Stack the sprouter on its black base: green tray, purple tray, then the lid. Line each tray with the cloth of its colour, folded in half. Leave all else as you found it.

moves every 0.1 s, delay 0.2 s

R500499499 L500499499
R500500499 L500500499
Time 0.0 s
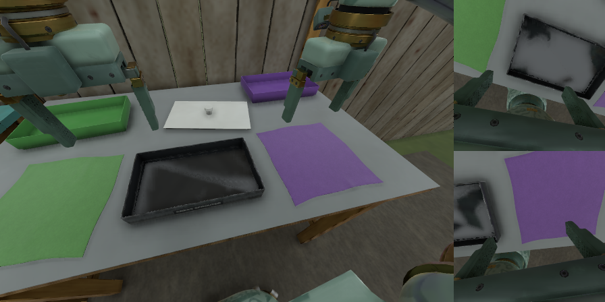C549 R544547319500600501595500531110e610517300 L456540295500600500595500531110e399494252 E482548

hold
Re501497498 L500501500e500498500
R500500500e501494497 Le500496500
Re502493497 Le500495500
Re502493496 Le500495500
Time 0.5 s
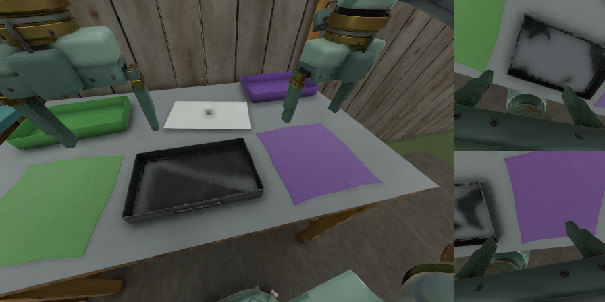C549 R544548319500600501595500531110e610518300 L456542296500600500595499531110e399495252 E482548

R500501500e502491496 L500501500e500494500
Re502490495 Le500492499
Re502488494 L500500499e500491499
Re502487494 Le500492499
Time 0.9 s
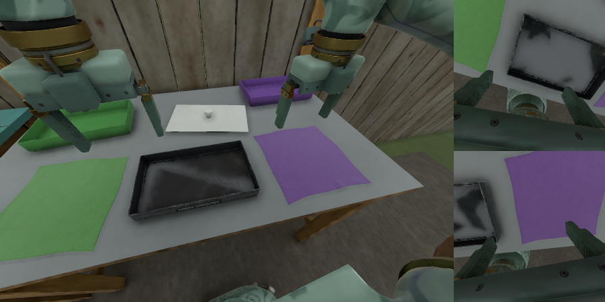C549 R543555323500600501595500531110e609522302 L455548300500600500595500531110e397499255 E482548

Re502487494 L500501499e500492499
Re502487494 Le501491498
R500500499e502486494 Le501491498
Re502486494 Le501491498
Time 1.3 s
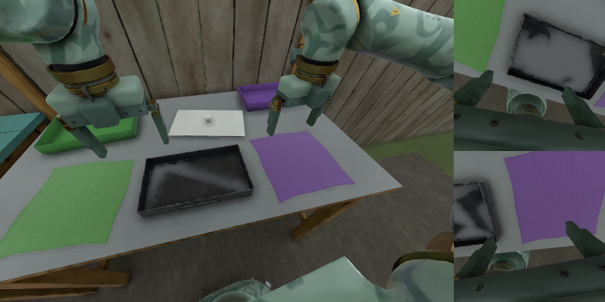C549 R541565328500600501595500531110e608526305 L453559305501600500595499531110e396505260 E482548

R500499499e501485494 L500499499e502491498
Re501486495 Le502492498
Re501488496 Le501492499
R500499500e501489496 Le502493498
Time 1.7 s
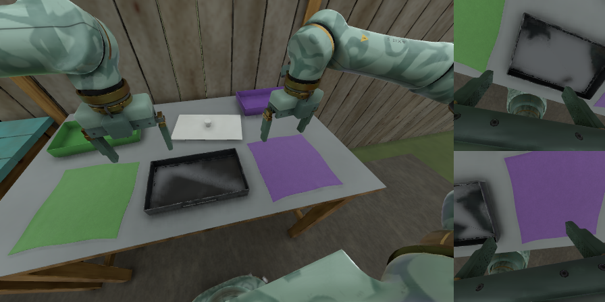C549 R540575333500600501595500531110e607530307 L452568309501600500595499531110e395511264 E482548

Re500489496 Le502492498
Re500491497 L500498498e501494499
R500498499e500492497 Le500495499
Re501496498
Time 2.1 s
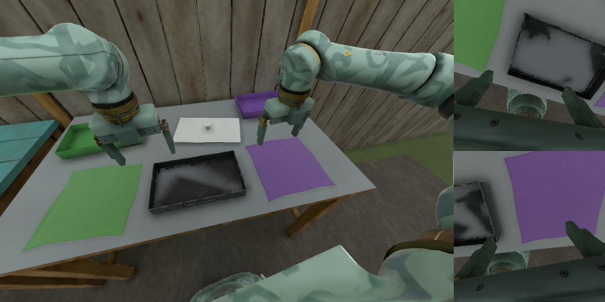C549 R539582336500600501595500531110e606532309 L451576313501600500595499531110e395515267 E482548

hold
hold
L500498500
hold
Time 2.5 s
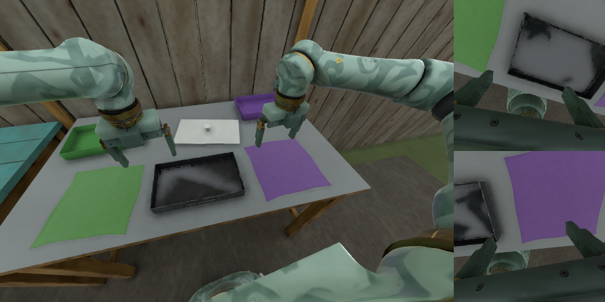C549 R538585337500600501595500531110e606533310 L450578314501600500595499531110e394517268 E482548

hold
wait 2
B502503498
B506511495
B511520491
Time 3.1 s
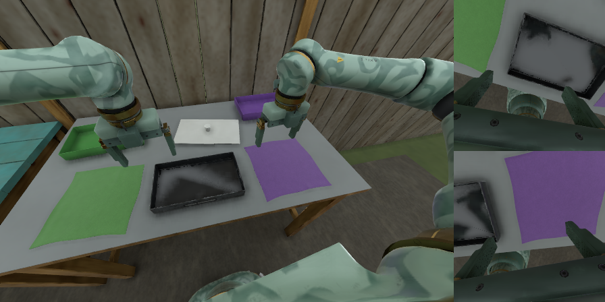C549 R538584337500600501595500531110e606533310 L450578314501600500595499531110e394517267 E482548

B516528487
B519534484
B522538482
B523540481
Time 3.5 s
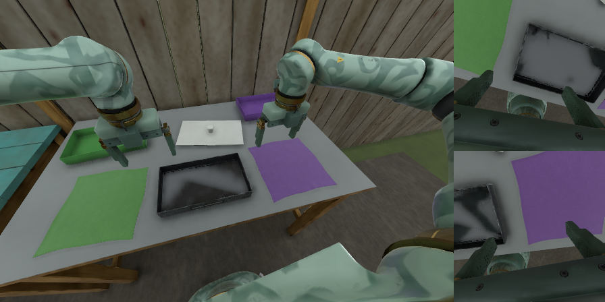C549 R538584337500600501595500531110e607533310 L450578314501600500595499531110e396517266 E482548

B522539482
B520536483
B518532485
B515525488
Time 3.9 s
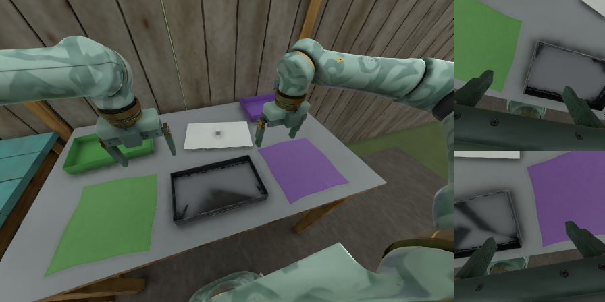C549 R538584337500600501595500531110e606533310 L451578314501600500595499531110e395517267 E482548

B510517492
hold
hold
hold
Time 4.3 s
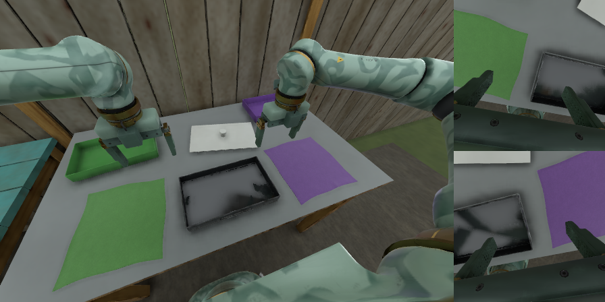C549 R538584337500600501595500531110e606533309 L451578314501600500595499531110e395517267 E482548

hold
hold
hold
hold
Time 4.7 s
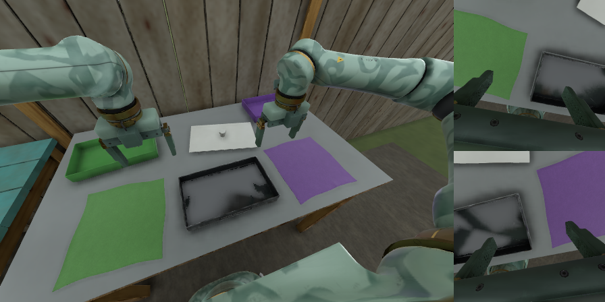C549 R538584337500600501595500531110e606533310 L450578314501600500595499531110e394517267 E482548

E501500
E516500
E542500
E566501
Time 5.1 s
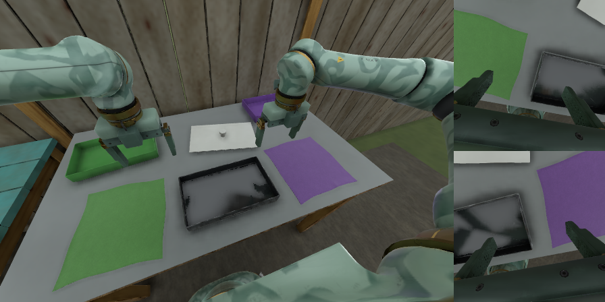C549 R538584337500600501595500531110e606533309 L451578314501600500595499531110e394517268 E482548

E572501
E555501
hold
hold
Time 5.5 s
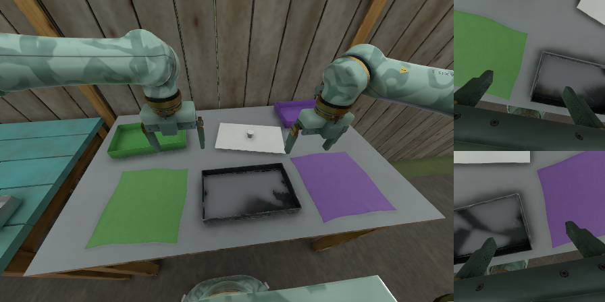C549 R563584325500600501600500507110e621533281 L472578323501600500600499507110e406517292 E496549

hold
hold
hold
hold
R503499499500504500460 L496502503500504500460
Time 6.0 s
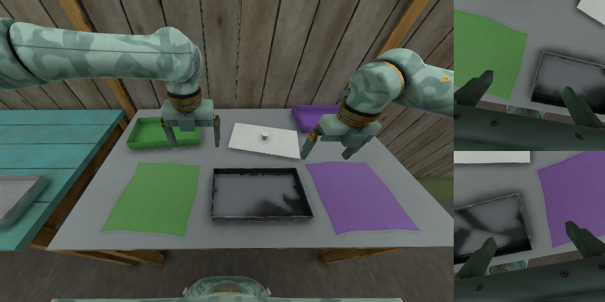C549 R570584320500600501600500500110e625533272 L479578325501600500600499500110e411517299 E500549

R506499499500509500460 L491505507500508500460
R510499500500514500460 L485509512500513500460
R513498500500517500460 L482511515500516500475
R514498499500519500500 L480512517500518500500
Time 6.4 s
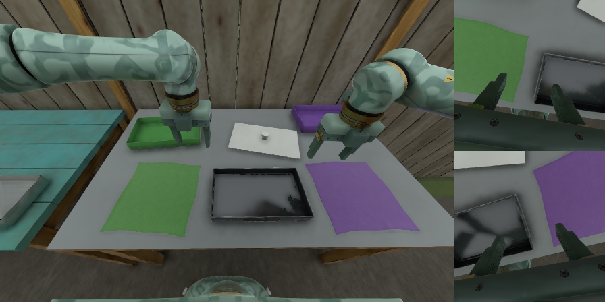C549 R571584320500600501600500491070e625533272 L477579327501600500600499492070e410518299 E500549

R514498499500520500500 L479512517500519500500
R514498500500520500500 L479512517500519500500
R514497500500520500500 L479513517500518501500
R514498499500519499500 L480512517500518501500
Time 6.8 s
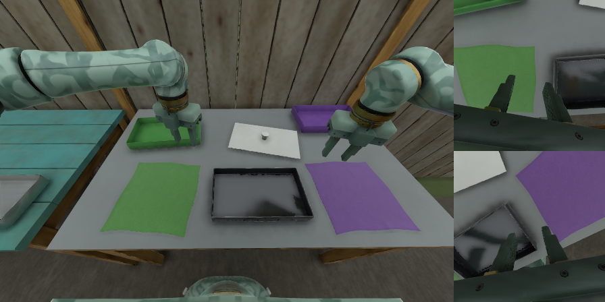C549 R577584320500600501593501464040e628534268 L468584335501600500594499466045e405525298 E500549

R514498499500519499500 L479512517500519500500
R514498500500520500500 L479512517500519500500
R514498500500520500500 L479513517501519500500
R514498499500519500500 L480512516501519500500
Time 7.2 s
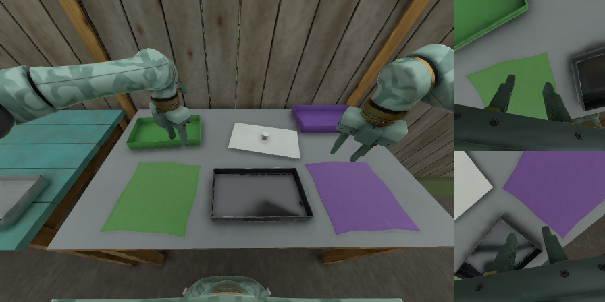C549 R584583320500600501577500436040e630534264 L459590343501600499580499440045e402534298 E500549

R514498499500519500500 L479512517500518500500
R514498499500520500500 L479512517500518500500
R514498500500520500500 L480512517500519500500
R514498500500519500500 L480512517500519500500
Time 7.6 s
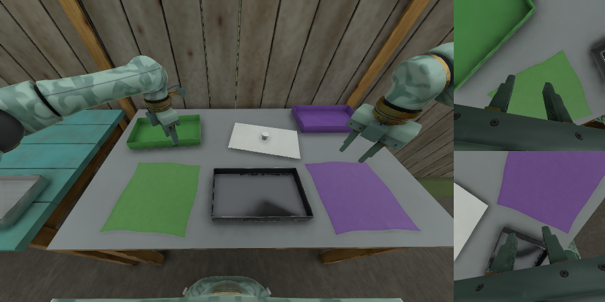C549 R589582320500600501559501419040e631535261 L451595350501600499564499423045e401539297 E500549

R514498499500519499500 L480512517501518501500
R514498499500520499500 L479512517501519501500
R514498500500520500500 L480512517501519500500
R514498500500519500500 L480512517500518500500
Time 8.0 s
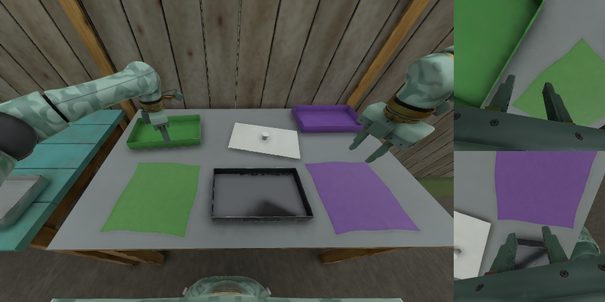C549 R595582319500600500534500406040e633535258 L443600357500600500541500409045e401544297 E500549

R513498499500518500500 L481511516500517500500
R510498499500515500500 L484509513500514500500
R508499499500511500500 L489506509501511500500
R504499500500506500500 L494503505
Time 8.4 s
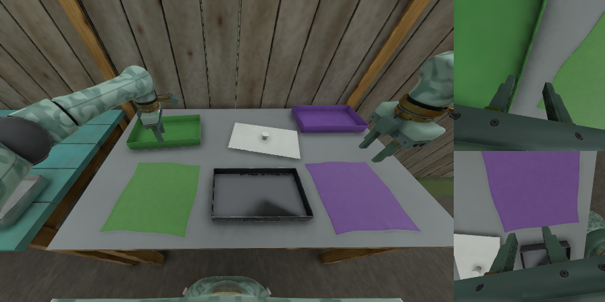C549 R601581319500600500507500400040e634536256 L435605364500600499516499401045e404548298 E500549

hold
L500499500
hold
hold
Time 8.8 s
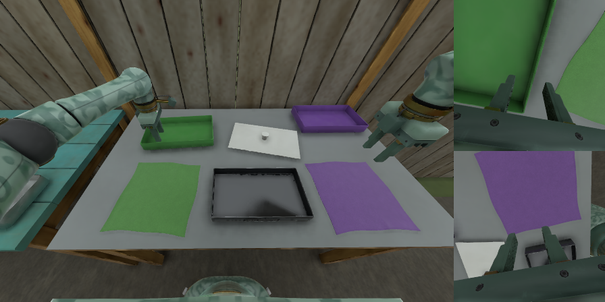C549 R602581320500600500499500400040e634536255 L432607366500600500509500400045e405550299 E500549

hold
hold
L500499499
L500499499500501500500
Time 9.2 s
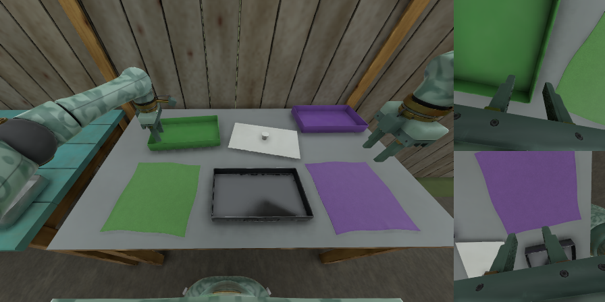C549 R602581320500600500500500400040e634536255 L433607366500600500509500400045e405550299 E500549

hold
hold
L509501499
L521502498
L535504497
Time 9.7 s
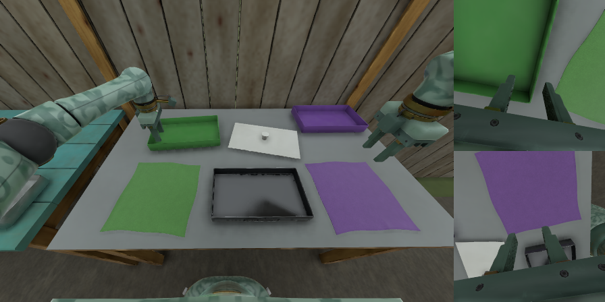C549 R602581320500600500500500400040e634536255 L433607366500600500509500400045e405550299 E500549

L542506497
L542509497
L537514497
L522520497
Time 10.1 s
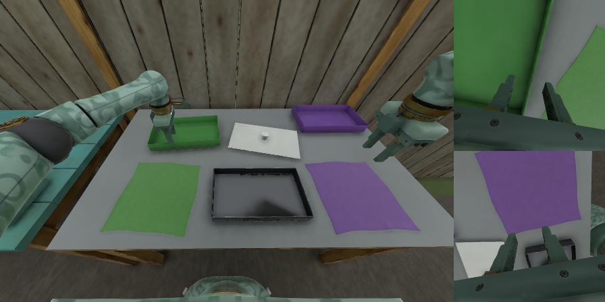C549 R602581320500600500500500400040e634536255 L447609365500600500508500400045e411551301 E500549

L509524498
L501522499500499500500
L500516500
L499508500
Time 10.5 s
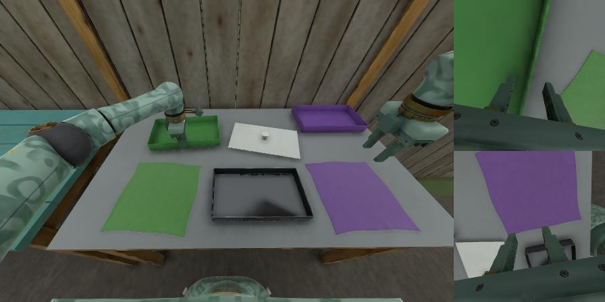C549 R602581320500600500500500400040e634536255 L455617364500600500509500400045e418555302 E500549

hold
L500500499
L500500499500501500460
L500500499500501500460
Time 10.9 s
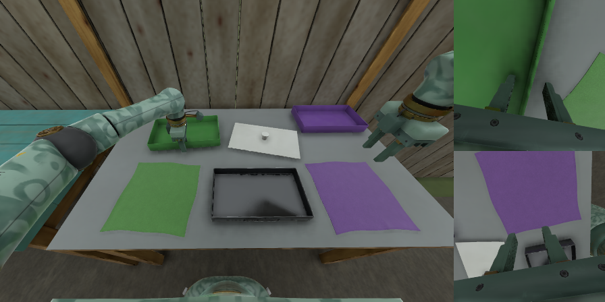C549 R602581320500600500500500400040e634536255 L455621364500600500509500400045e419557302 E500549

L500499500500500500460
hold
hold
hold
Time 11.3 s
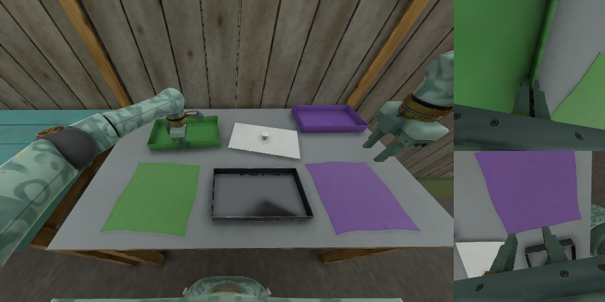C549 R602581320500600500500500400040e634536255 L455621364500600500509500400004e419558302 E500549

L500488499
L502476498
L510468490
L521468478501501500500
L530478468502502500500e488486499
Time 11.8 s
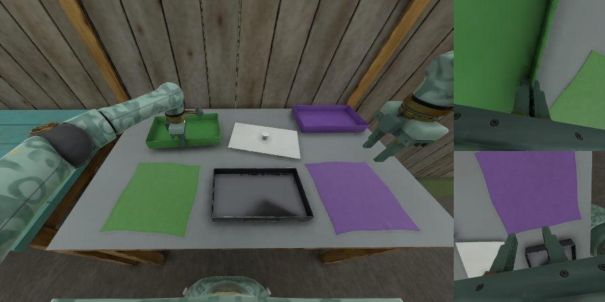C549 R602581320500600500500500400040e634536255 L456615363500600499509499400004e418555302 E500549

L535488462
L538495459501501500500
L538497459501502501500
L539497458
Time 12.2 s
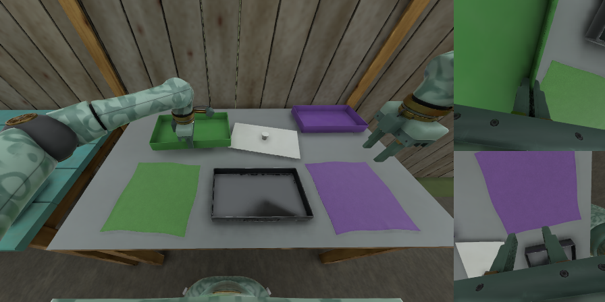C549 R602581320500600500500500400040e634536255 L468607350499600501508501400004e414550302 E500549

L539496458501502500500
L539496459501502500500
L539497458501502500500
L539496459501502500500
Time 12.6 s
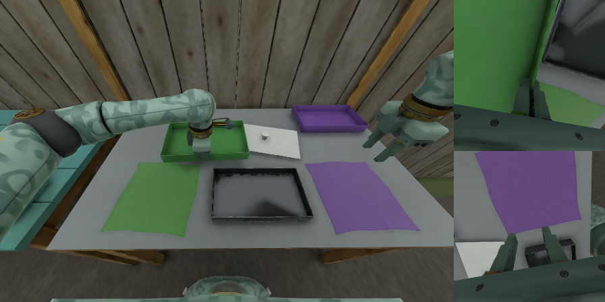C549 R602581320500600500500500400040e634536255 L484606333498600503505503400004e417548303 E500549

L539497459501502500500
L538496460501502500500
L538496459502502500500
L538496459
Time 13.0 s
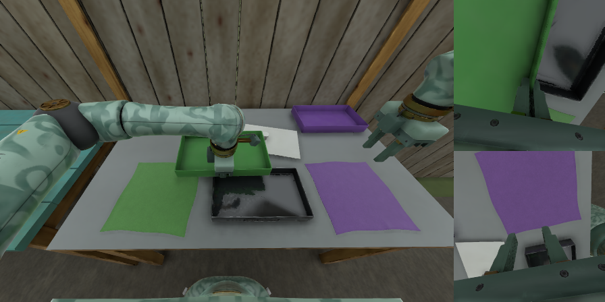C549 R602581320500600500500500400040e634536255 L500606316497600503503504400004e427545306 E500549

L538497459501502500500
L538497460501502500500
L536497462501502500500e543497495
L528500470501501500500
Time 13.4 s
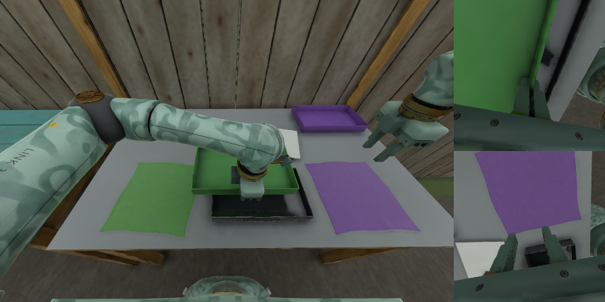C549 R602581320500600500500500400040e634536255 L515605299497600505501505400004e443542307 E500549

L519503480501501500500
L508502490
L502500496
hold
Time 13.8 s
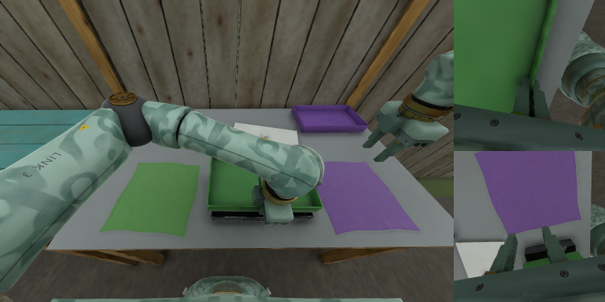C549 R602581320500600500500500400040e634536255 L525605288496600506499506400004e458542305 E500549

L500499500
L500499500501500500500
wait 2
L499505501
L498512501502500500500
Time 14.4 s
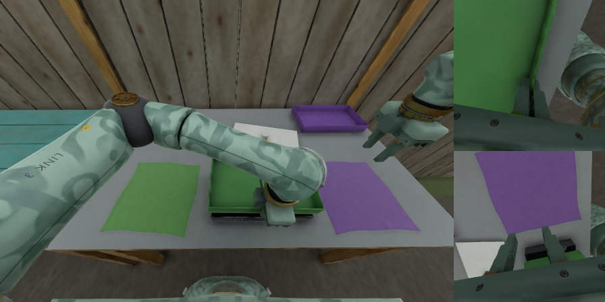C549 R602581320500600500500500400040e634536255 L526606287496600506499506400004e459542305 E500549

L498513501
L499509500
L501504500
L502501499
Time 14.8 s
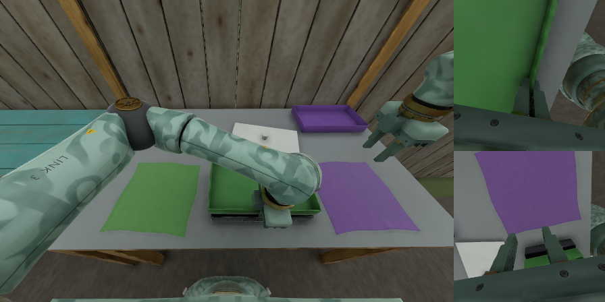C549 R602581320500600500500500400040e634536255 L525610288496600507499507400004e459544305 E500549

L504500499
L505501500501499499500
L503502500501500498500
L501502499501500497500
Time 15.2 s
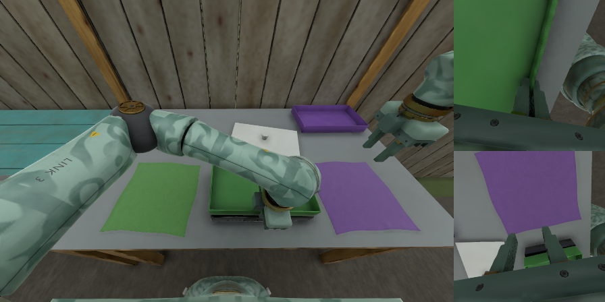C549 R602581320500600500500500400040e634536255 L526611288496600507499507400004e460545304 E500549

L501502497500500497500
L501501496
L501500495
L501499495499501500500
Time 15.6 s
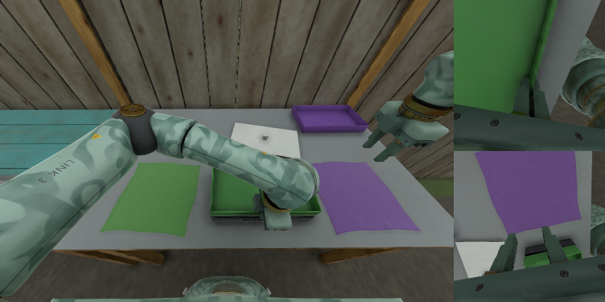C549 R602581320500600500500500400040e634536255 L527612287499600507500507400004e459547304 E500549

L500499496497501499500
L500499498496501499500
L500500499496500499500
L499500500
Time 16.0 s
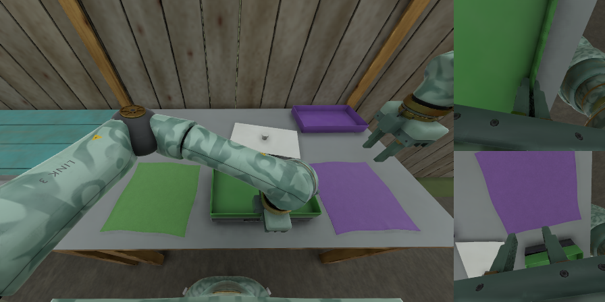C549 R602581320500600500500500400040e634536255 L527613286499600505500505400004e458547304 E500549

L499501500499500500500
L499501501
L499500501
hold
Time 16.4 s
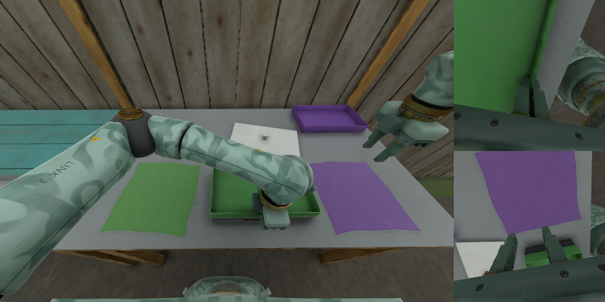C549 R602581320500600500500500400040e634536255 L526613287500600501500501400004e457549304 E500549

hold
hold
R489501498 L500500500500500499526
R476503497 L500498500
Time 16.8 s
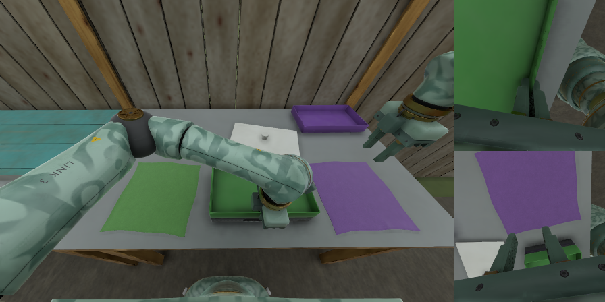C549 R602581320500600500500500400040e634536255 L526613287499600501500501400004e457549305 E500549

R461506496 L500489499
R453507496500501500500 L497478500500501500510
R447508495 L486470503e487481504
R446508496500501500500 L473470507e472481506
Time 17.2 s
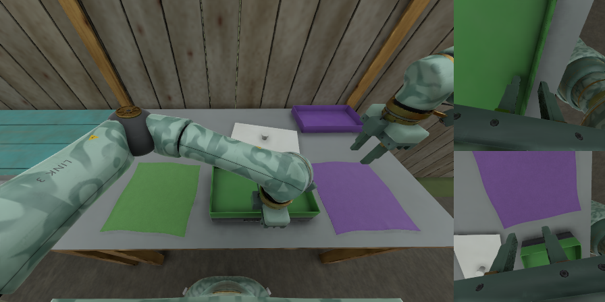C549 R591583319500600500499500400040e633536258 L526610287500600500500500400040e457548305 E500549

R445508495 L459480510e458487506
R445508495500501500500 L450492512500501500500e448495504
R445508495 L446499512e444501500
R446508496500501500500 L446500512499501501500e444502495
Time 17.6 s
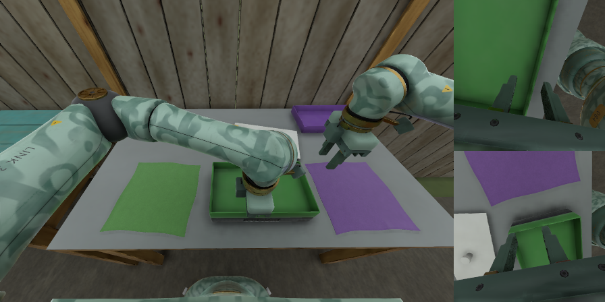C549 R568586317500600500498500400040e626538271 L514601290500600501499501400040e446541307 E500549

R446509495 L445500512499501501500
R446508495 L445501512
R445509495500501501500 L445505512500502501500
R446508496 L446508512
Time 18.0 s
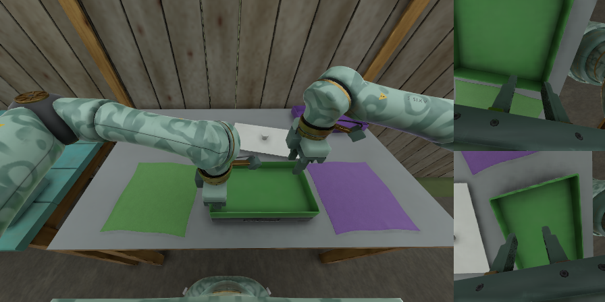C549 R545590315501600500497500400040e614542286 L491601296501600500497500400040e422541305 E500549

R446508496 L447511512e448514473
R446508496500501500500 L447513512500501500500
R446509495 L448516511
R446508495 L449516511499501501500
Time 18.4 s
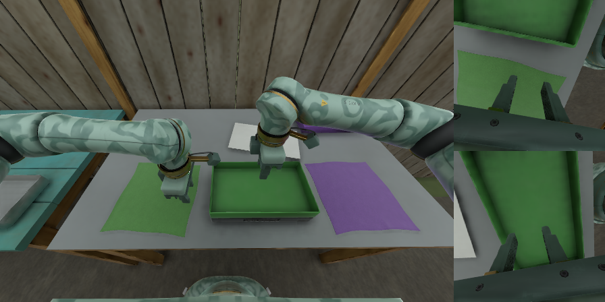C549 R523594314500600500496500400040e596545298 L470604301500600501496501400040e400545296 E500549

R446508496501501501500 L449516511499501501500
R446508496 L449516512
R447509496 L449516511500501500500
R447512496500501500500e448510500 L448515511
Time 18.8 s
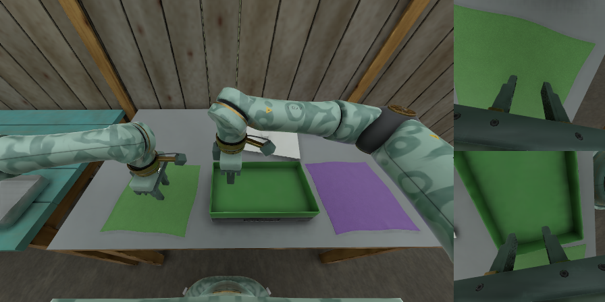C549 R500597312501600500494500400040e574548305 L448611306501600499494499400040e383549282 E500549

R451519496e451515496 L449515511501501500500
R455527496 L452514511501501501500
R461535497501500501500 L461512509500501501500
R467539498 L473508506
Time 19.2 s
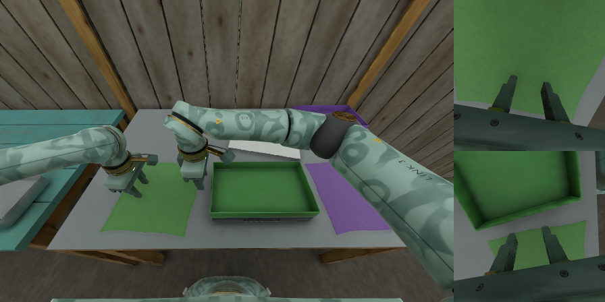C549 R479604310501600499493499400040e553552305 L427617312501600500493500400040e372550267 E500549

R476534499 L486504503
R484525499
R492513500
hold
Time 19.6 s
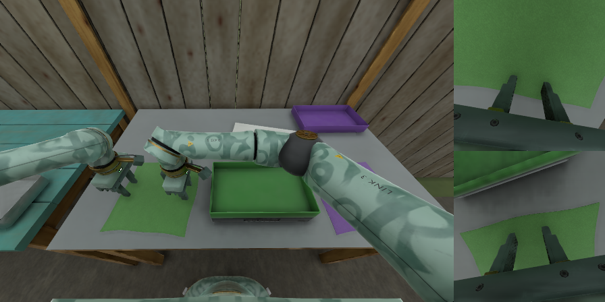C549 R466618309501600499493499400040e538559301 L417621314500600500492500400040e369550262 E500549

hold
hold
hold
R501499500500501500500
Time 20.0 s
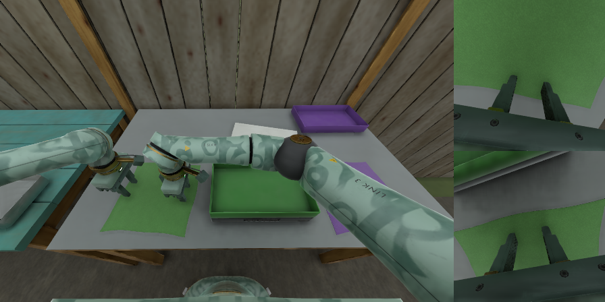C549 R465620309501600500493500400040e536561299 L417621314500600500492500400040e369550262 E500549

R500500500 L500500500
R498505503500500501500 L497504499
R495510504500499501500 L495509499500499500500
R496510503 L496510499
R498508501 L498508500
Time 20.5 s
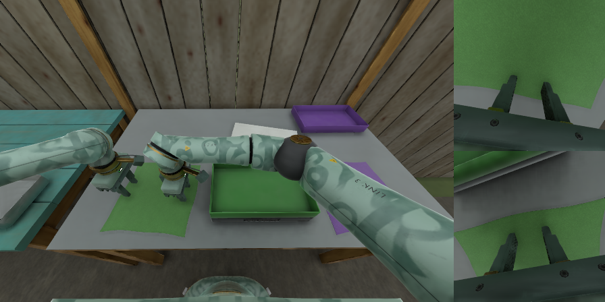C549 R464621310500600500492500400040e536562299 L417621314500600500492500400040e369551262 E500549

R501506500 L500505499
R501504500 L500504499
R500503500 L500503500
R500503500 L500502500
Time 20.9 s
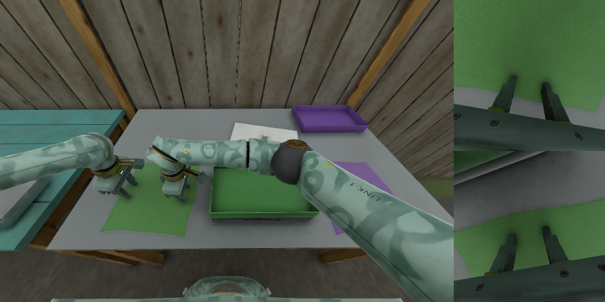C549 R463625311500600499493499400040e534564298 L416625314500600500493500400040e369552261 E500549

R500503499 L500503500
R500503500
hold
hold
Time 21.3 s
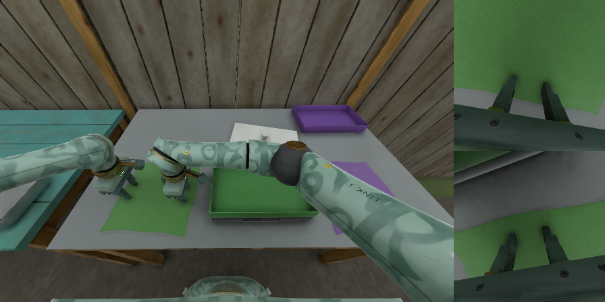C549 R463626311500600500493500400040e534564298 L416625314500600500493500400040e369552261 E500549

R500503500500500500500 L500503500500500500500
R500503500501500500490 L500503500501501500490
R500503500500501500500 L500503500501501500490
R500504500500501500490 L500503500500501500490
R500504501500501500500 L500503501500500500490
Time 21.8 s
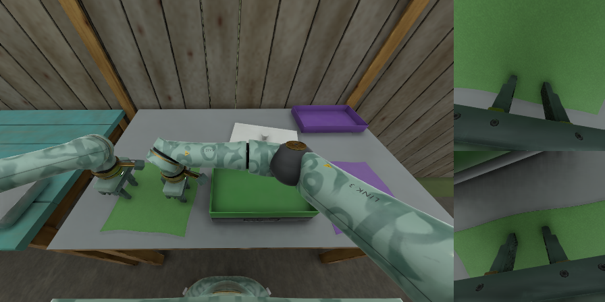C549 R463626311500600501493501400032e534564298 L416625314500600501492501400038e369552261 E500549

R501503501500501500490 L500503502500500500490
L500503501500501500490
R501504501500501500493 L500503501500501500490
R501503501500501500493 L500503500501501500494
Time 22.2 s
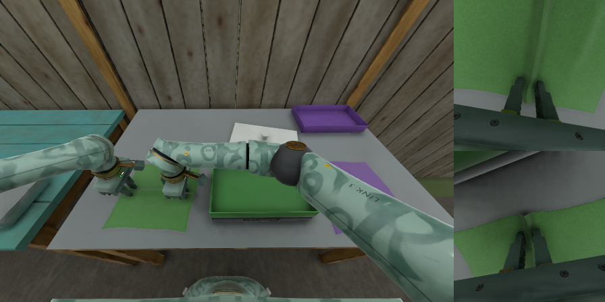C549 R463626311499600500491500400013e534564298 L416625314500600501492501400019e369552261 E500549

R500503501500501499495
R500502500 L499502500500501500500
R501501500 L499500500
hold
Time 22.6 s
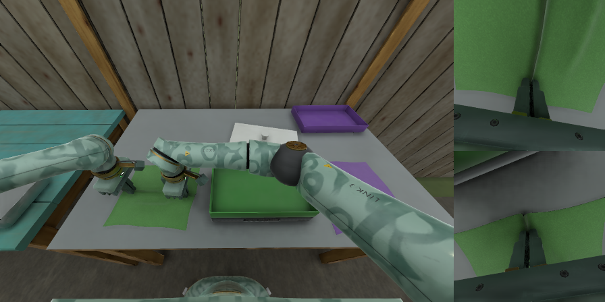C549 R463626311500600500490500400002e534564298 L416625314500600502490502400003e369552261 E500549

hold
hold
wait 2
R501490500 L500489500
R501477500 L500476500
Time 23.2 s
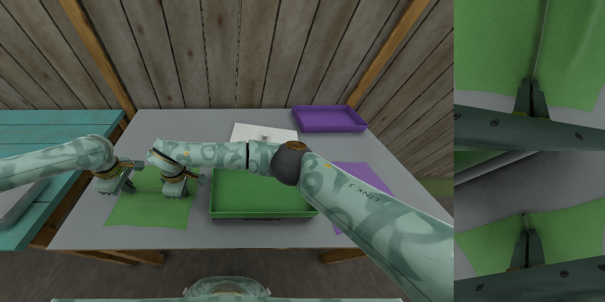C549 R463626311500600500490500400002e534564298 L416625314500600502490502401003e369552261 E500549

R500461500 L500461500
R501452499500501500500 L501452500
R501446500 L501446501
R503446501e502468506 L502445501
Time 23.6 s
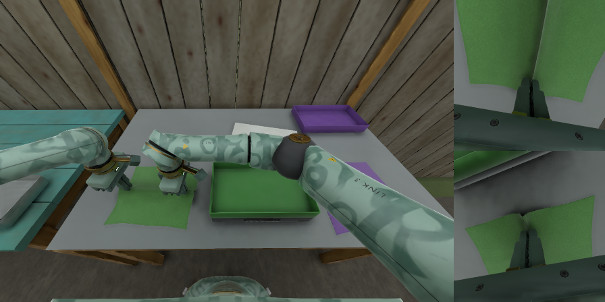C549 R463617311500600501490501400002e535559300 L416617314500600502490502401003e368549260 E500549

R505446501e503468505 L505445501
R508446502e505467505 L508446502
R515449504500499500500e511467505 L515448505499499500500
R523453507e519470505 L523452508
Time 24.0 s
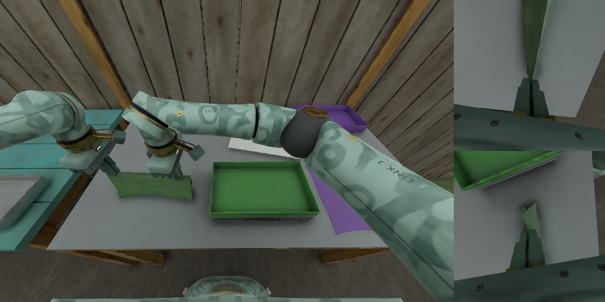C549 R464595311499600501489501401002e536546303 L417594314500600502490502401003e368542260 E500549

R535465510500499499500 L536464511500499500500
R545478513500499499500 L545477512500499500500
R550489516499498500500 L550489514500498500500
R552495517499498500500 L553495515500498500500
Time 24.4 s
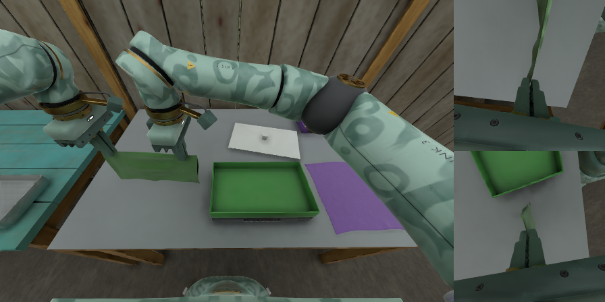C549 R473576314499600501491501400002e545534305 L426576317500600502491502400003e372534269 E500549

R553498516 L553498515500498500500
R553499515500498499500e547500497 L552498515500498500500
R553499515e544502495 L553499515
R553500516499498499500 L553500515500498500500
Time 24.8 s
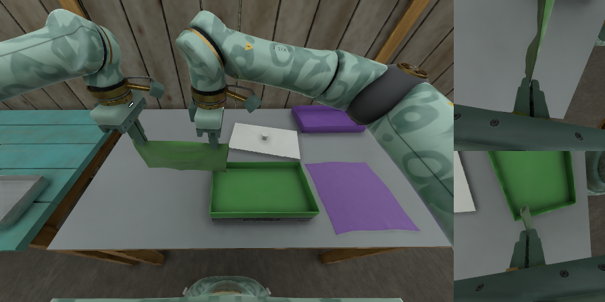C549 R494573321499600501493501400002e565531306 L447572323500600501493501400003e386530285 E500549

R552499516 L552500515
R552499516500498500500 L552500514501498499500
R553499516 L553500514501498499500
R553499516500498499500 L553499515
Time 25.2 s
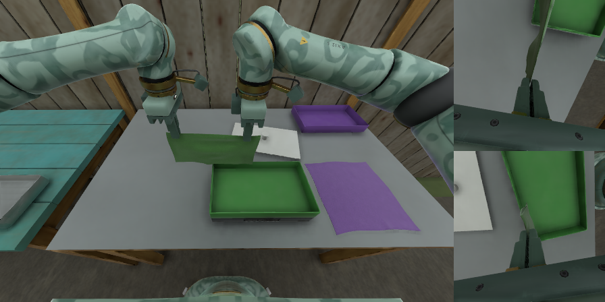C549 R516573327499600500496500400002e583531303 L468572329499600500496500400003e404527298 E500549

R552499516 L552499515500498500500
R548499515500499499500 L549500514
R539499512500499499500 L540500511
R528499508 L528500508501499499500
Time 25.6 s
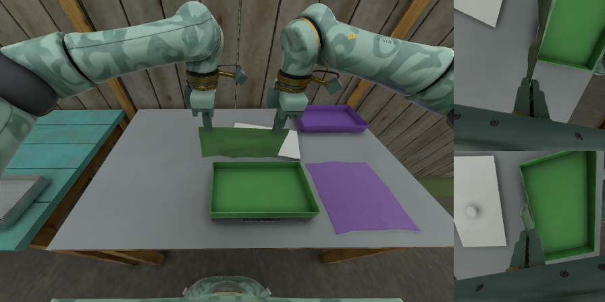C549 R538572334500600500498500400002e599529296 L490571335499600500499499400003e425525305 E500549

R514499504 L514500505
R504499501
hold
hold
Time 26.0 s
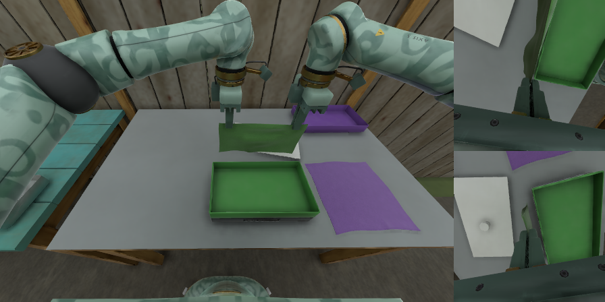C549 R551572338500600500499500400002e605528292 L503571338500600500500500400003e439525306 E500549

hold
hold
hold
R499499499500499501500
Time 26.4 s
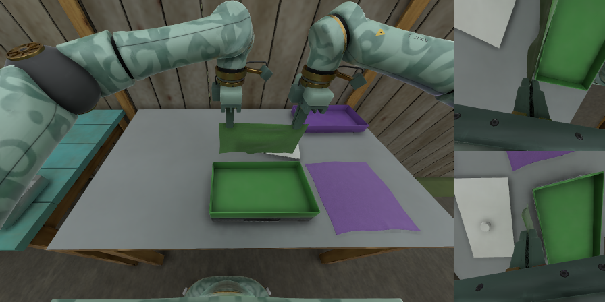C549 R551572338501600500499500400002e605528292 L503572339500600500500500400003e439525306 E500549

hold
hold
hold
hold
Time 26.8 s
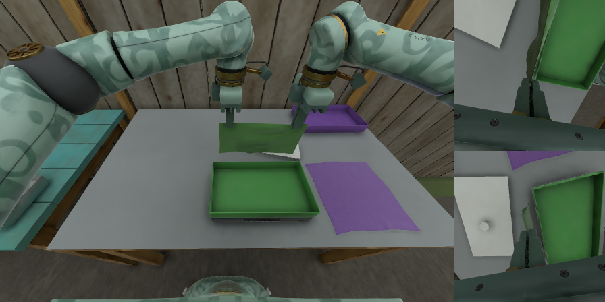C549 R551572338500600500500500400002e605528292 L503572339500600500500500400003e439525306 E500549

hold
hold
R499510499 L499510499
R498521499 L498521498
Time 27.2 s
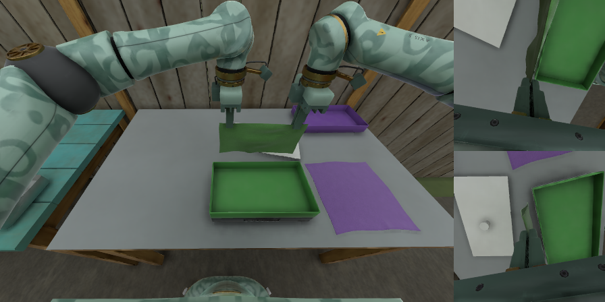C549 R551572338500600500500500400002e605528292 L503572339500600500500500400003e439525306 E500549

R498532497e502522501 L498532495
R498536493e504525499 L498536491
R499535482 L499535481
R499529473 L500529473
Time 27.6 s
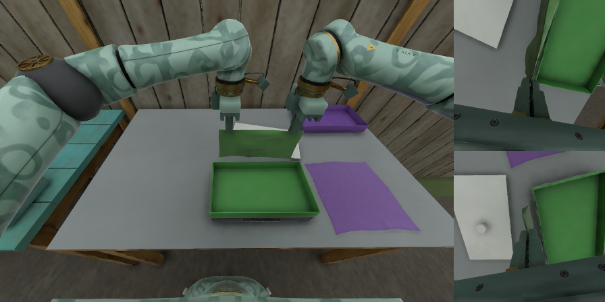C549 R550580338500600500500500400002e606533292 L502579338500600500500500400003e437530307 E500549

R500524465 L500525466
R500521462 L500521463
R500519463 L500519463
R500519463 L500518463
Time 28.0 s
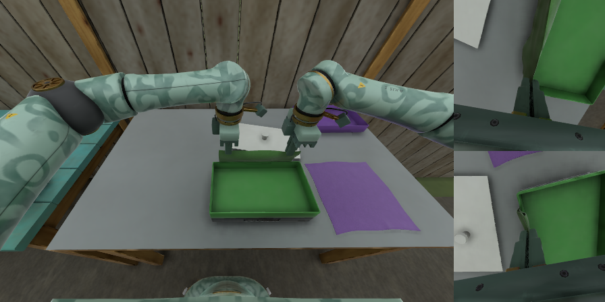C549 R550593328500600500500500400002e611542288 L502592328500600500500500400003e433537307 E500549

R500517466 L500516466
R500515468 L500516468e498511499
R500514471 L501515471e500512499
R500515474 L500514474
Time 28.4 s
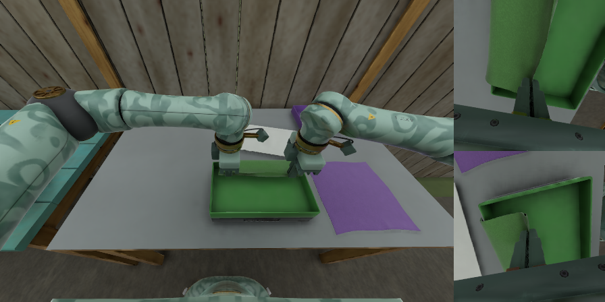C549 R550601313500600500500500400002e616547283 L502600313500600500500500400003e430540307 E500549

R500516476 L500515476
R500515479 L500515479
R500514481 L500514481
R500511484500500499516 L500512484500500500516
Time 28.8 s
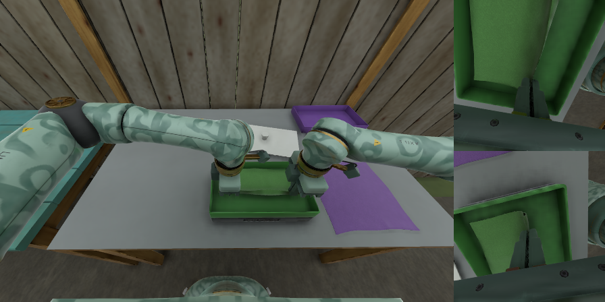C549 R550608302500600500500500400002e618551279 L502607302500600500500500400003e430545306 E500549

R500506490 L500506490
R500500497500500500500
L500498500
hold
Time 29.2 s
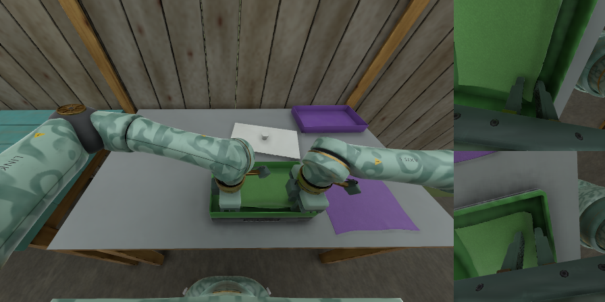C549 R550613296501600500500500400018e619553278 L502612296500600500500500400019e431548306 E500549

hold
L500500499
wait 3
R500492499 L500492500
R500483499 L500483500
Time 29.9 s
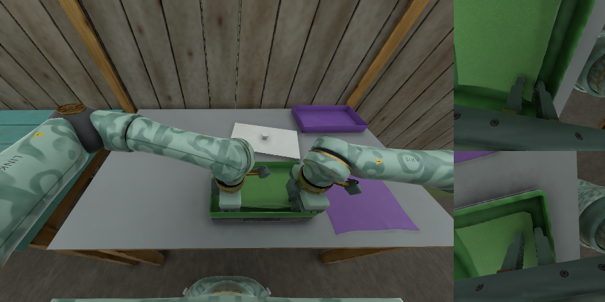C549 R550612296500600500500500400018e619553278 L502612296500600500500500400019e431548306 E500549

R500474499 L500474500
R500469500 L500470500
R500472500 L500473500
R500479500 L500480500
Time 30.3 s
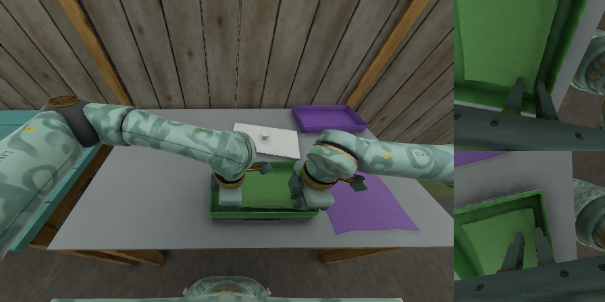C549 R550606296500600500500500400018e620550278 L502606296500600500500500400019e431543307 E500549

R500489499 L500489500
hold
hold
hold
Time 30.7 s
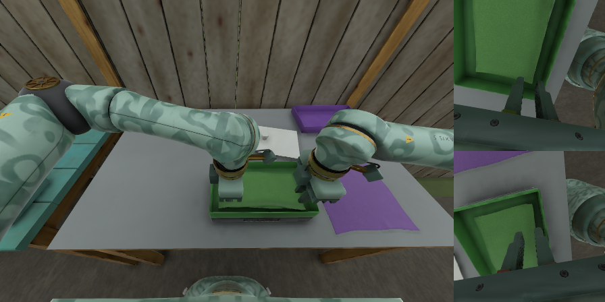C549 R550597296500600500500500400018e620546279 L502597296500600500500500400019e431536307 E500549

hold
B501498500
B504493500
B509485500
R501500501 B514476500
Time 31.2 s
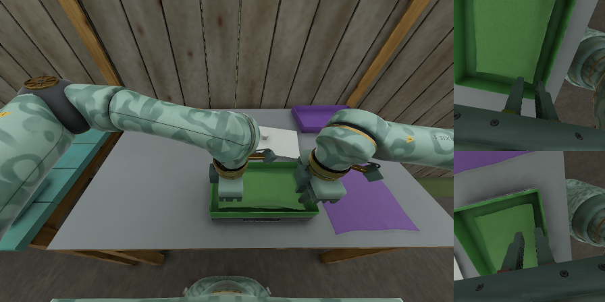C549 R550597296500600500500500400018e620546279 L502597296500600500500500400019e431536307 E500549

B518468500
B521463500
B523460500
B524457500
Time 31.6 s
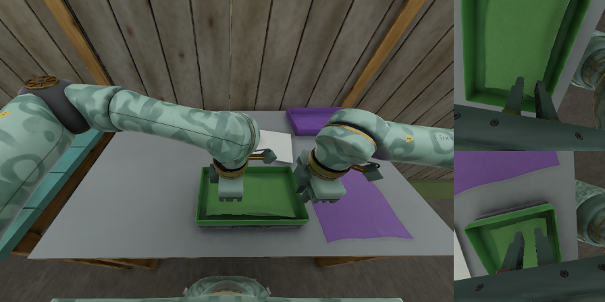C549 R550597296500600500500500400018e618546278 L502597296500600500500500400019e429536306 E500549

B524456500
B524457500
B523460500
B520464500
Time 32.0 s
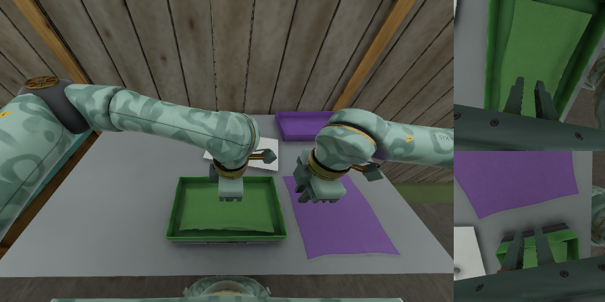C549 R550597296500600500500500400018e617546278 L502597296500600500500500400019e428536305 E500549

B517470500
B513478500
B508486500
hold
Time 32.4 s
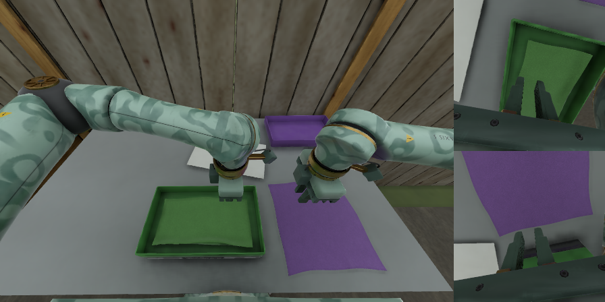C549 R549597296500600500500500400018e618546278 L502597296500600500500500400019e429536306 E500549

hold
L499499498
hold
hold
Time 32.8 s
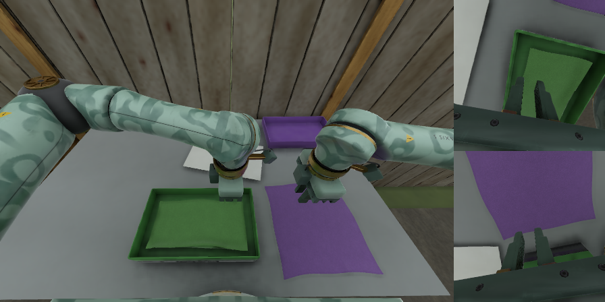C549 R550597296500600500500500400018e620546279 L502597296500600500500500400019e431536307 E500549

hold
hold
R505501509500500500527 L489497501500500500522
R511503520 L477493503
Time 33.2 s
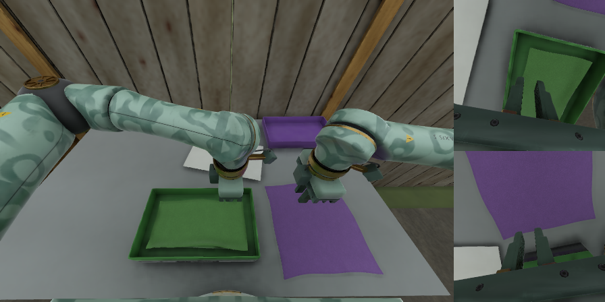C549 R550597296500600500500500400018e620546279 L502597296500600500500500400019e431536307 E500549

R517505533 L464489505
R521506541 L455486505
R524506545 L449485506
R525506546 L448485506
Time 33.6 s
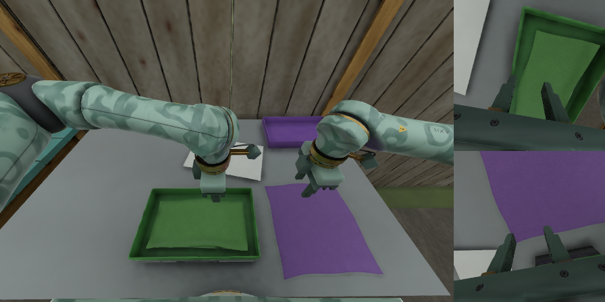C549 R555599306500600500500500400045e621545277 L491594298500600500500500400041e422534305 E500549

R525507548501499500500 L447484506e447496473
R525507548 L448484506e450499470
R525507548 L448485507
R525507548 L450486507
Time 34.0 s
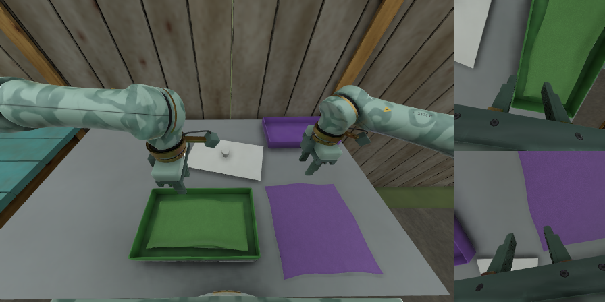C549 R565602326500600500500500400045e621545278 L470588301501600501500501400041e400531296 E500549

R525507548 L459488505
R525507548 L470491503
R526507548501499500500 L484495502
R524506545 L495498501499500500500
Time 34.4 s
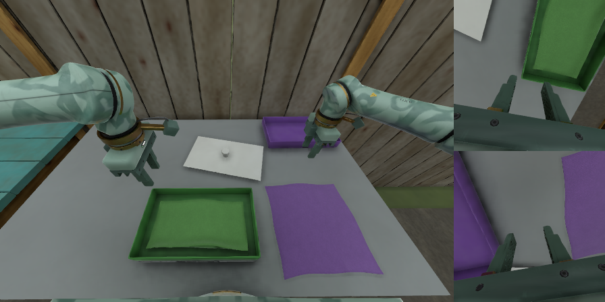C549 R576605345500600499500499400045e616545283 L452583303500600501500501400041e383531283 E500549

R519505536
R513503526
R506501514
R502500505
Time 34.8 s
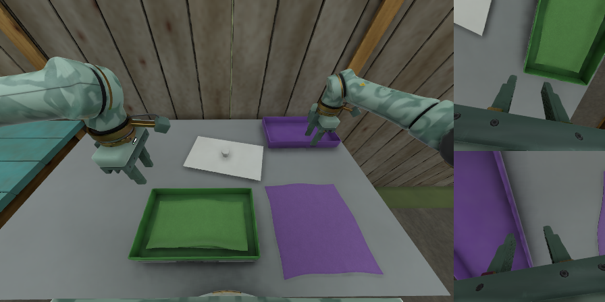C549 R585607362499600499501499400045e606545292 L449582303500600500500500400041e380530280 E500549

hold
hold
hold
R500509501
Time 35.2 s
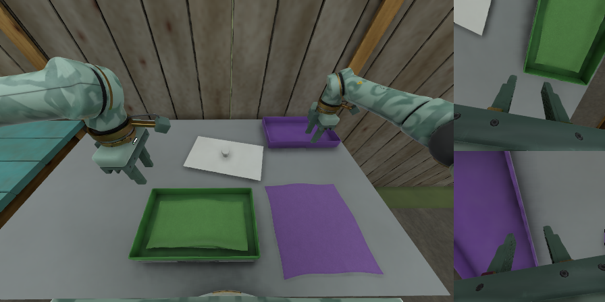C549 R586608364500600500501500400045e603545294 L449582303500600500500500400041e380531280 E500549

R500519502
R500526502500500499500
R499526502
R500522501
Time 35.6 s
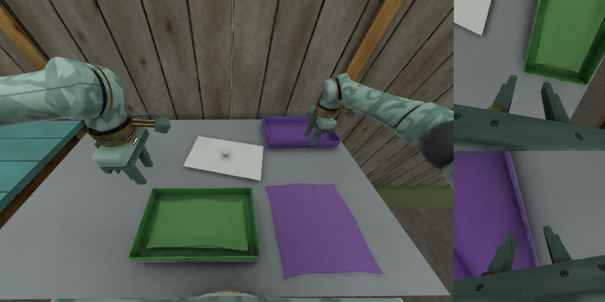C549 R586613365500600500501500400045e602547294 L449582303500600500500500400041e380530280 E500549

R500516501
R500508500
hold
hold
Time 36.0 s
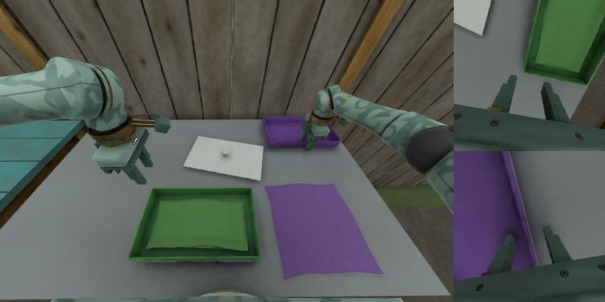C549 R586622365501600500501500400045e599553295 L449582303500600500500500400041e380530280 E500549

R500499500500500500460
R500499500500500500460
R500499500500500500464
hold
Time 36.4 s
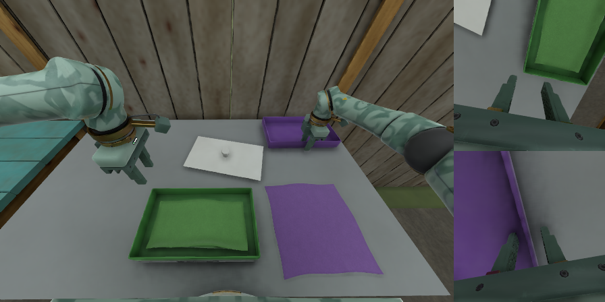C549 R586622365501600500501500400021e599553295 L449582303500600500500500400041e380530280 E500549

hold
hold
R500487499
R498474498
R487462493
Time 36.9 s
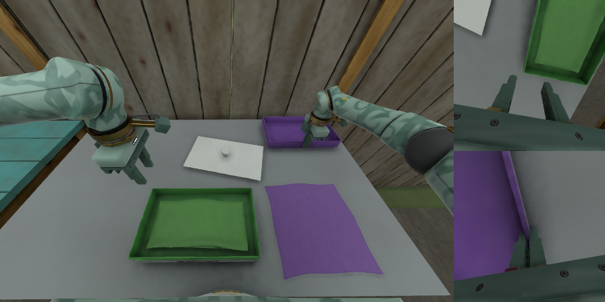C549 R586621365501600500501500400004e599553295 L449582303500600500500500400041e380530280 E500549

R475458485
R464463478
R457470474
R454476472
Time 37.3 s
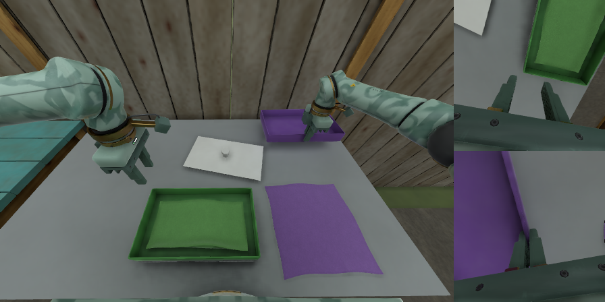C549 R579607361501600500501500400004e603546294 L449582303500600500500500400041e380530280 E500549

R455477473e501495499
R463481477
R473486483
R485492491
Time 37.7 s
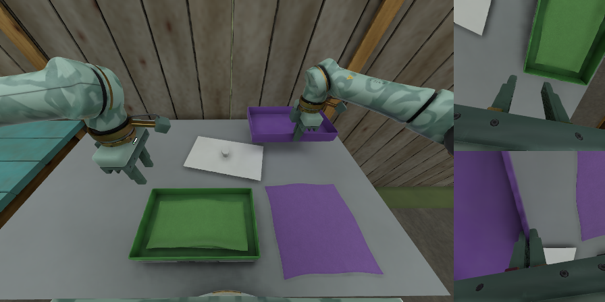C549 R561597351501600500501500400004e605541293 L449582303500600500500500400041e380531280 E500549

hold
hold
hold
hold
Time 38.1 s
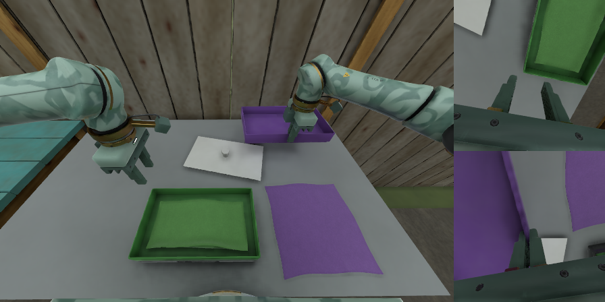C549 R556594347500600499501499400004e604540294 L449582303500600500500500400041e380531280 E500549

B497498500
B488494500
R500498498502500500500 B475487500
B463481501
B455477501
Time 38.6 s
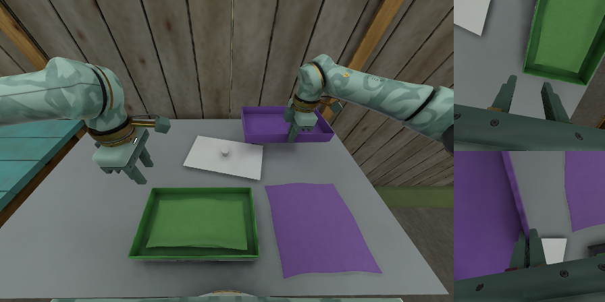C549 R556595347501600499501499400004e604540293 L449582303500600499500499400041e381530279 E500549

B452476501
B454477500
B461480501
B471486500
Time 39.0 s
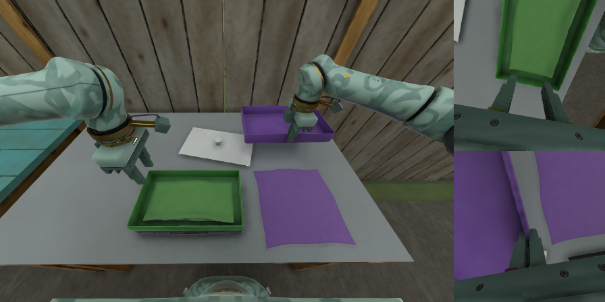C549 R556594347500600501501501400004e604540294 L449582304500600500500500400041e380531280 E500549

B484493500
L498501502500500500500
R499500502
hold
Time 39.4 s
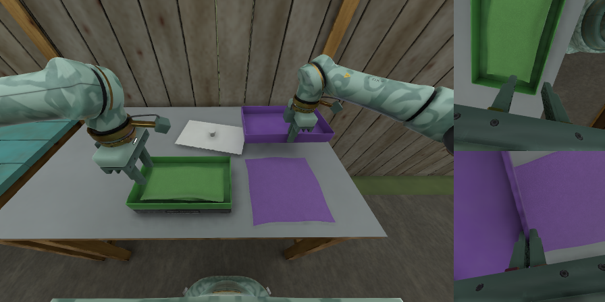C549 R556594348500600501501501400004e604541294 L449582304500600500500500400041e380531281 E500549

hold
hold
hold
hold
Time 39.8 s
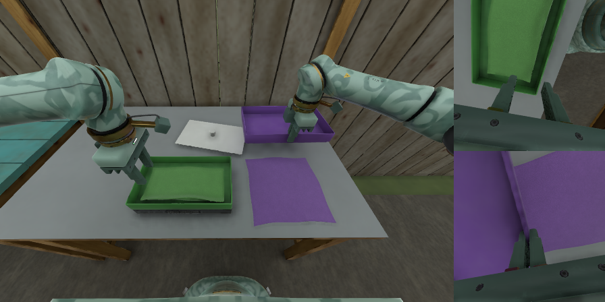C549 R556595347501600500501500400004e604540293 L449582304500600500500500400041e380530280 E500549

hold
hold
R490499493 L488499499
R479499487 L475500499
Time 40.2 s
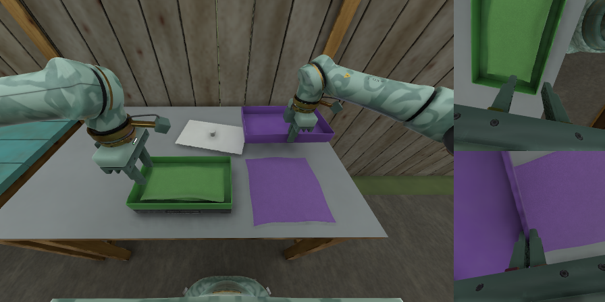C549 R556595347501600500501500400004e604540293 L449582304500600500500500400041e380530280 E500549

R465498479501500499500 L460500498
R457498474 L450500498
R452499471502500500500 L444500499
R452499471502500500500 L444500499
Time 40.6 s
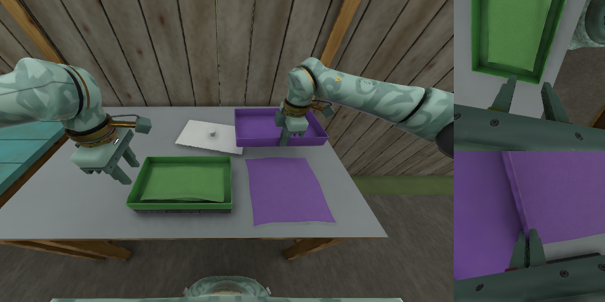C549 R546594341501600501501501400004e602541295 L437582303500600500500500400041e374532272 E500549

R453499471 L444499499
R452499471501500500500 L444499499
R452499471501500500500 L444500499
R452499471502500500500e463507512 L447500499
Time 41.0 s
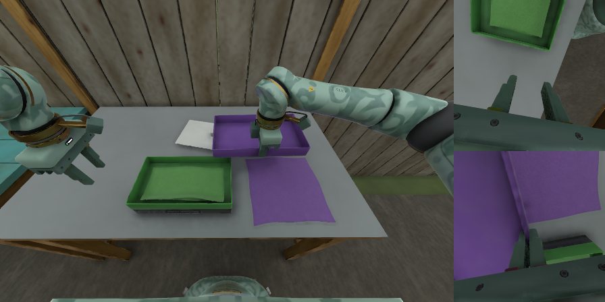C549 R526595329502600503500503400004e593542300 L414582304501600500500500400041e365535253 E500549

R452500471 L456500499
R452500471501500500500 L468500499
R452499472501500500500 L483499499
R451499472502500500500
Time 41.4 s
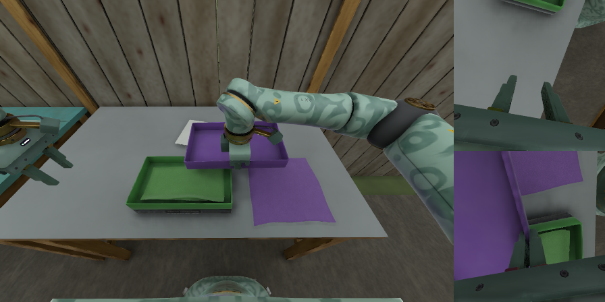C549 R503595316503600504500504400004e573545306 L393582304501600500500500400041e362537238 E500549

R452499472
R452499471502500500500e450504497
R453499471
R455500473502500500500
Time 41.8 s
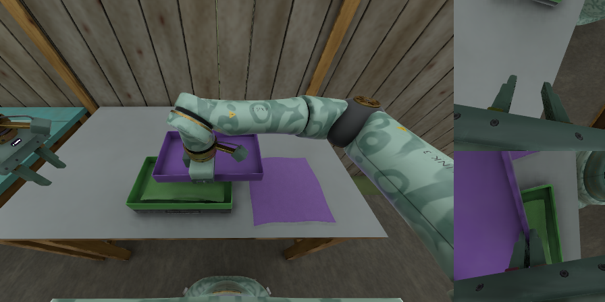C549 R485595306504600505499505400004e558545307 L391582303500600500500500400041e362537238 E500549

R465503479
R477504486
R489503493
hold
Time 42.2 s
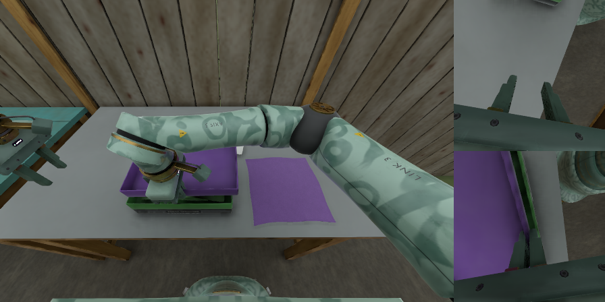C549 R469596296504600506499506400004e539546304 L391582304500600500500500400041e362537238 E500549

hold
hold
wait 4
R500504500501499499500
R500509500
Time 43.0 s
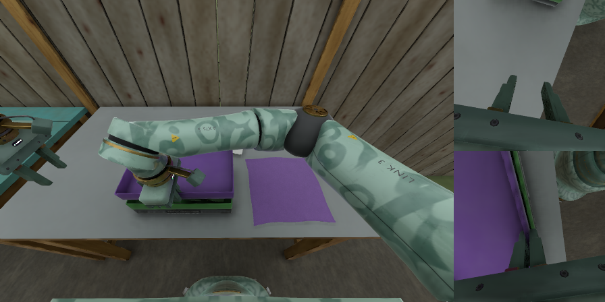C549 R467597295504600506499506400004e536547303 L391582304500600500500500400041e362537238 E500549

R500510500
R500508500
R500504500
R499502500
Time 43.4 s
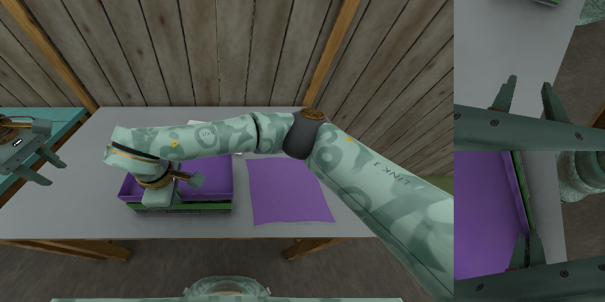C549 R467600295505600507500507400004e536548302 L391582304500600500500500400041e362537238 E500549

R496500500501500501500
R495500499
R496501499501500502500
R499502499501500503500
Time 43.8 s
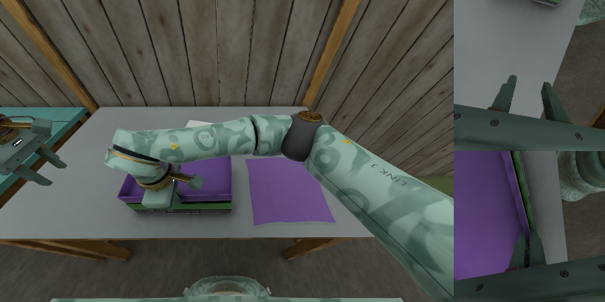C549 R465602295504600507500507400004e535549302 L391582304500600500500500400041e362537238 E500549

R499502498
R499501496
R499500495499500501500
R500500495498499501500
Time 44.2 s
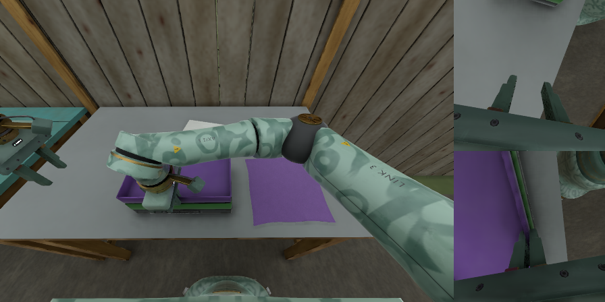C549 R465603295502600507499507400004e536551302 L391582304500600500500500400041e361537238 E500549

R500499497497499501500
R500499498497500500500
R500500499497500500500
R501500500498500500500
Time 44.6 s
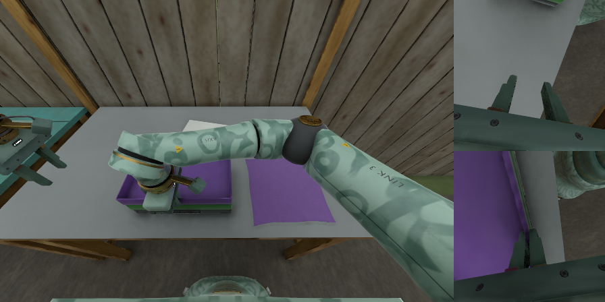C549 R465603294501600504500504400004e536551302 L391582304500600500500500400041e362537238 E500549

R501501501
Re502505500
R501500501500500500500
hold
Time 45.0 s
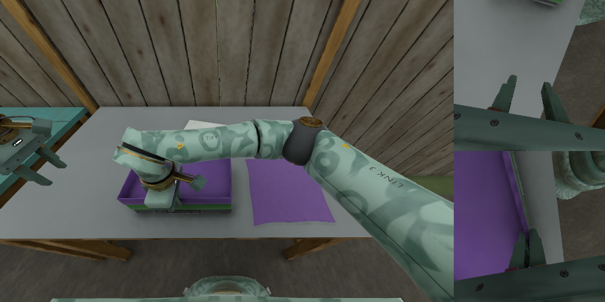C549 R466604294501600501500501400004e537552302 L391582304500600500500500400041e362537238 E500549

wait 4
R501499500
hold
hold
hold
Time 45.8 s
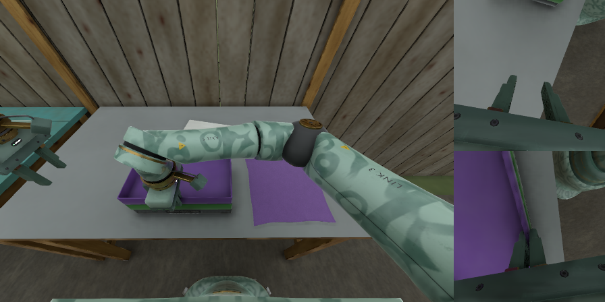C549 R466603294501600501500501400004e537553302 L391582303500600500500500400041e362537238 E500549

R501500500500500500526 L512501501
R501498500 L527502503
R501488499 L543502505
R503477500500500500510 L552503506
R516471503 L557504506
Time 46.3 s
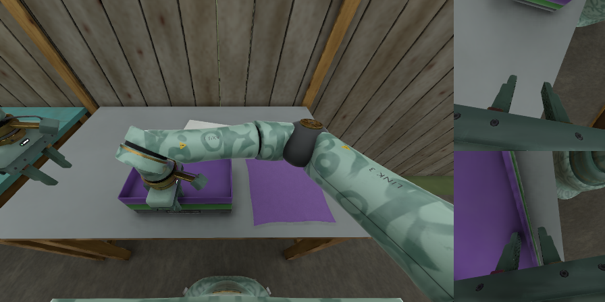C549 R466603295501600500500500400030e538553302 L396582304500600500500500400041e362537241 E500549

R532472507 L559504506e515493545
R545482510 L559504507
R553493511 L558503506500499500500
R556499512e556502504 L559504506
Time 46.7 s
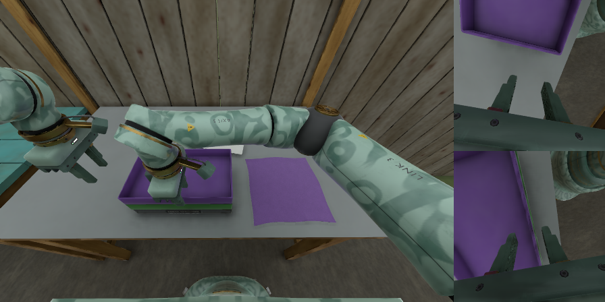C549 R472593296500600501500501400040e544547305 L419584306500600500500500400041e367536257 E500549

R557500512e557503500 L559504507
R557501512499499499500e556501495 L558504507
R556502512e556499491 L558503506
R556506511e556501486 L559503506
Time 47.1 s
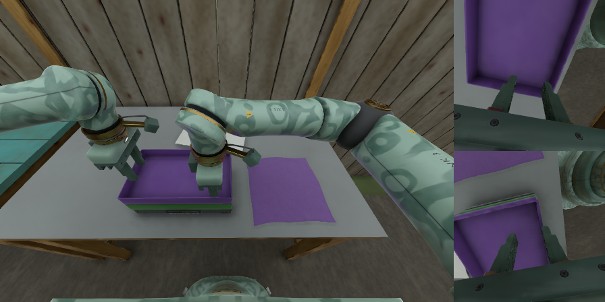C549 R494591301500600501500501400040e566546306 L443586309499600500501500400041e378534278 E500549

R555512511 L558504506
R553517511 L558504507
R552521511500500500500 L558504507501499499500
R552523510500499500500 L559504507
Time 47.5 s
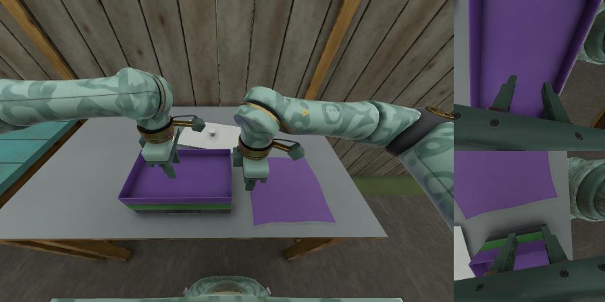C549 R520595307500600500501500400040e594547299 L470588312499600499501499400041e402532298 E500549

R551523511 L559504507
R550522510 L558504507
R550522511500500500500 L557506507
R551523511 L555512506
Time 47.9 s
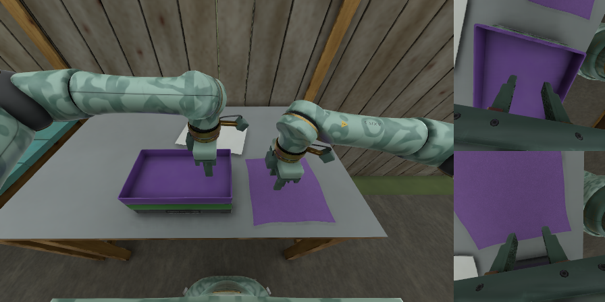C549 R539603311500600500502500400040e608549289 L491590314499600499502499400041e420532305 E500549

R551523511 L552520506
R549522510 L546531506
R548521510 L541540505
R539517508 L535546504501500500500
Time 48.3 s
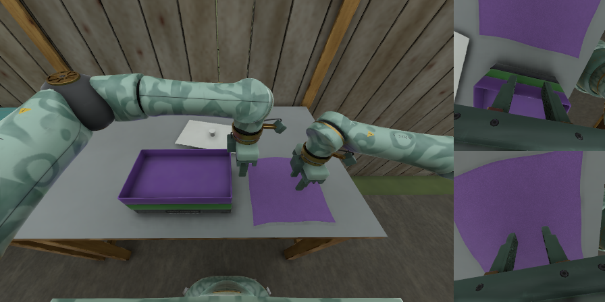C549 R560613315500600500502500400040e621551277 L514595316499600499502499400041e443535307 E500549

R529512506500500500500 L529547504
R515506503 L518541503
L506531502
R499499500 L500517501
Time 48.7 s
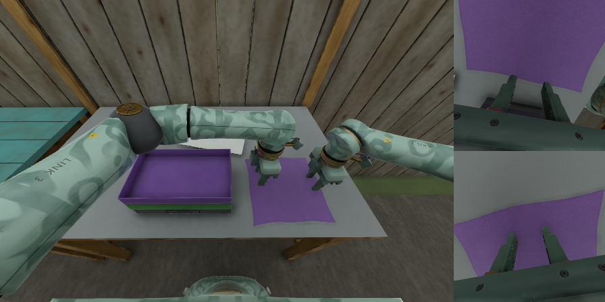C549 R577620319500600500502500400040e626551268 L530613318499600499502499400041e460548304 E500549

L498506501
hold
hold
hold
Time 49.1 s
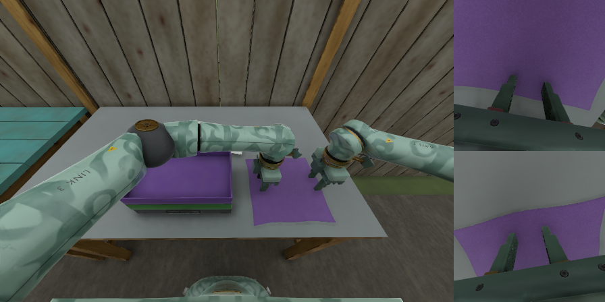C549 R578621319500600500502500400040e627551268 L532621318500600500502500400041e463554302 E500549

hold
hold
R499499499
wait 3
R499503501500498500500 L500502499501499500500
R499509503501497500500 L500507498502497500500
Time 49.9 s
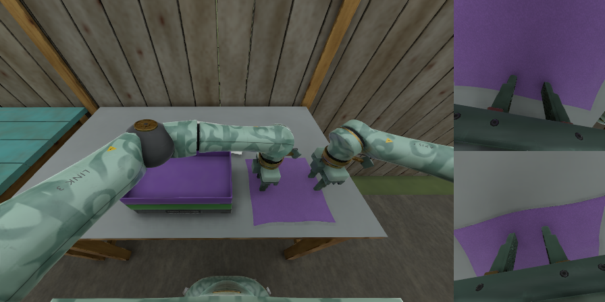C549 R578621319500600500502500400040e627551268 L532621318500600500502500400041e462554302 E500549

R499512503501497500500 L499510498502497500500
R499512502 L499510499
R500508501 L500507500
R500505500 L500504500
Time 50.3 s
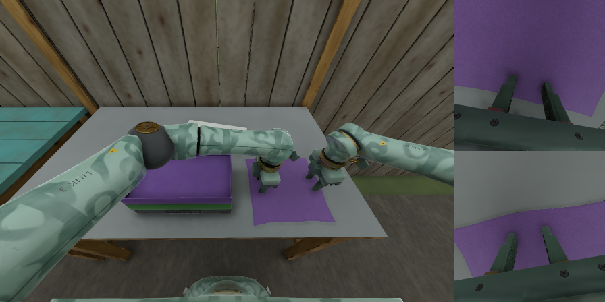C549 R578625320500600500506500400040e626552268 L531624318500600502505502400041e462555302 E500549

R500503499 L500503499
R500503499 L500503499
R500504499
hold
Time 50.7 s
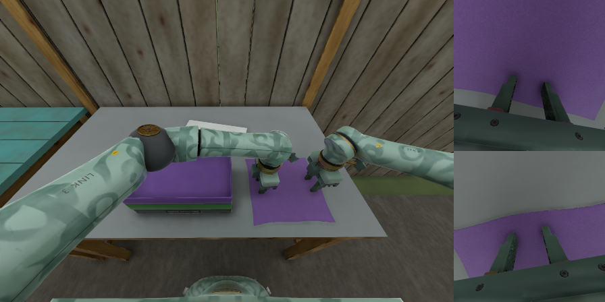C549 R578627321500600501506501400040e626554269 L532626318500600502505502400040e462556302 E500549

hold
R500503499 L500503499499500500500
R500503499499500500490 L500504499498500500491
R500503499499501500490
R500503499500501500490 L499503500500501500490
R500503499500501500490
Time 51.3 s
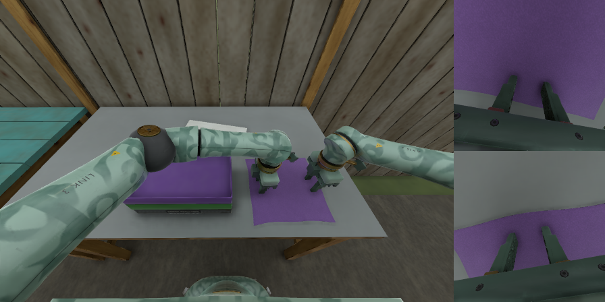C549 R578626321500600501506501400030e626554269 L532626318500600500505500400032e463557302 E500549

R500503499499501500490 L499503500500501500490
R500503499499501500490
R500503499500500500494 L500503500500501501493
R500503499500500500494 L499503500500501501493
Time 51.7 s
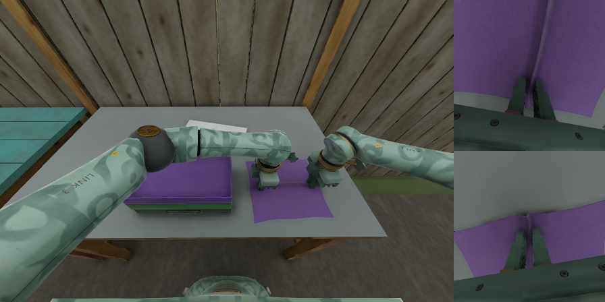C549 R578626321500600501504501400012e626554269 L532626318501600500504500400013e462557302 E500549

L500503500500501500495
R500501499499501500500 L500502500
R500500499 L499501500
R500500500500501501500 L499500500
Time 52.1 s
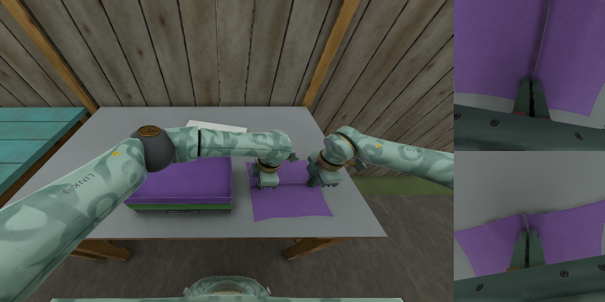C549 R578626321500600501504501400002e626554269 L532626318500600500503500400002e462557302 E500549

hold
hold
hold
hold
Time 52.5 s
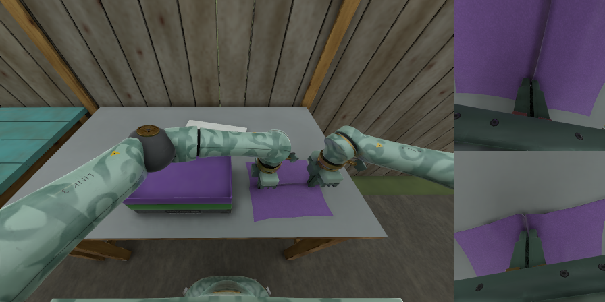C549 R577626321500600501503501400002e626554269 L532626318501600500503500400002e462557302 E500549

R500488499 L500488500
R500474499 L500474500
R500458500 L500459500
R499448500 L500448499
R498443500 L499443500
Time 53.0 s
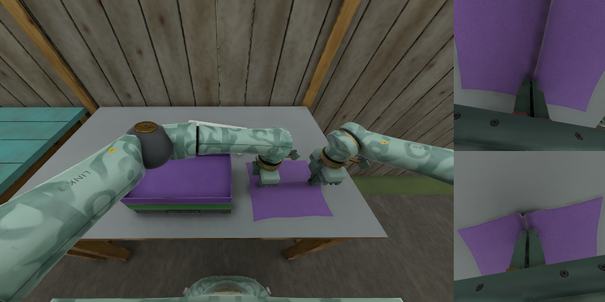C549 R578622320500600501503501400002e626552268 L532621318501600500503500400002e461554302 E500549

R497442501 L498442501
R494443501 L495443501
R491442503 L492442502
R487444503499500499500 L488444503
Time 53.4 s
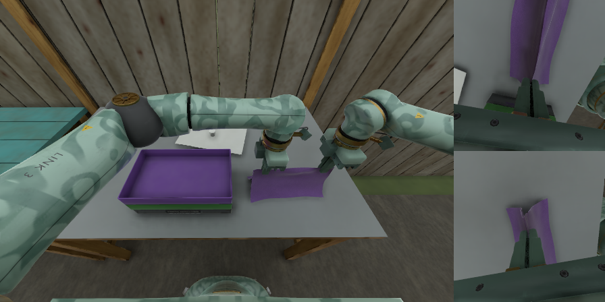C549 R577599321499600501503501400002e628543268 L531599318501600500503500400002e460540305 E500549

R482446505 L483446505
R473453508 L473452509
R463461510 L464460512
R454473513500501500500 L454472514
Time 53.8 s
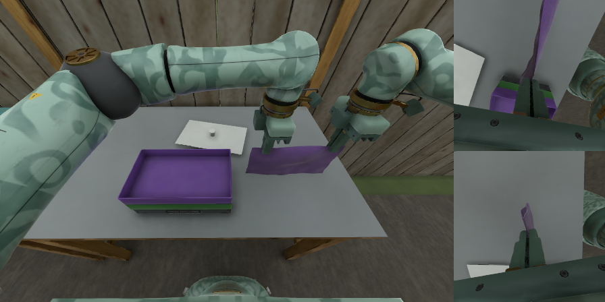C549 R572576322500600500503500400002e624533273 L526575319500600500503500400002e455524304 E500549

R448484514 L448484516500501501500
R446494515 L445493517
R445498515 L444498517
R445500515500501500500 L444500516
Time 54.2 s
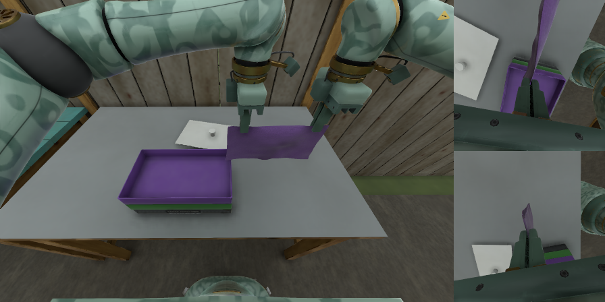C549 R554564327500600500502500400002e612526287 L509563325500600501502501400002e439517304 E500549

R445500515 L444500516
R445500515 L445499516499501501500
R445500516 L445499517
R446500516501501500500e446500515 L445499517e465511488
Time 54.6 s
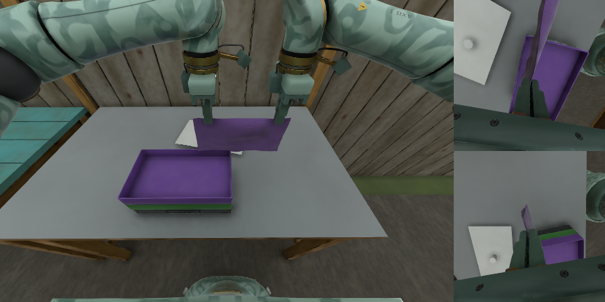C549 R531563333500600499501499400002e593524299 L486562332500600501502500400002e421519302 E500549

R445500516e444500510 L445499516
R445500515e441499506 L445499516500501500500
R448500515 L448498515
R458500512 L457499512
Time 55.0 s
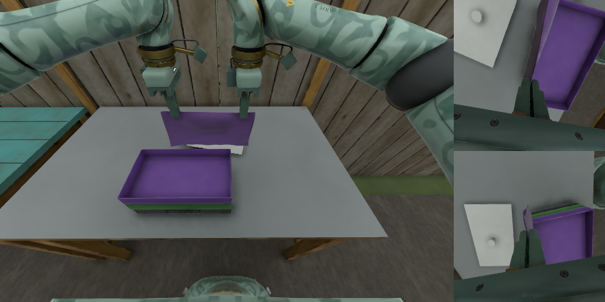C549 R508563340501600499500499400002e569523305 L463562340500600500501500400002e406522298 E500549

R470500509 L469499509
R485500505 L485499504
L496499501
hold
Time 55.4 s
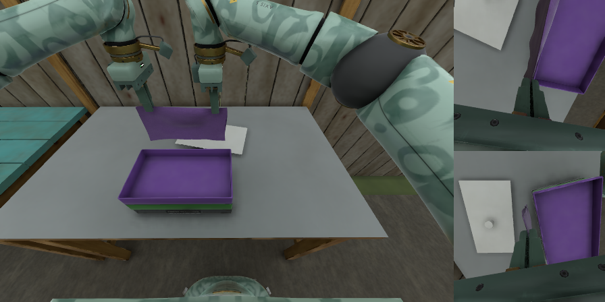C549 R491563345501600499500499400002e549522304 L445561345501600500500500400002e398525294 E500549

R501500500501501500500
hold
hold
hold
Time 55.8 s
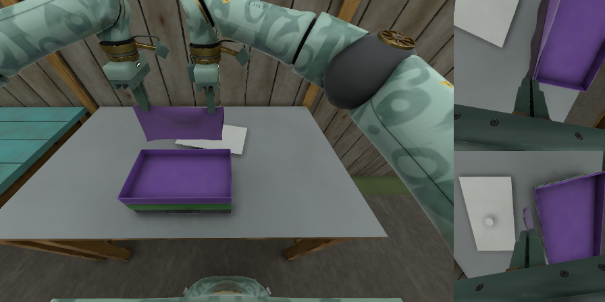C549 R489563345501600500500500400002e547522304 L443561346500600500500500400002e397525293 E500549

hold
hold
hold
R501499500
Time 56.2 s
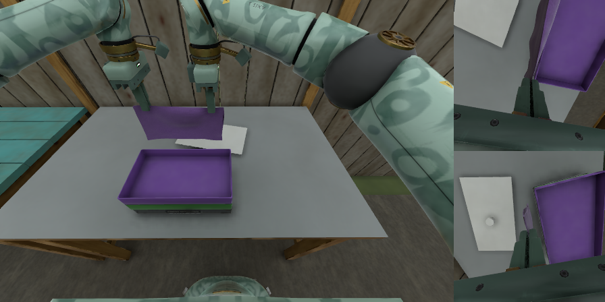C549 R489563345501600500499500400002e547522304 L444561346500600500500500400002e397525293 E500549

hold
hold
hold
hold
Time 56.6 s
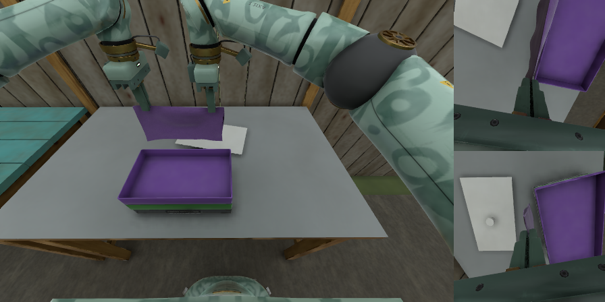C549 R489563346501600500499500400002e547522304 L444561346500600500500500400002e397525293 E500549

hold
hold
R501509499 L500510499
R502520499 L500521499500501501500
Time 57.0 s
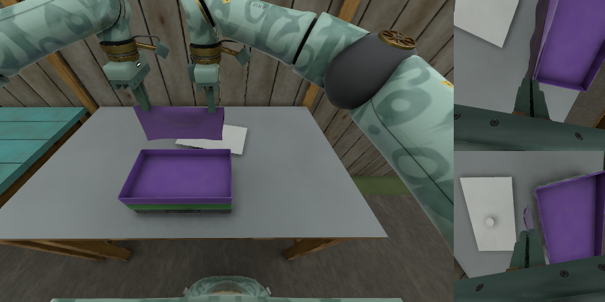C549 R489563346501600500499500400002e547522304 L444561346500600500500500400002e397525293 E500549

R502531497500499501500 L500532496
R502534492 L500537492
R502533481 L500535482
R501529472e517526504 L500530473
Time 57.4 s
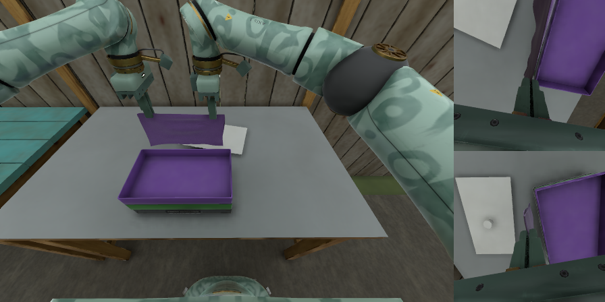C549 R490570345500600500500500400002e549527305 L444569345499600500499500400002e396529293 E500549

R501525466 L499525465
R501522463 L499521463500500500500
R501519462 L499519462
R501519462 L499519462
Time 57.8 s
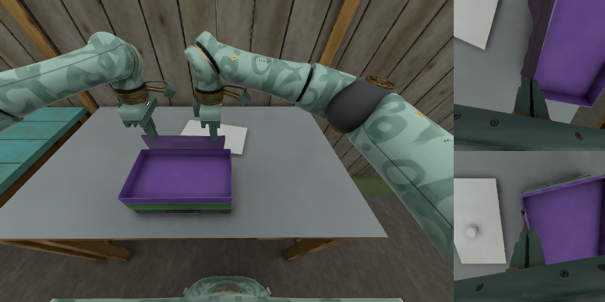C549 R490583335500600500500500400002e556537307 L444583336499600500499500400002e389537289 E500549

R501517465 L499517465
R501516467 L499516467
R501515471 L499514471
R501515473 L499515473
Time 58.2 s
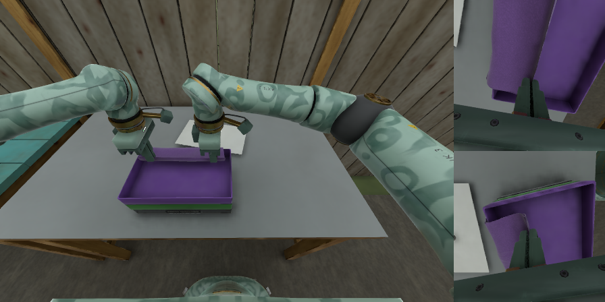C549 R490591320499600501500501400002e561544307 L443591321500600501499501400002e382541282 E500549

R501515476e501516498 L499515476
R501515478e500516497 L499515478
R501514481e500514498 L499514480500500500500
R501511484499500499516 L499512483500500500516
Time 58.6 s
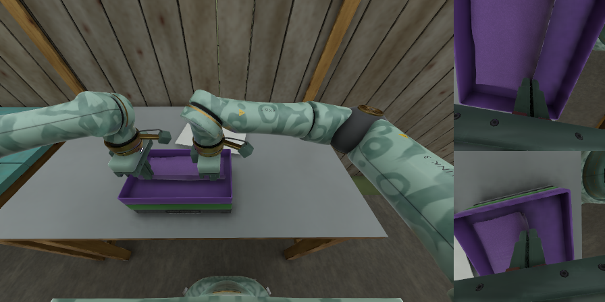C549 R490598309499600501500501400002e562550306 L443597310500600500499500400002e378544278 E500549

R502506490 L499506490
hold
R500499499
hold
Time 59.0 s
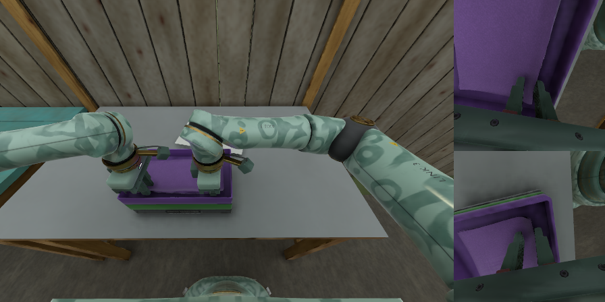C549 R490602303500600500500500400018e562554305 L443602303500600501499501400018e376546275 E500549

hold
hold
hold
R501488499 L501487500
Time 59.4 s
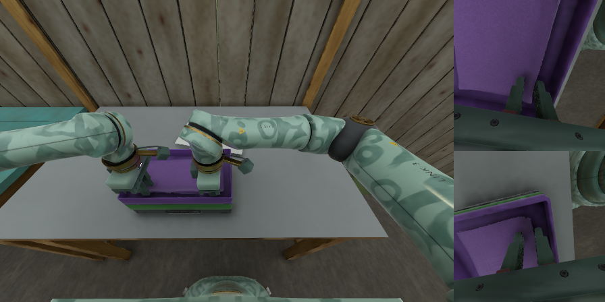C549 R490602303500600500500500400018e562554305 L443602303500600500499500400018e376546275 E500549

R503477500501500500522 L502476502500499500540
R514468500 L507470511502495498540
R527468499500500500500 L512472522503489496540
R541476500 L517482531504485495512
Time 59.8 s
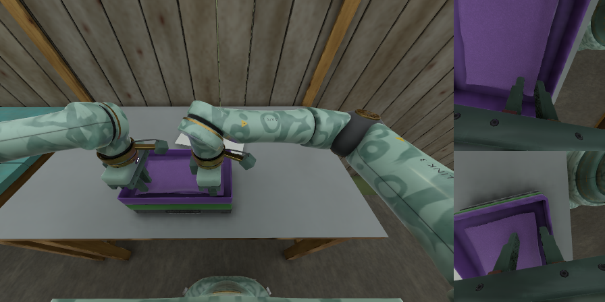C549 R491596303500600500500500400040e562551306 L444595304500600501500501400033e377543276 E500549

R551486500e549494492 L519493535504483495500
R555492499 L520500535505482494500
R555494499 L520502535506482494500
R555494499 L519502536506482494500
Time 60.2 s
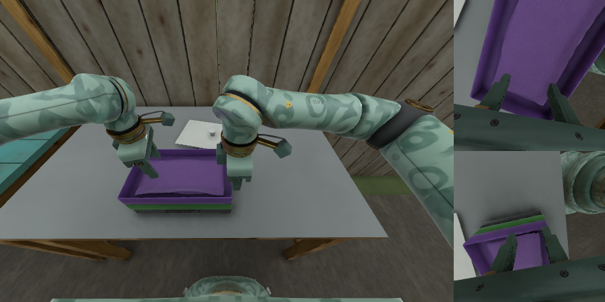C549 R508587303499600501500501400040e577545305 L450589317506600506522505403060e381540281 E500549

R556493499 L519501537505482494500
R555493500 L519501536505482494500
R555494500e550495465 L519501536506482494500
R554494499e545496462 L519503536506482494500
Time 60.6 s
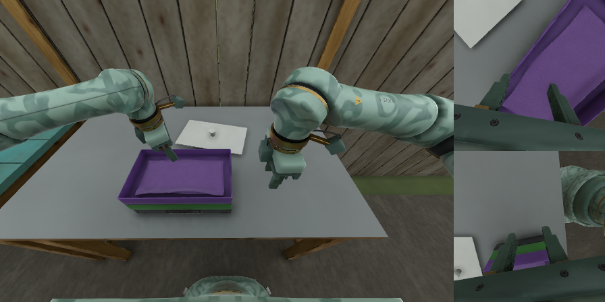C549 R531585303499600501500501400040e600543296 L459590332512598515547508412060e388542288 E500549

R552494499 L519505537506482494500e520512513
R543495499 L518509536506482494500
R531497499 L518513536506482494500
R516498500 L518517537506482494500
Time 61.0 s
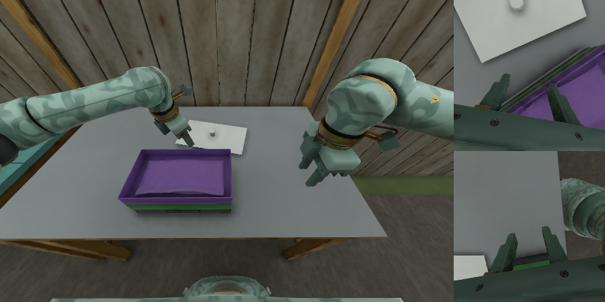C549 R553582303500600501500501400040e619541281 L467592347515596525568509428060e396545294 E500549

L518520536506483494500
R500499500500501500500 L517521536506482494500
L517520536506482494500
R500500499500500500500 L518520536506482494500
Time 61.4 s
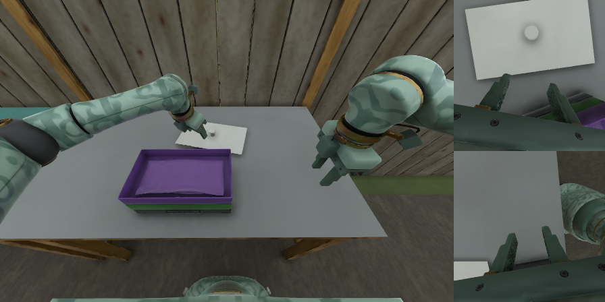C549 R559582303500600500500500400040e624539274 L474599362515592536585506448060e406550299 E500549

L517519534506483495500
L513516527505487496500
L509512520504490497500
L504506510503495498500
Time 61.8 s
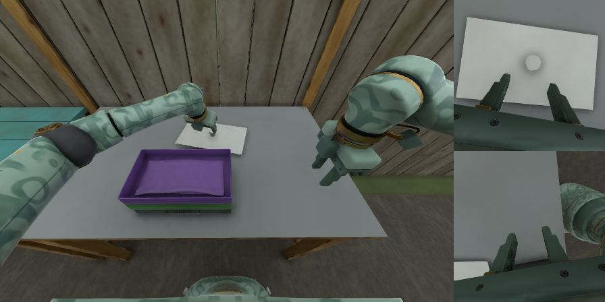C549 R559582303500600500500500400040e624539274 L481606377512588545596502471060e419556303 E500549

L501502503502498499500
hold
hold
hold
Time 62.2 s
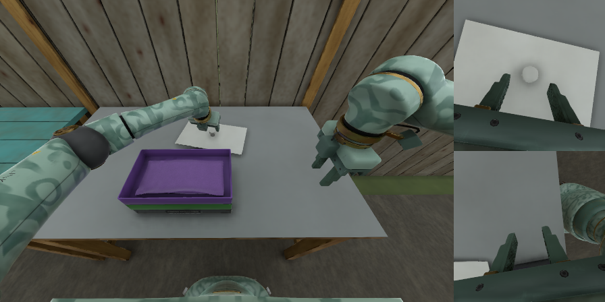C549 R559582303500600500500500400040e624539274 L483609381512587548597500477060e425558303 E500549

L502508504
L504516508
L505522511
L505522512
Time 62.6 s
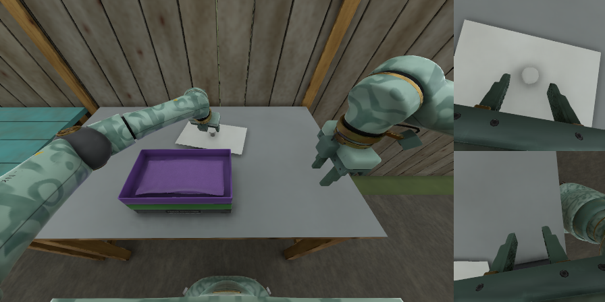C549 R559582303500600500500500400040e624539274 L484611382512587548597500477060e426559304 E500549

L503519510
L502514508
L501507504
hold
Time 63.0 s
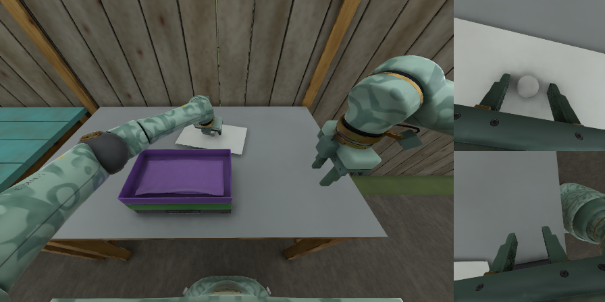C549 R559582303500600500500500400040e624539274 L485620387512587548597500477060e434562303 E500549

hold
L499499500500499501460
L500500500500499501460
L500499500500500500460
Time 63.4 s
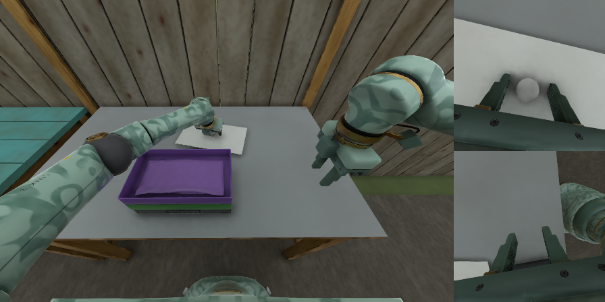C549 R559582303500600500500500400040e624539274 L486621387511587548597500477059e436563303 E500549

L500499499500500500490
L500499499500500500490
L500499499500500500490
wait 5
L500488500
L500474499
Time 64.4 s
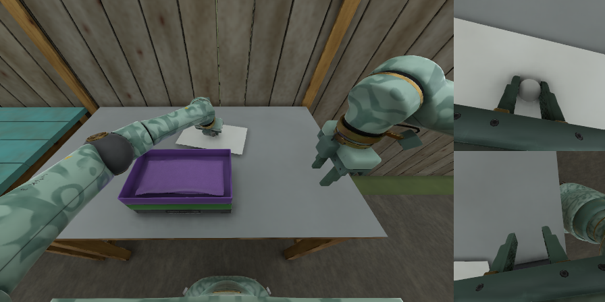C549 R559582303500600500500500400040e624539274 L485621387510587548598501478031e436563303 E500549

L498459493e481481504
L496450485501499500500e472477503
R500499499 L493448477501498500500e468477501
L492451471500497500500e468478498
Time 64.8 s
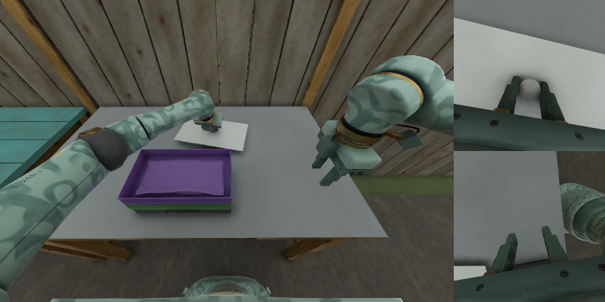C549 R559582303500600500500500400040e624539274 L485612386510587549598501478031e433559304 E500549

L490457465500497500500e468479496
L488464459501496500500e467480493
L486475452501495500500
L485484447501495501500
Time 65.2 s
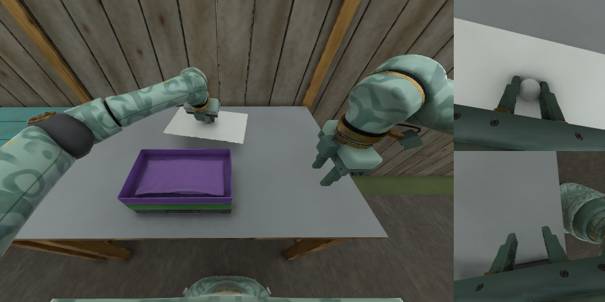C549 R559582303500600500500500400040e624539274 L482592375509586550598501481031e419549304 E500549

L485492446501495501500
L485496445501495501500
L484497444501495501500
L484497443500495501500
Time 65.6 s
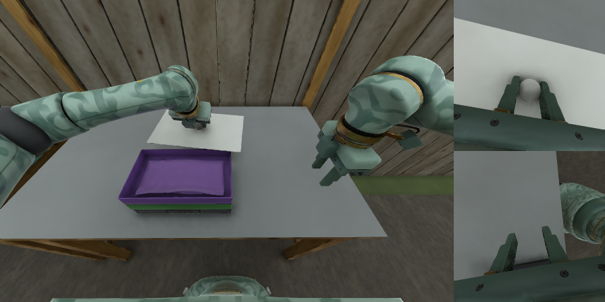C549 R559582303500600500500500400040e624539274 L476584354504585553599502488031e406544299 E500549

L484497444500495500500
L485498447501495500500
L488500458501496501500
L492502470500497501500
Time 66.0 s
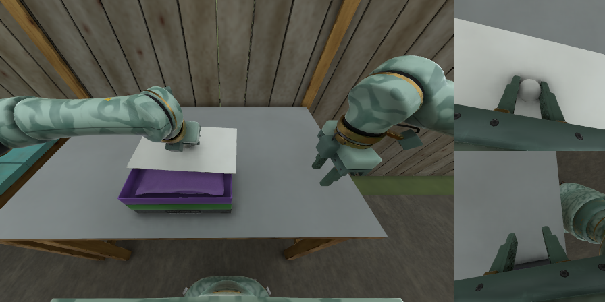C549 R559582303500600500500500400040e624539274 L469583331500584555600503495031e397539295 E500549

L496503484
hold
hold
hold
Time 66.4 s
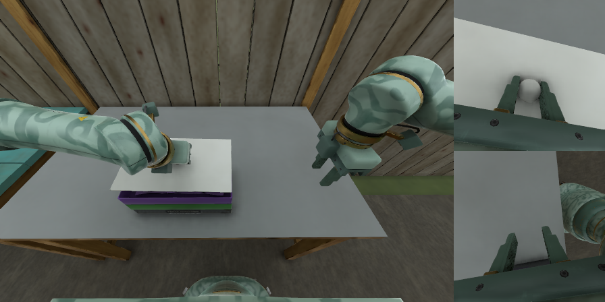C549 R559582303500600500500500400040e624539274 L465584319497583555600504499031e394536293 E500549

hold
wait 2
L500505499
L499511499500500501500
L499512499
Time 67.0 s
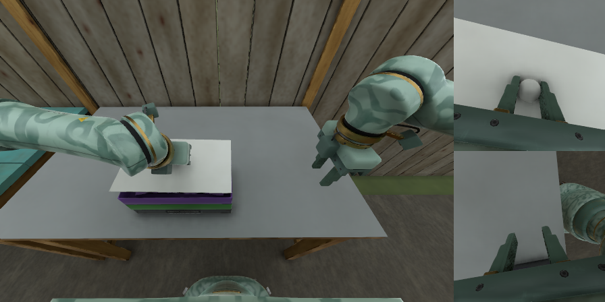C549 R559582303500600500500500400040e624539274 L465585319497583555600504500031e394536293 E500549

L500509499
L501504499
L502501499
L504500499500500499500
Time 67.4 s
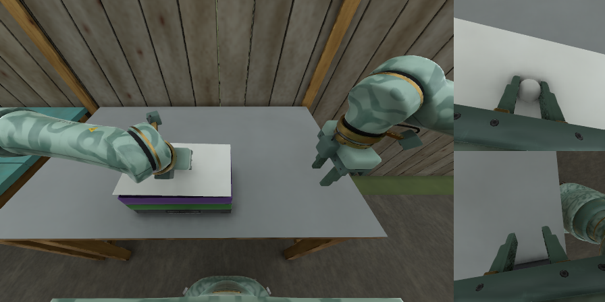C549 R559582303500600500500500400040e624539274 L465589318496584555600505500031e395539293 E500549

L506501499
L504502499500500498500
L501503499500500497500
L499502497
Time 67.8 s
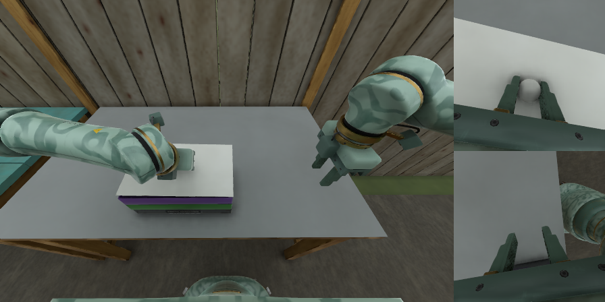C549 R559582303500600500500500400040e624539274 L467590318497584555600504500031e396540294 E500549

L500501496
L500501495499500500500
L500501495498500500500
L499502497497500500500
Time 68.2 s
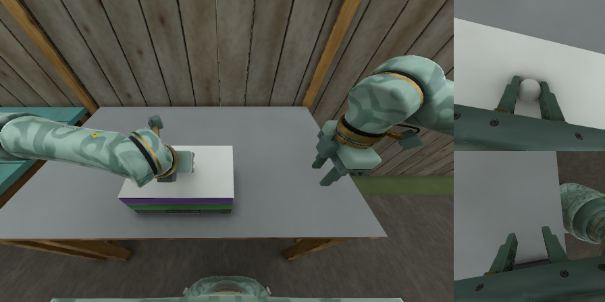C549 R559582303500600500500500400040e624539274 L467591317499584555600501500031e395541293 E500549

L500503499496501500500
L499503500496501500500
L499502500
L499502501499501500500
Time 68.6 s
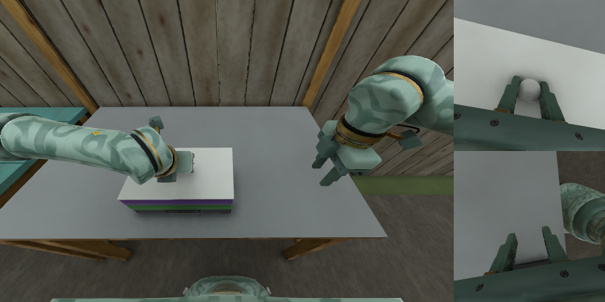C549 R559582303500600500500500400040e624539274 L466592317499586551600501500031e395541293 E500549

L499502501
hold
L499499500
hold
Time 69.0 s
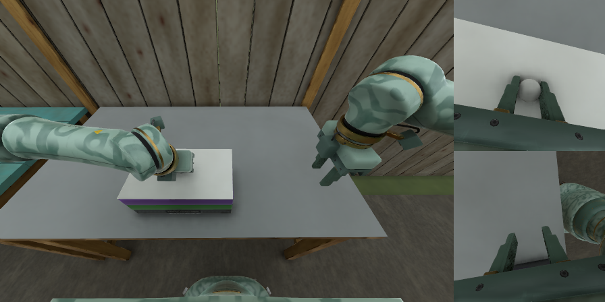C549 R559582303500600500500500400040e624539274 L466593318500587549600501499031e394542293 E500549

hold
L500500500500500500524
hold
hold
L500499499
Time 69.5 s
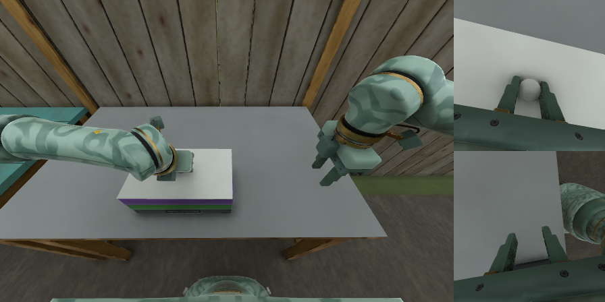C549 R559582303500600500500500400040e624539274 L466593318499587549600501499043e394542293 E500549

L500498499
L500490499
L499479500
L495467501499500500500
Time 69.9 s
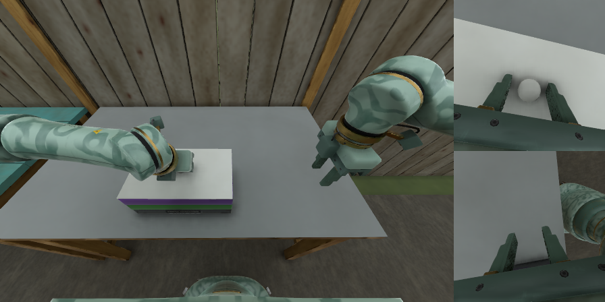C549 R559582303500600500500500400040e624539274 L466592318500587549600501499055e394541293 E500549

L489461503497500500500
L475469507493499499500
L462480511490499499500
L454488513488500500500
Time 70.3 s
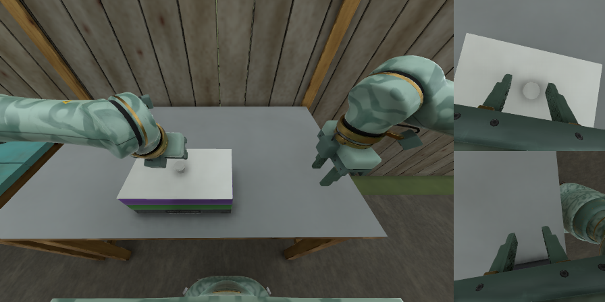C549 R559582303500600500500500400040e624539274 L463580319500588547600501499055e391534291 E500549

L453490513488500500500
L455491512488500500500
L457492511489500500500
L465493509491500500500
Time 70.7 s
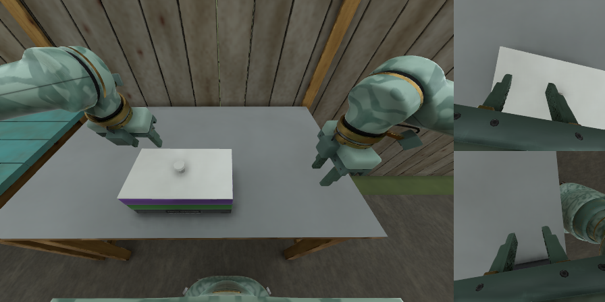C549 R559582303500600500500500400040e624539274 L442574325501596529600500499055e377532277 E500549

L475495506494499500500
L487497503
L496499501499500501500
hold
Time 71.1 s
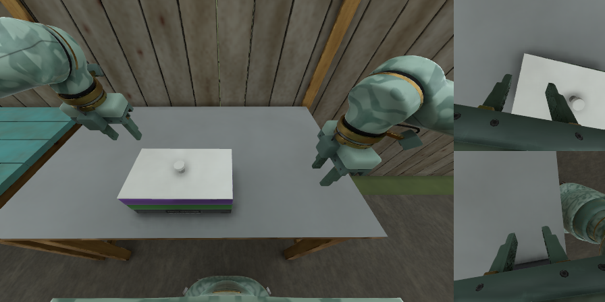C549 R559582303500600500500500400040e624539274 L431572327501598520600499500055e375532273 E500549

hold
hold
hold
hold
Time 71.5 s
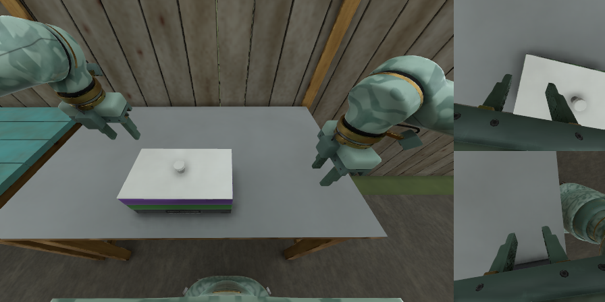C549 R559582303500600500500500400040e624539274 L431572328500598520600500499055e375532273 E500549

hold
hold
hold
hold
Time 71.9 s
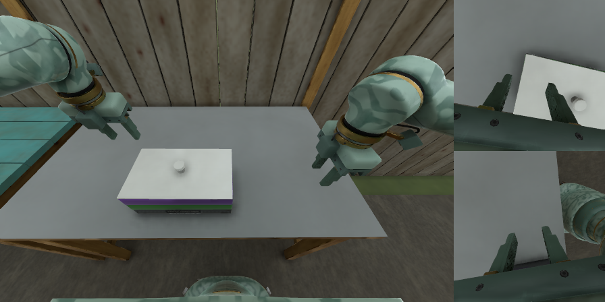C549 R559582303500600500500500400040e624539274 L431572328500598520600500499055e375532273 E500549

hold
hold
hold
hold
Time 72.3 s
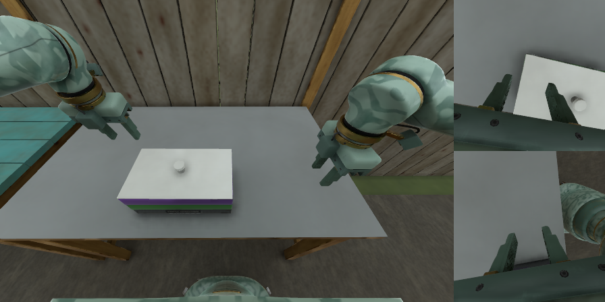C549 R559582303500600500500500400040e624539274 L431572328500598520600500499055e375532273 E500549

done
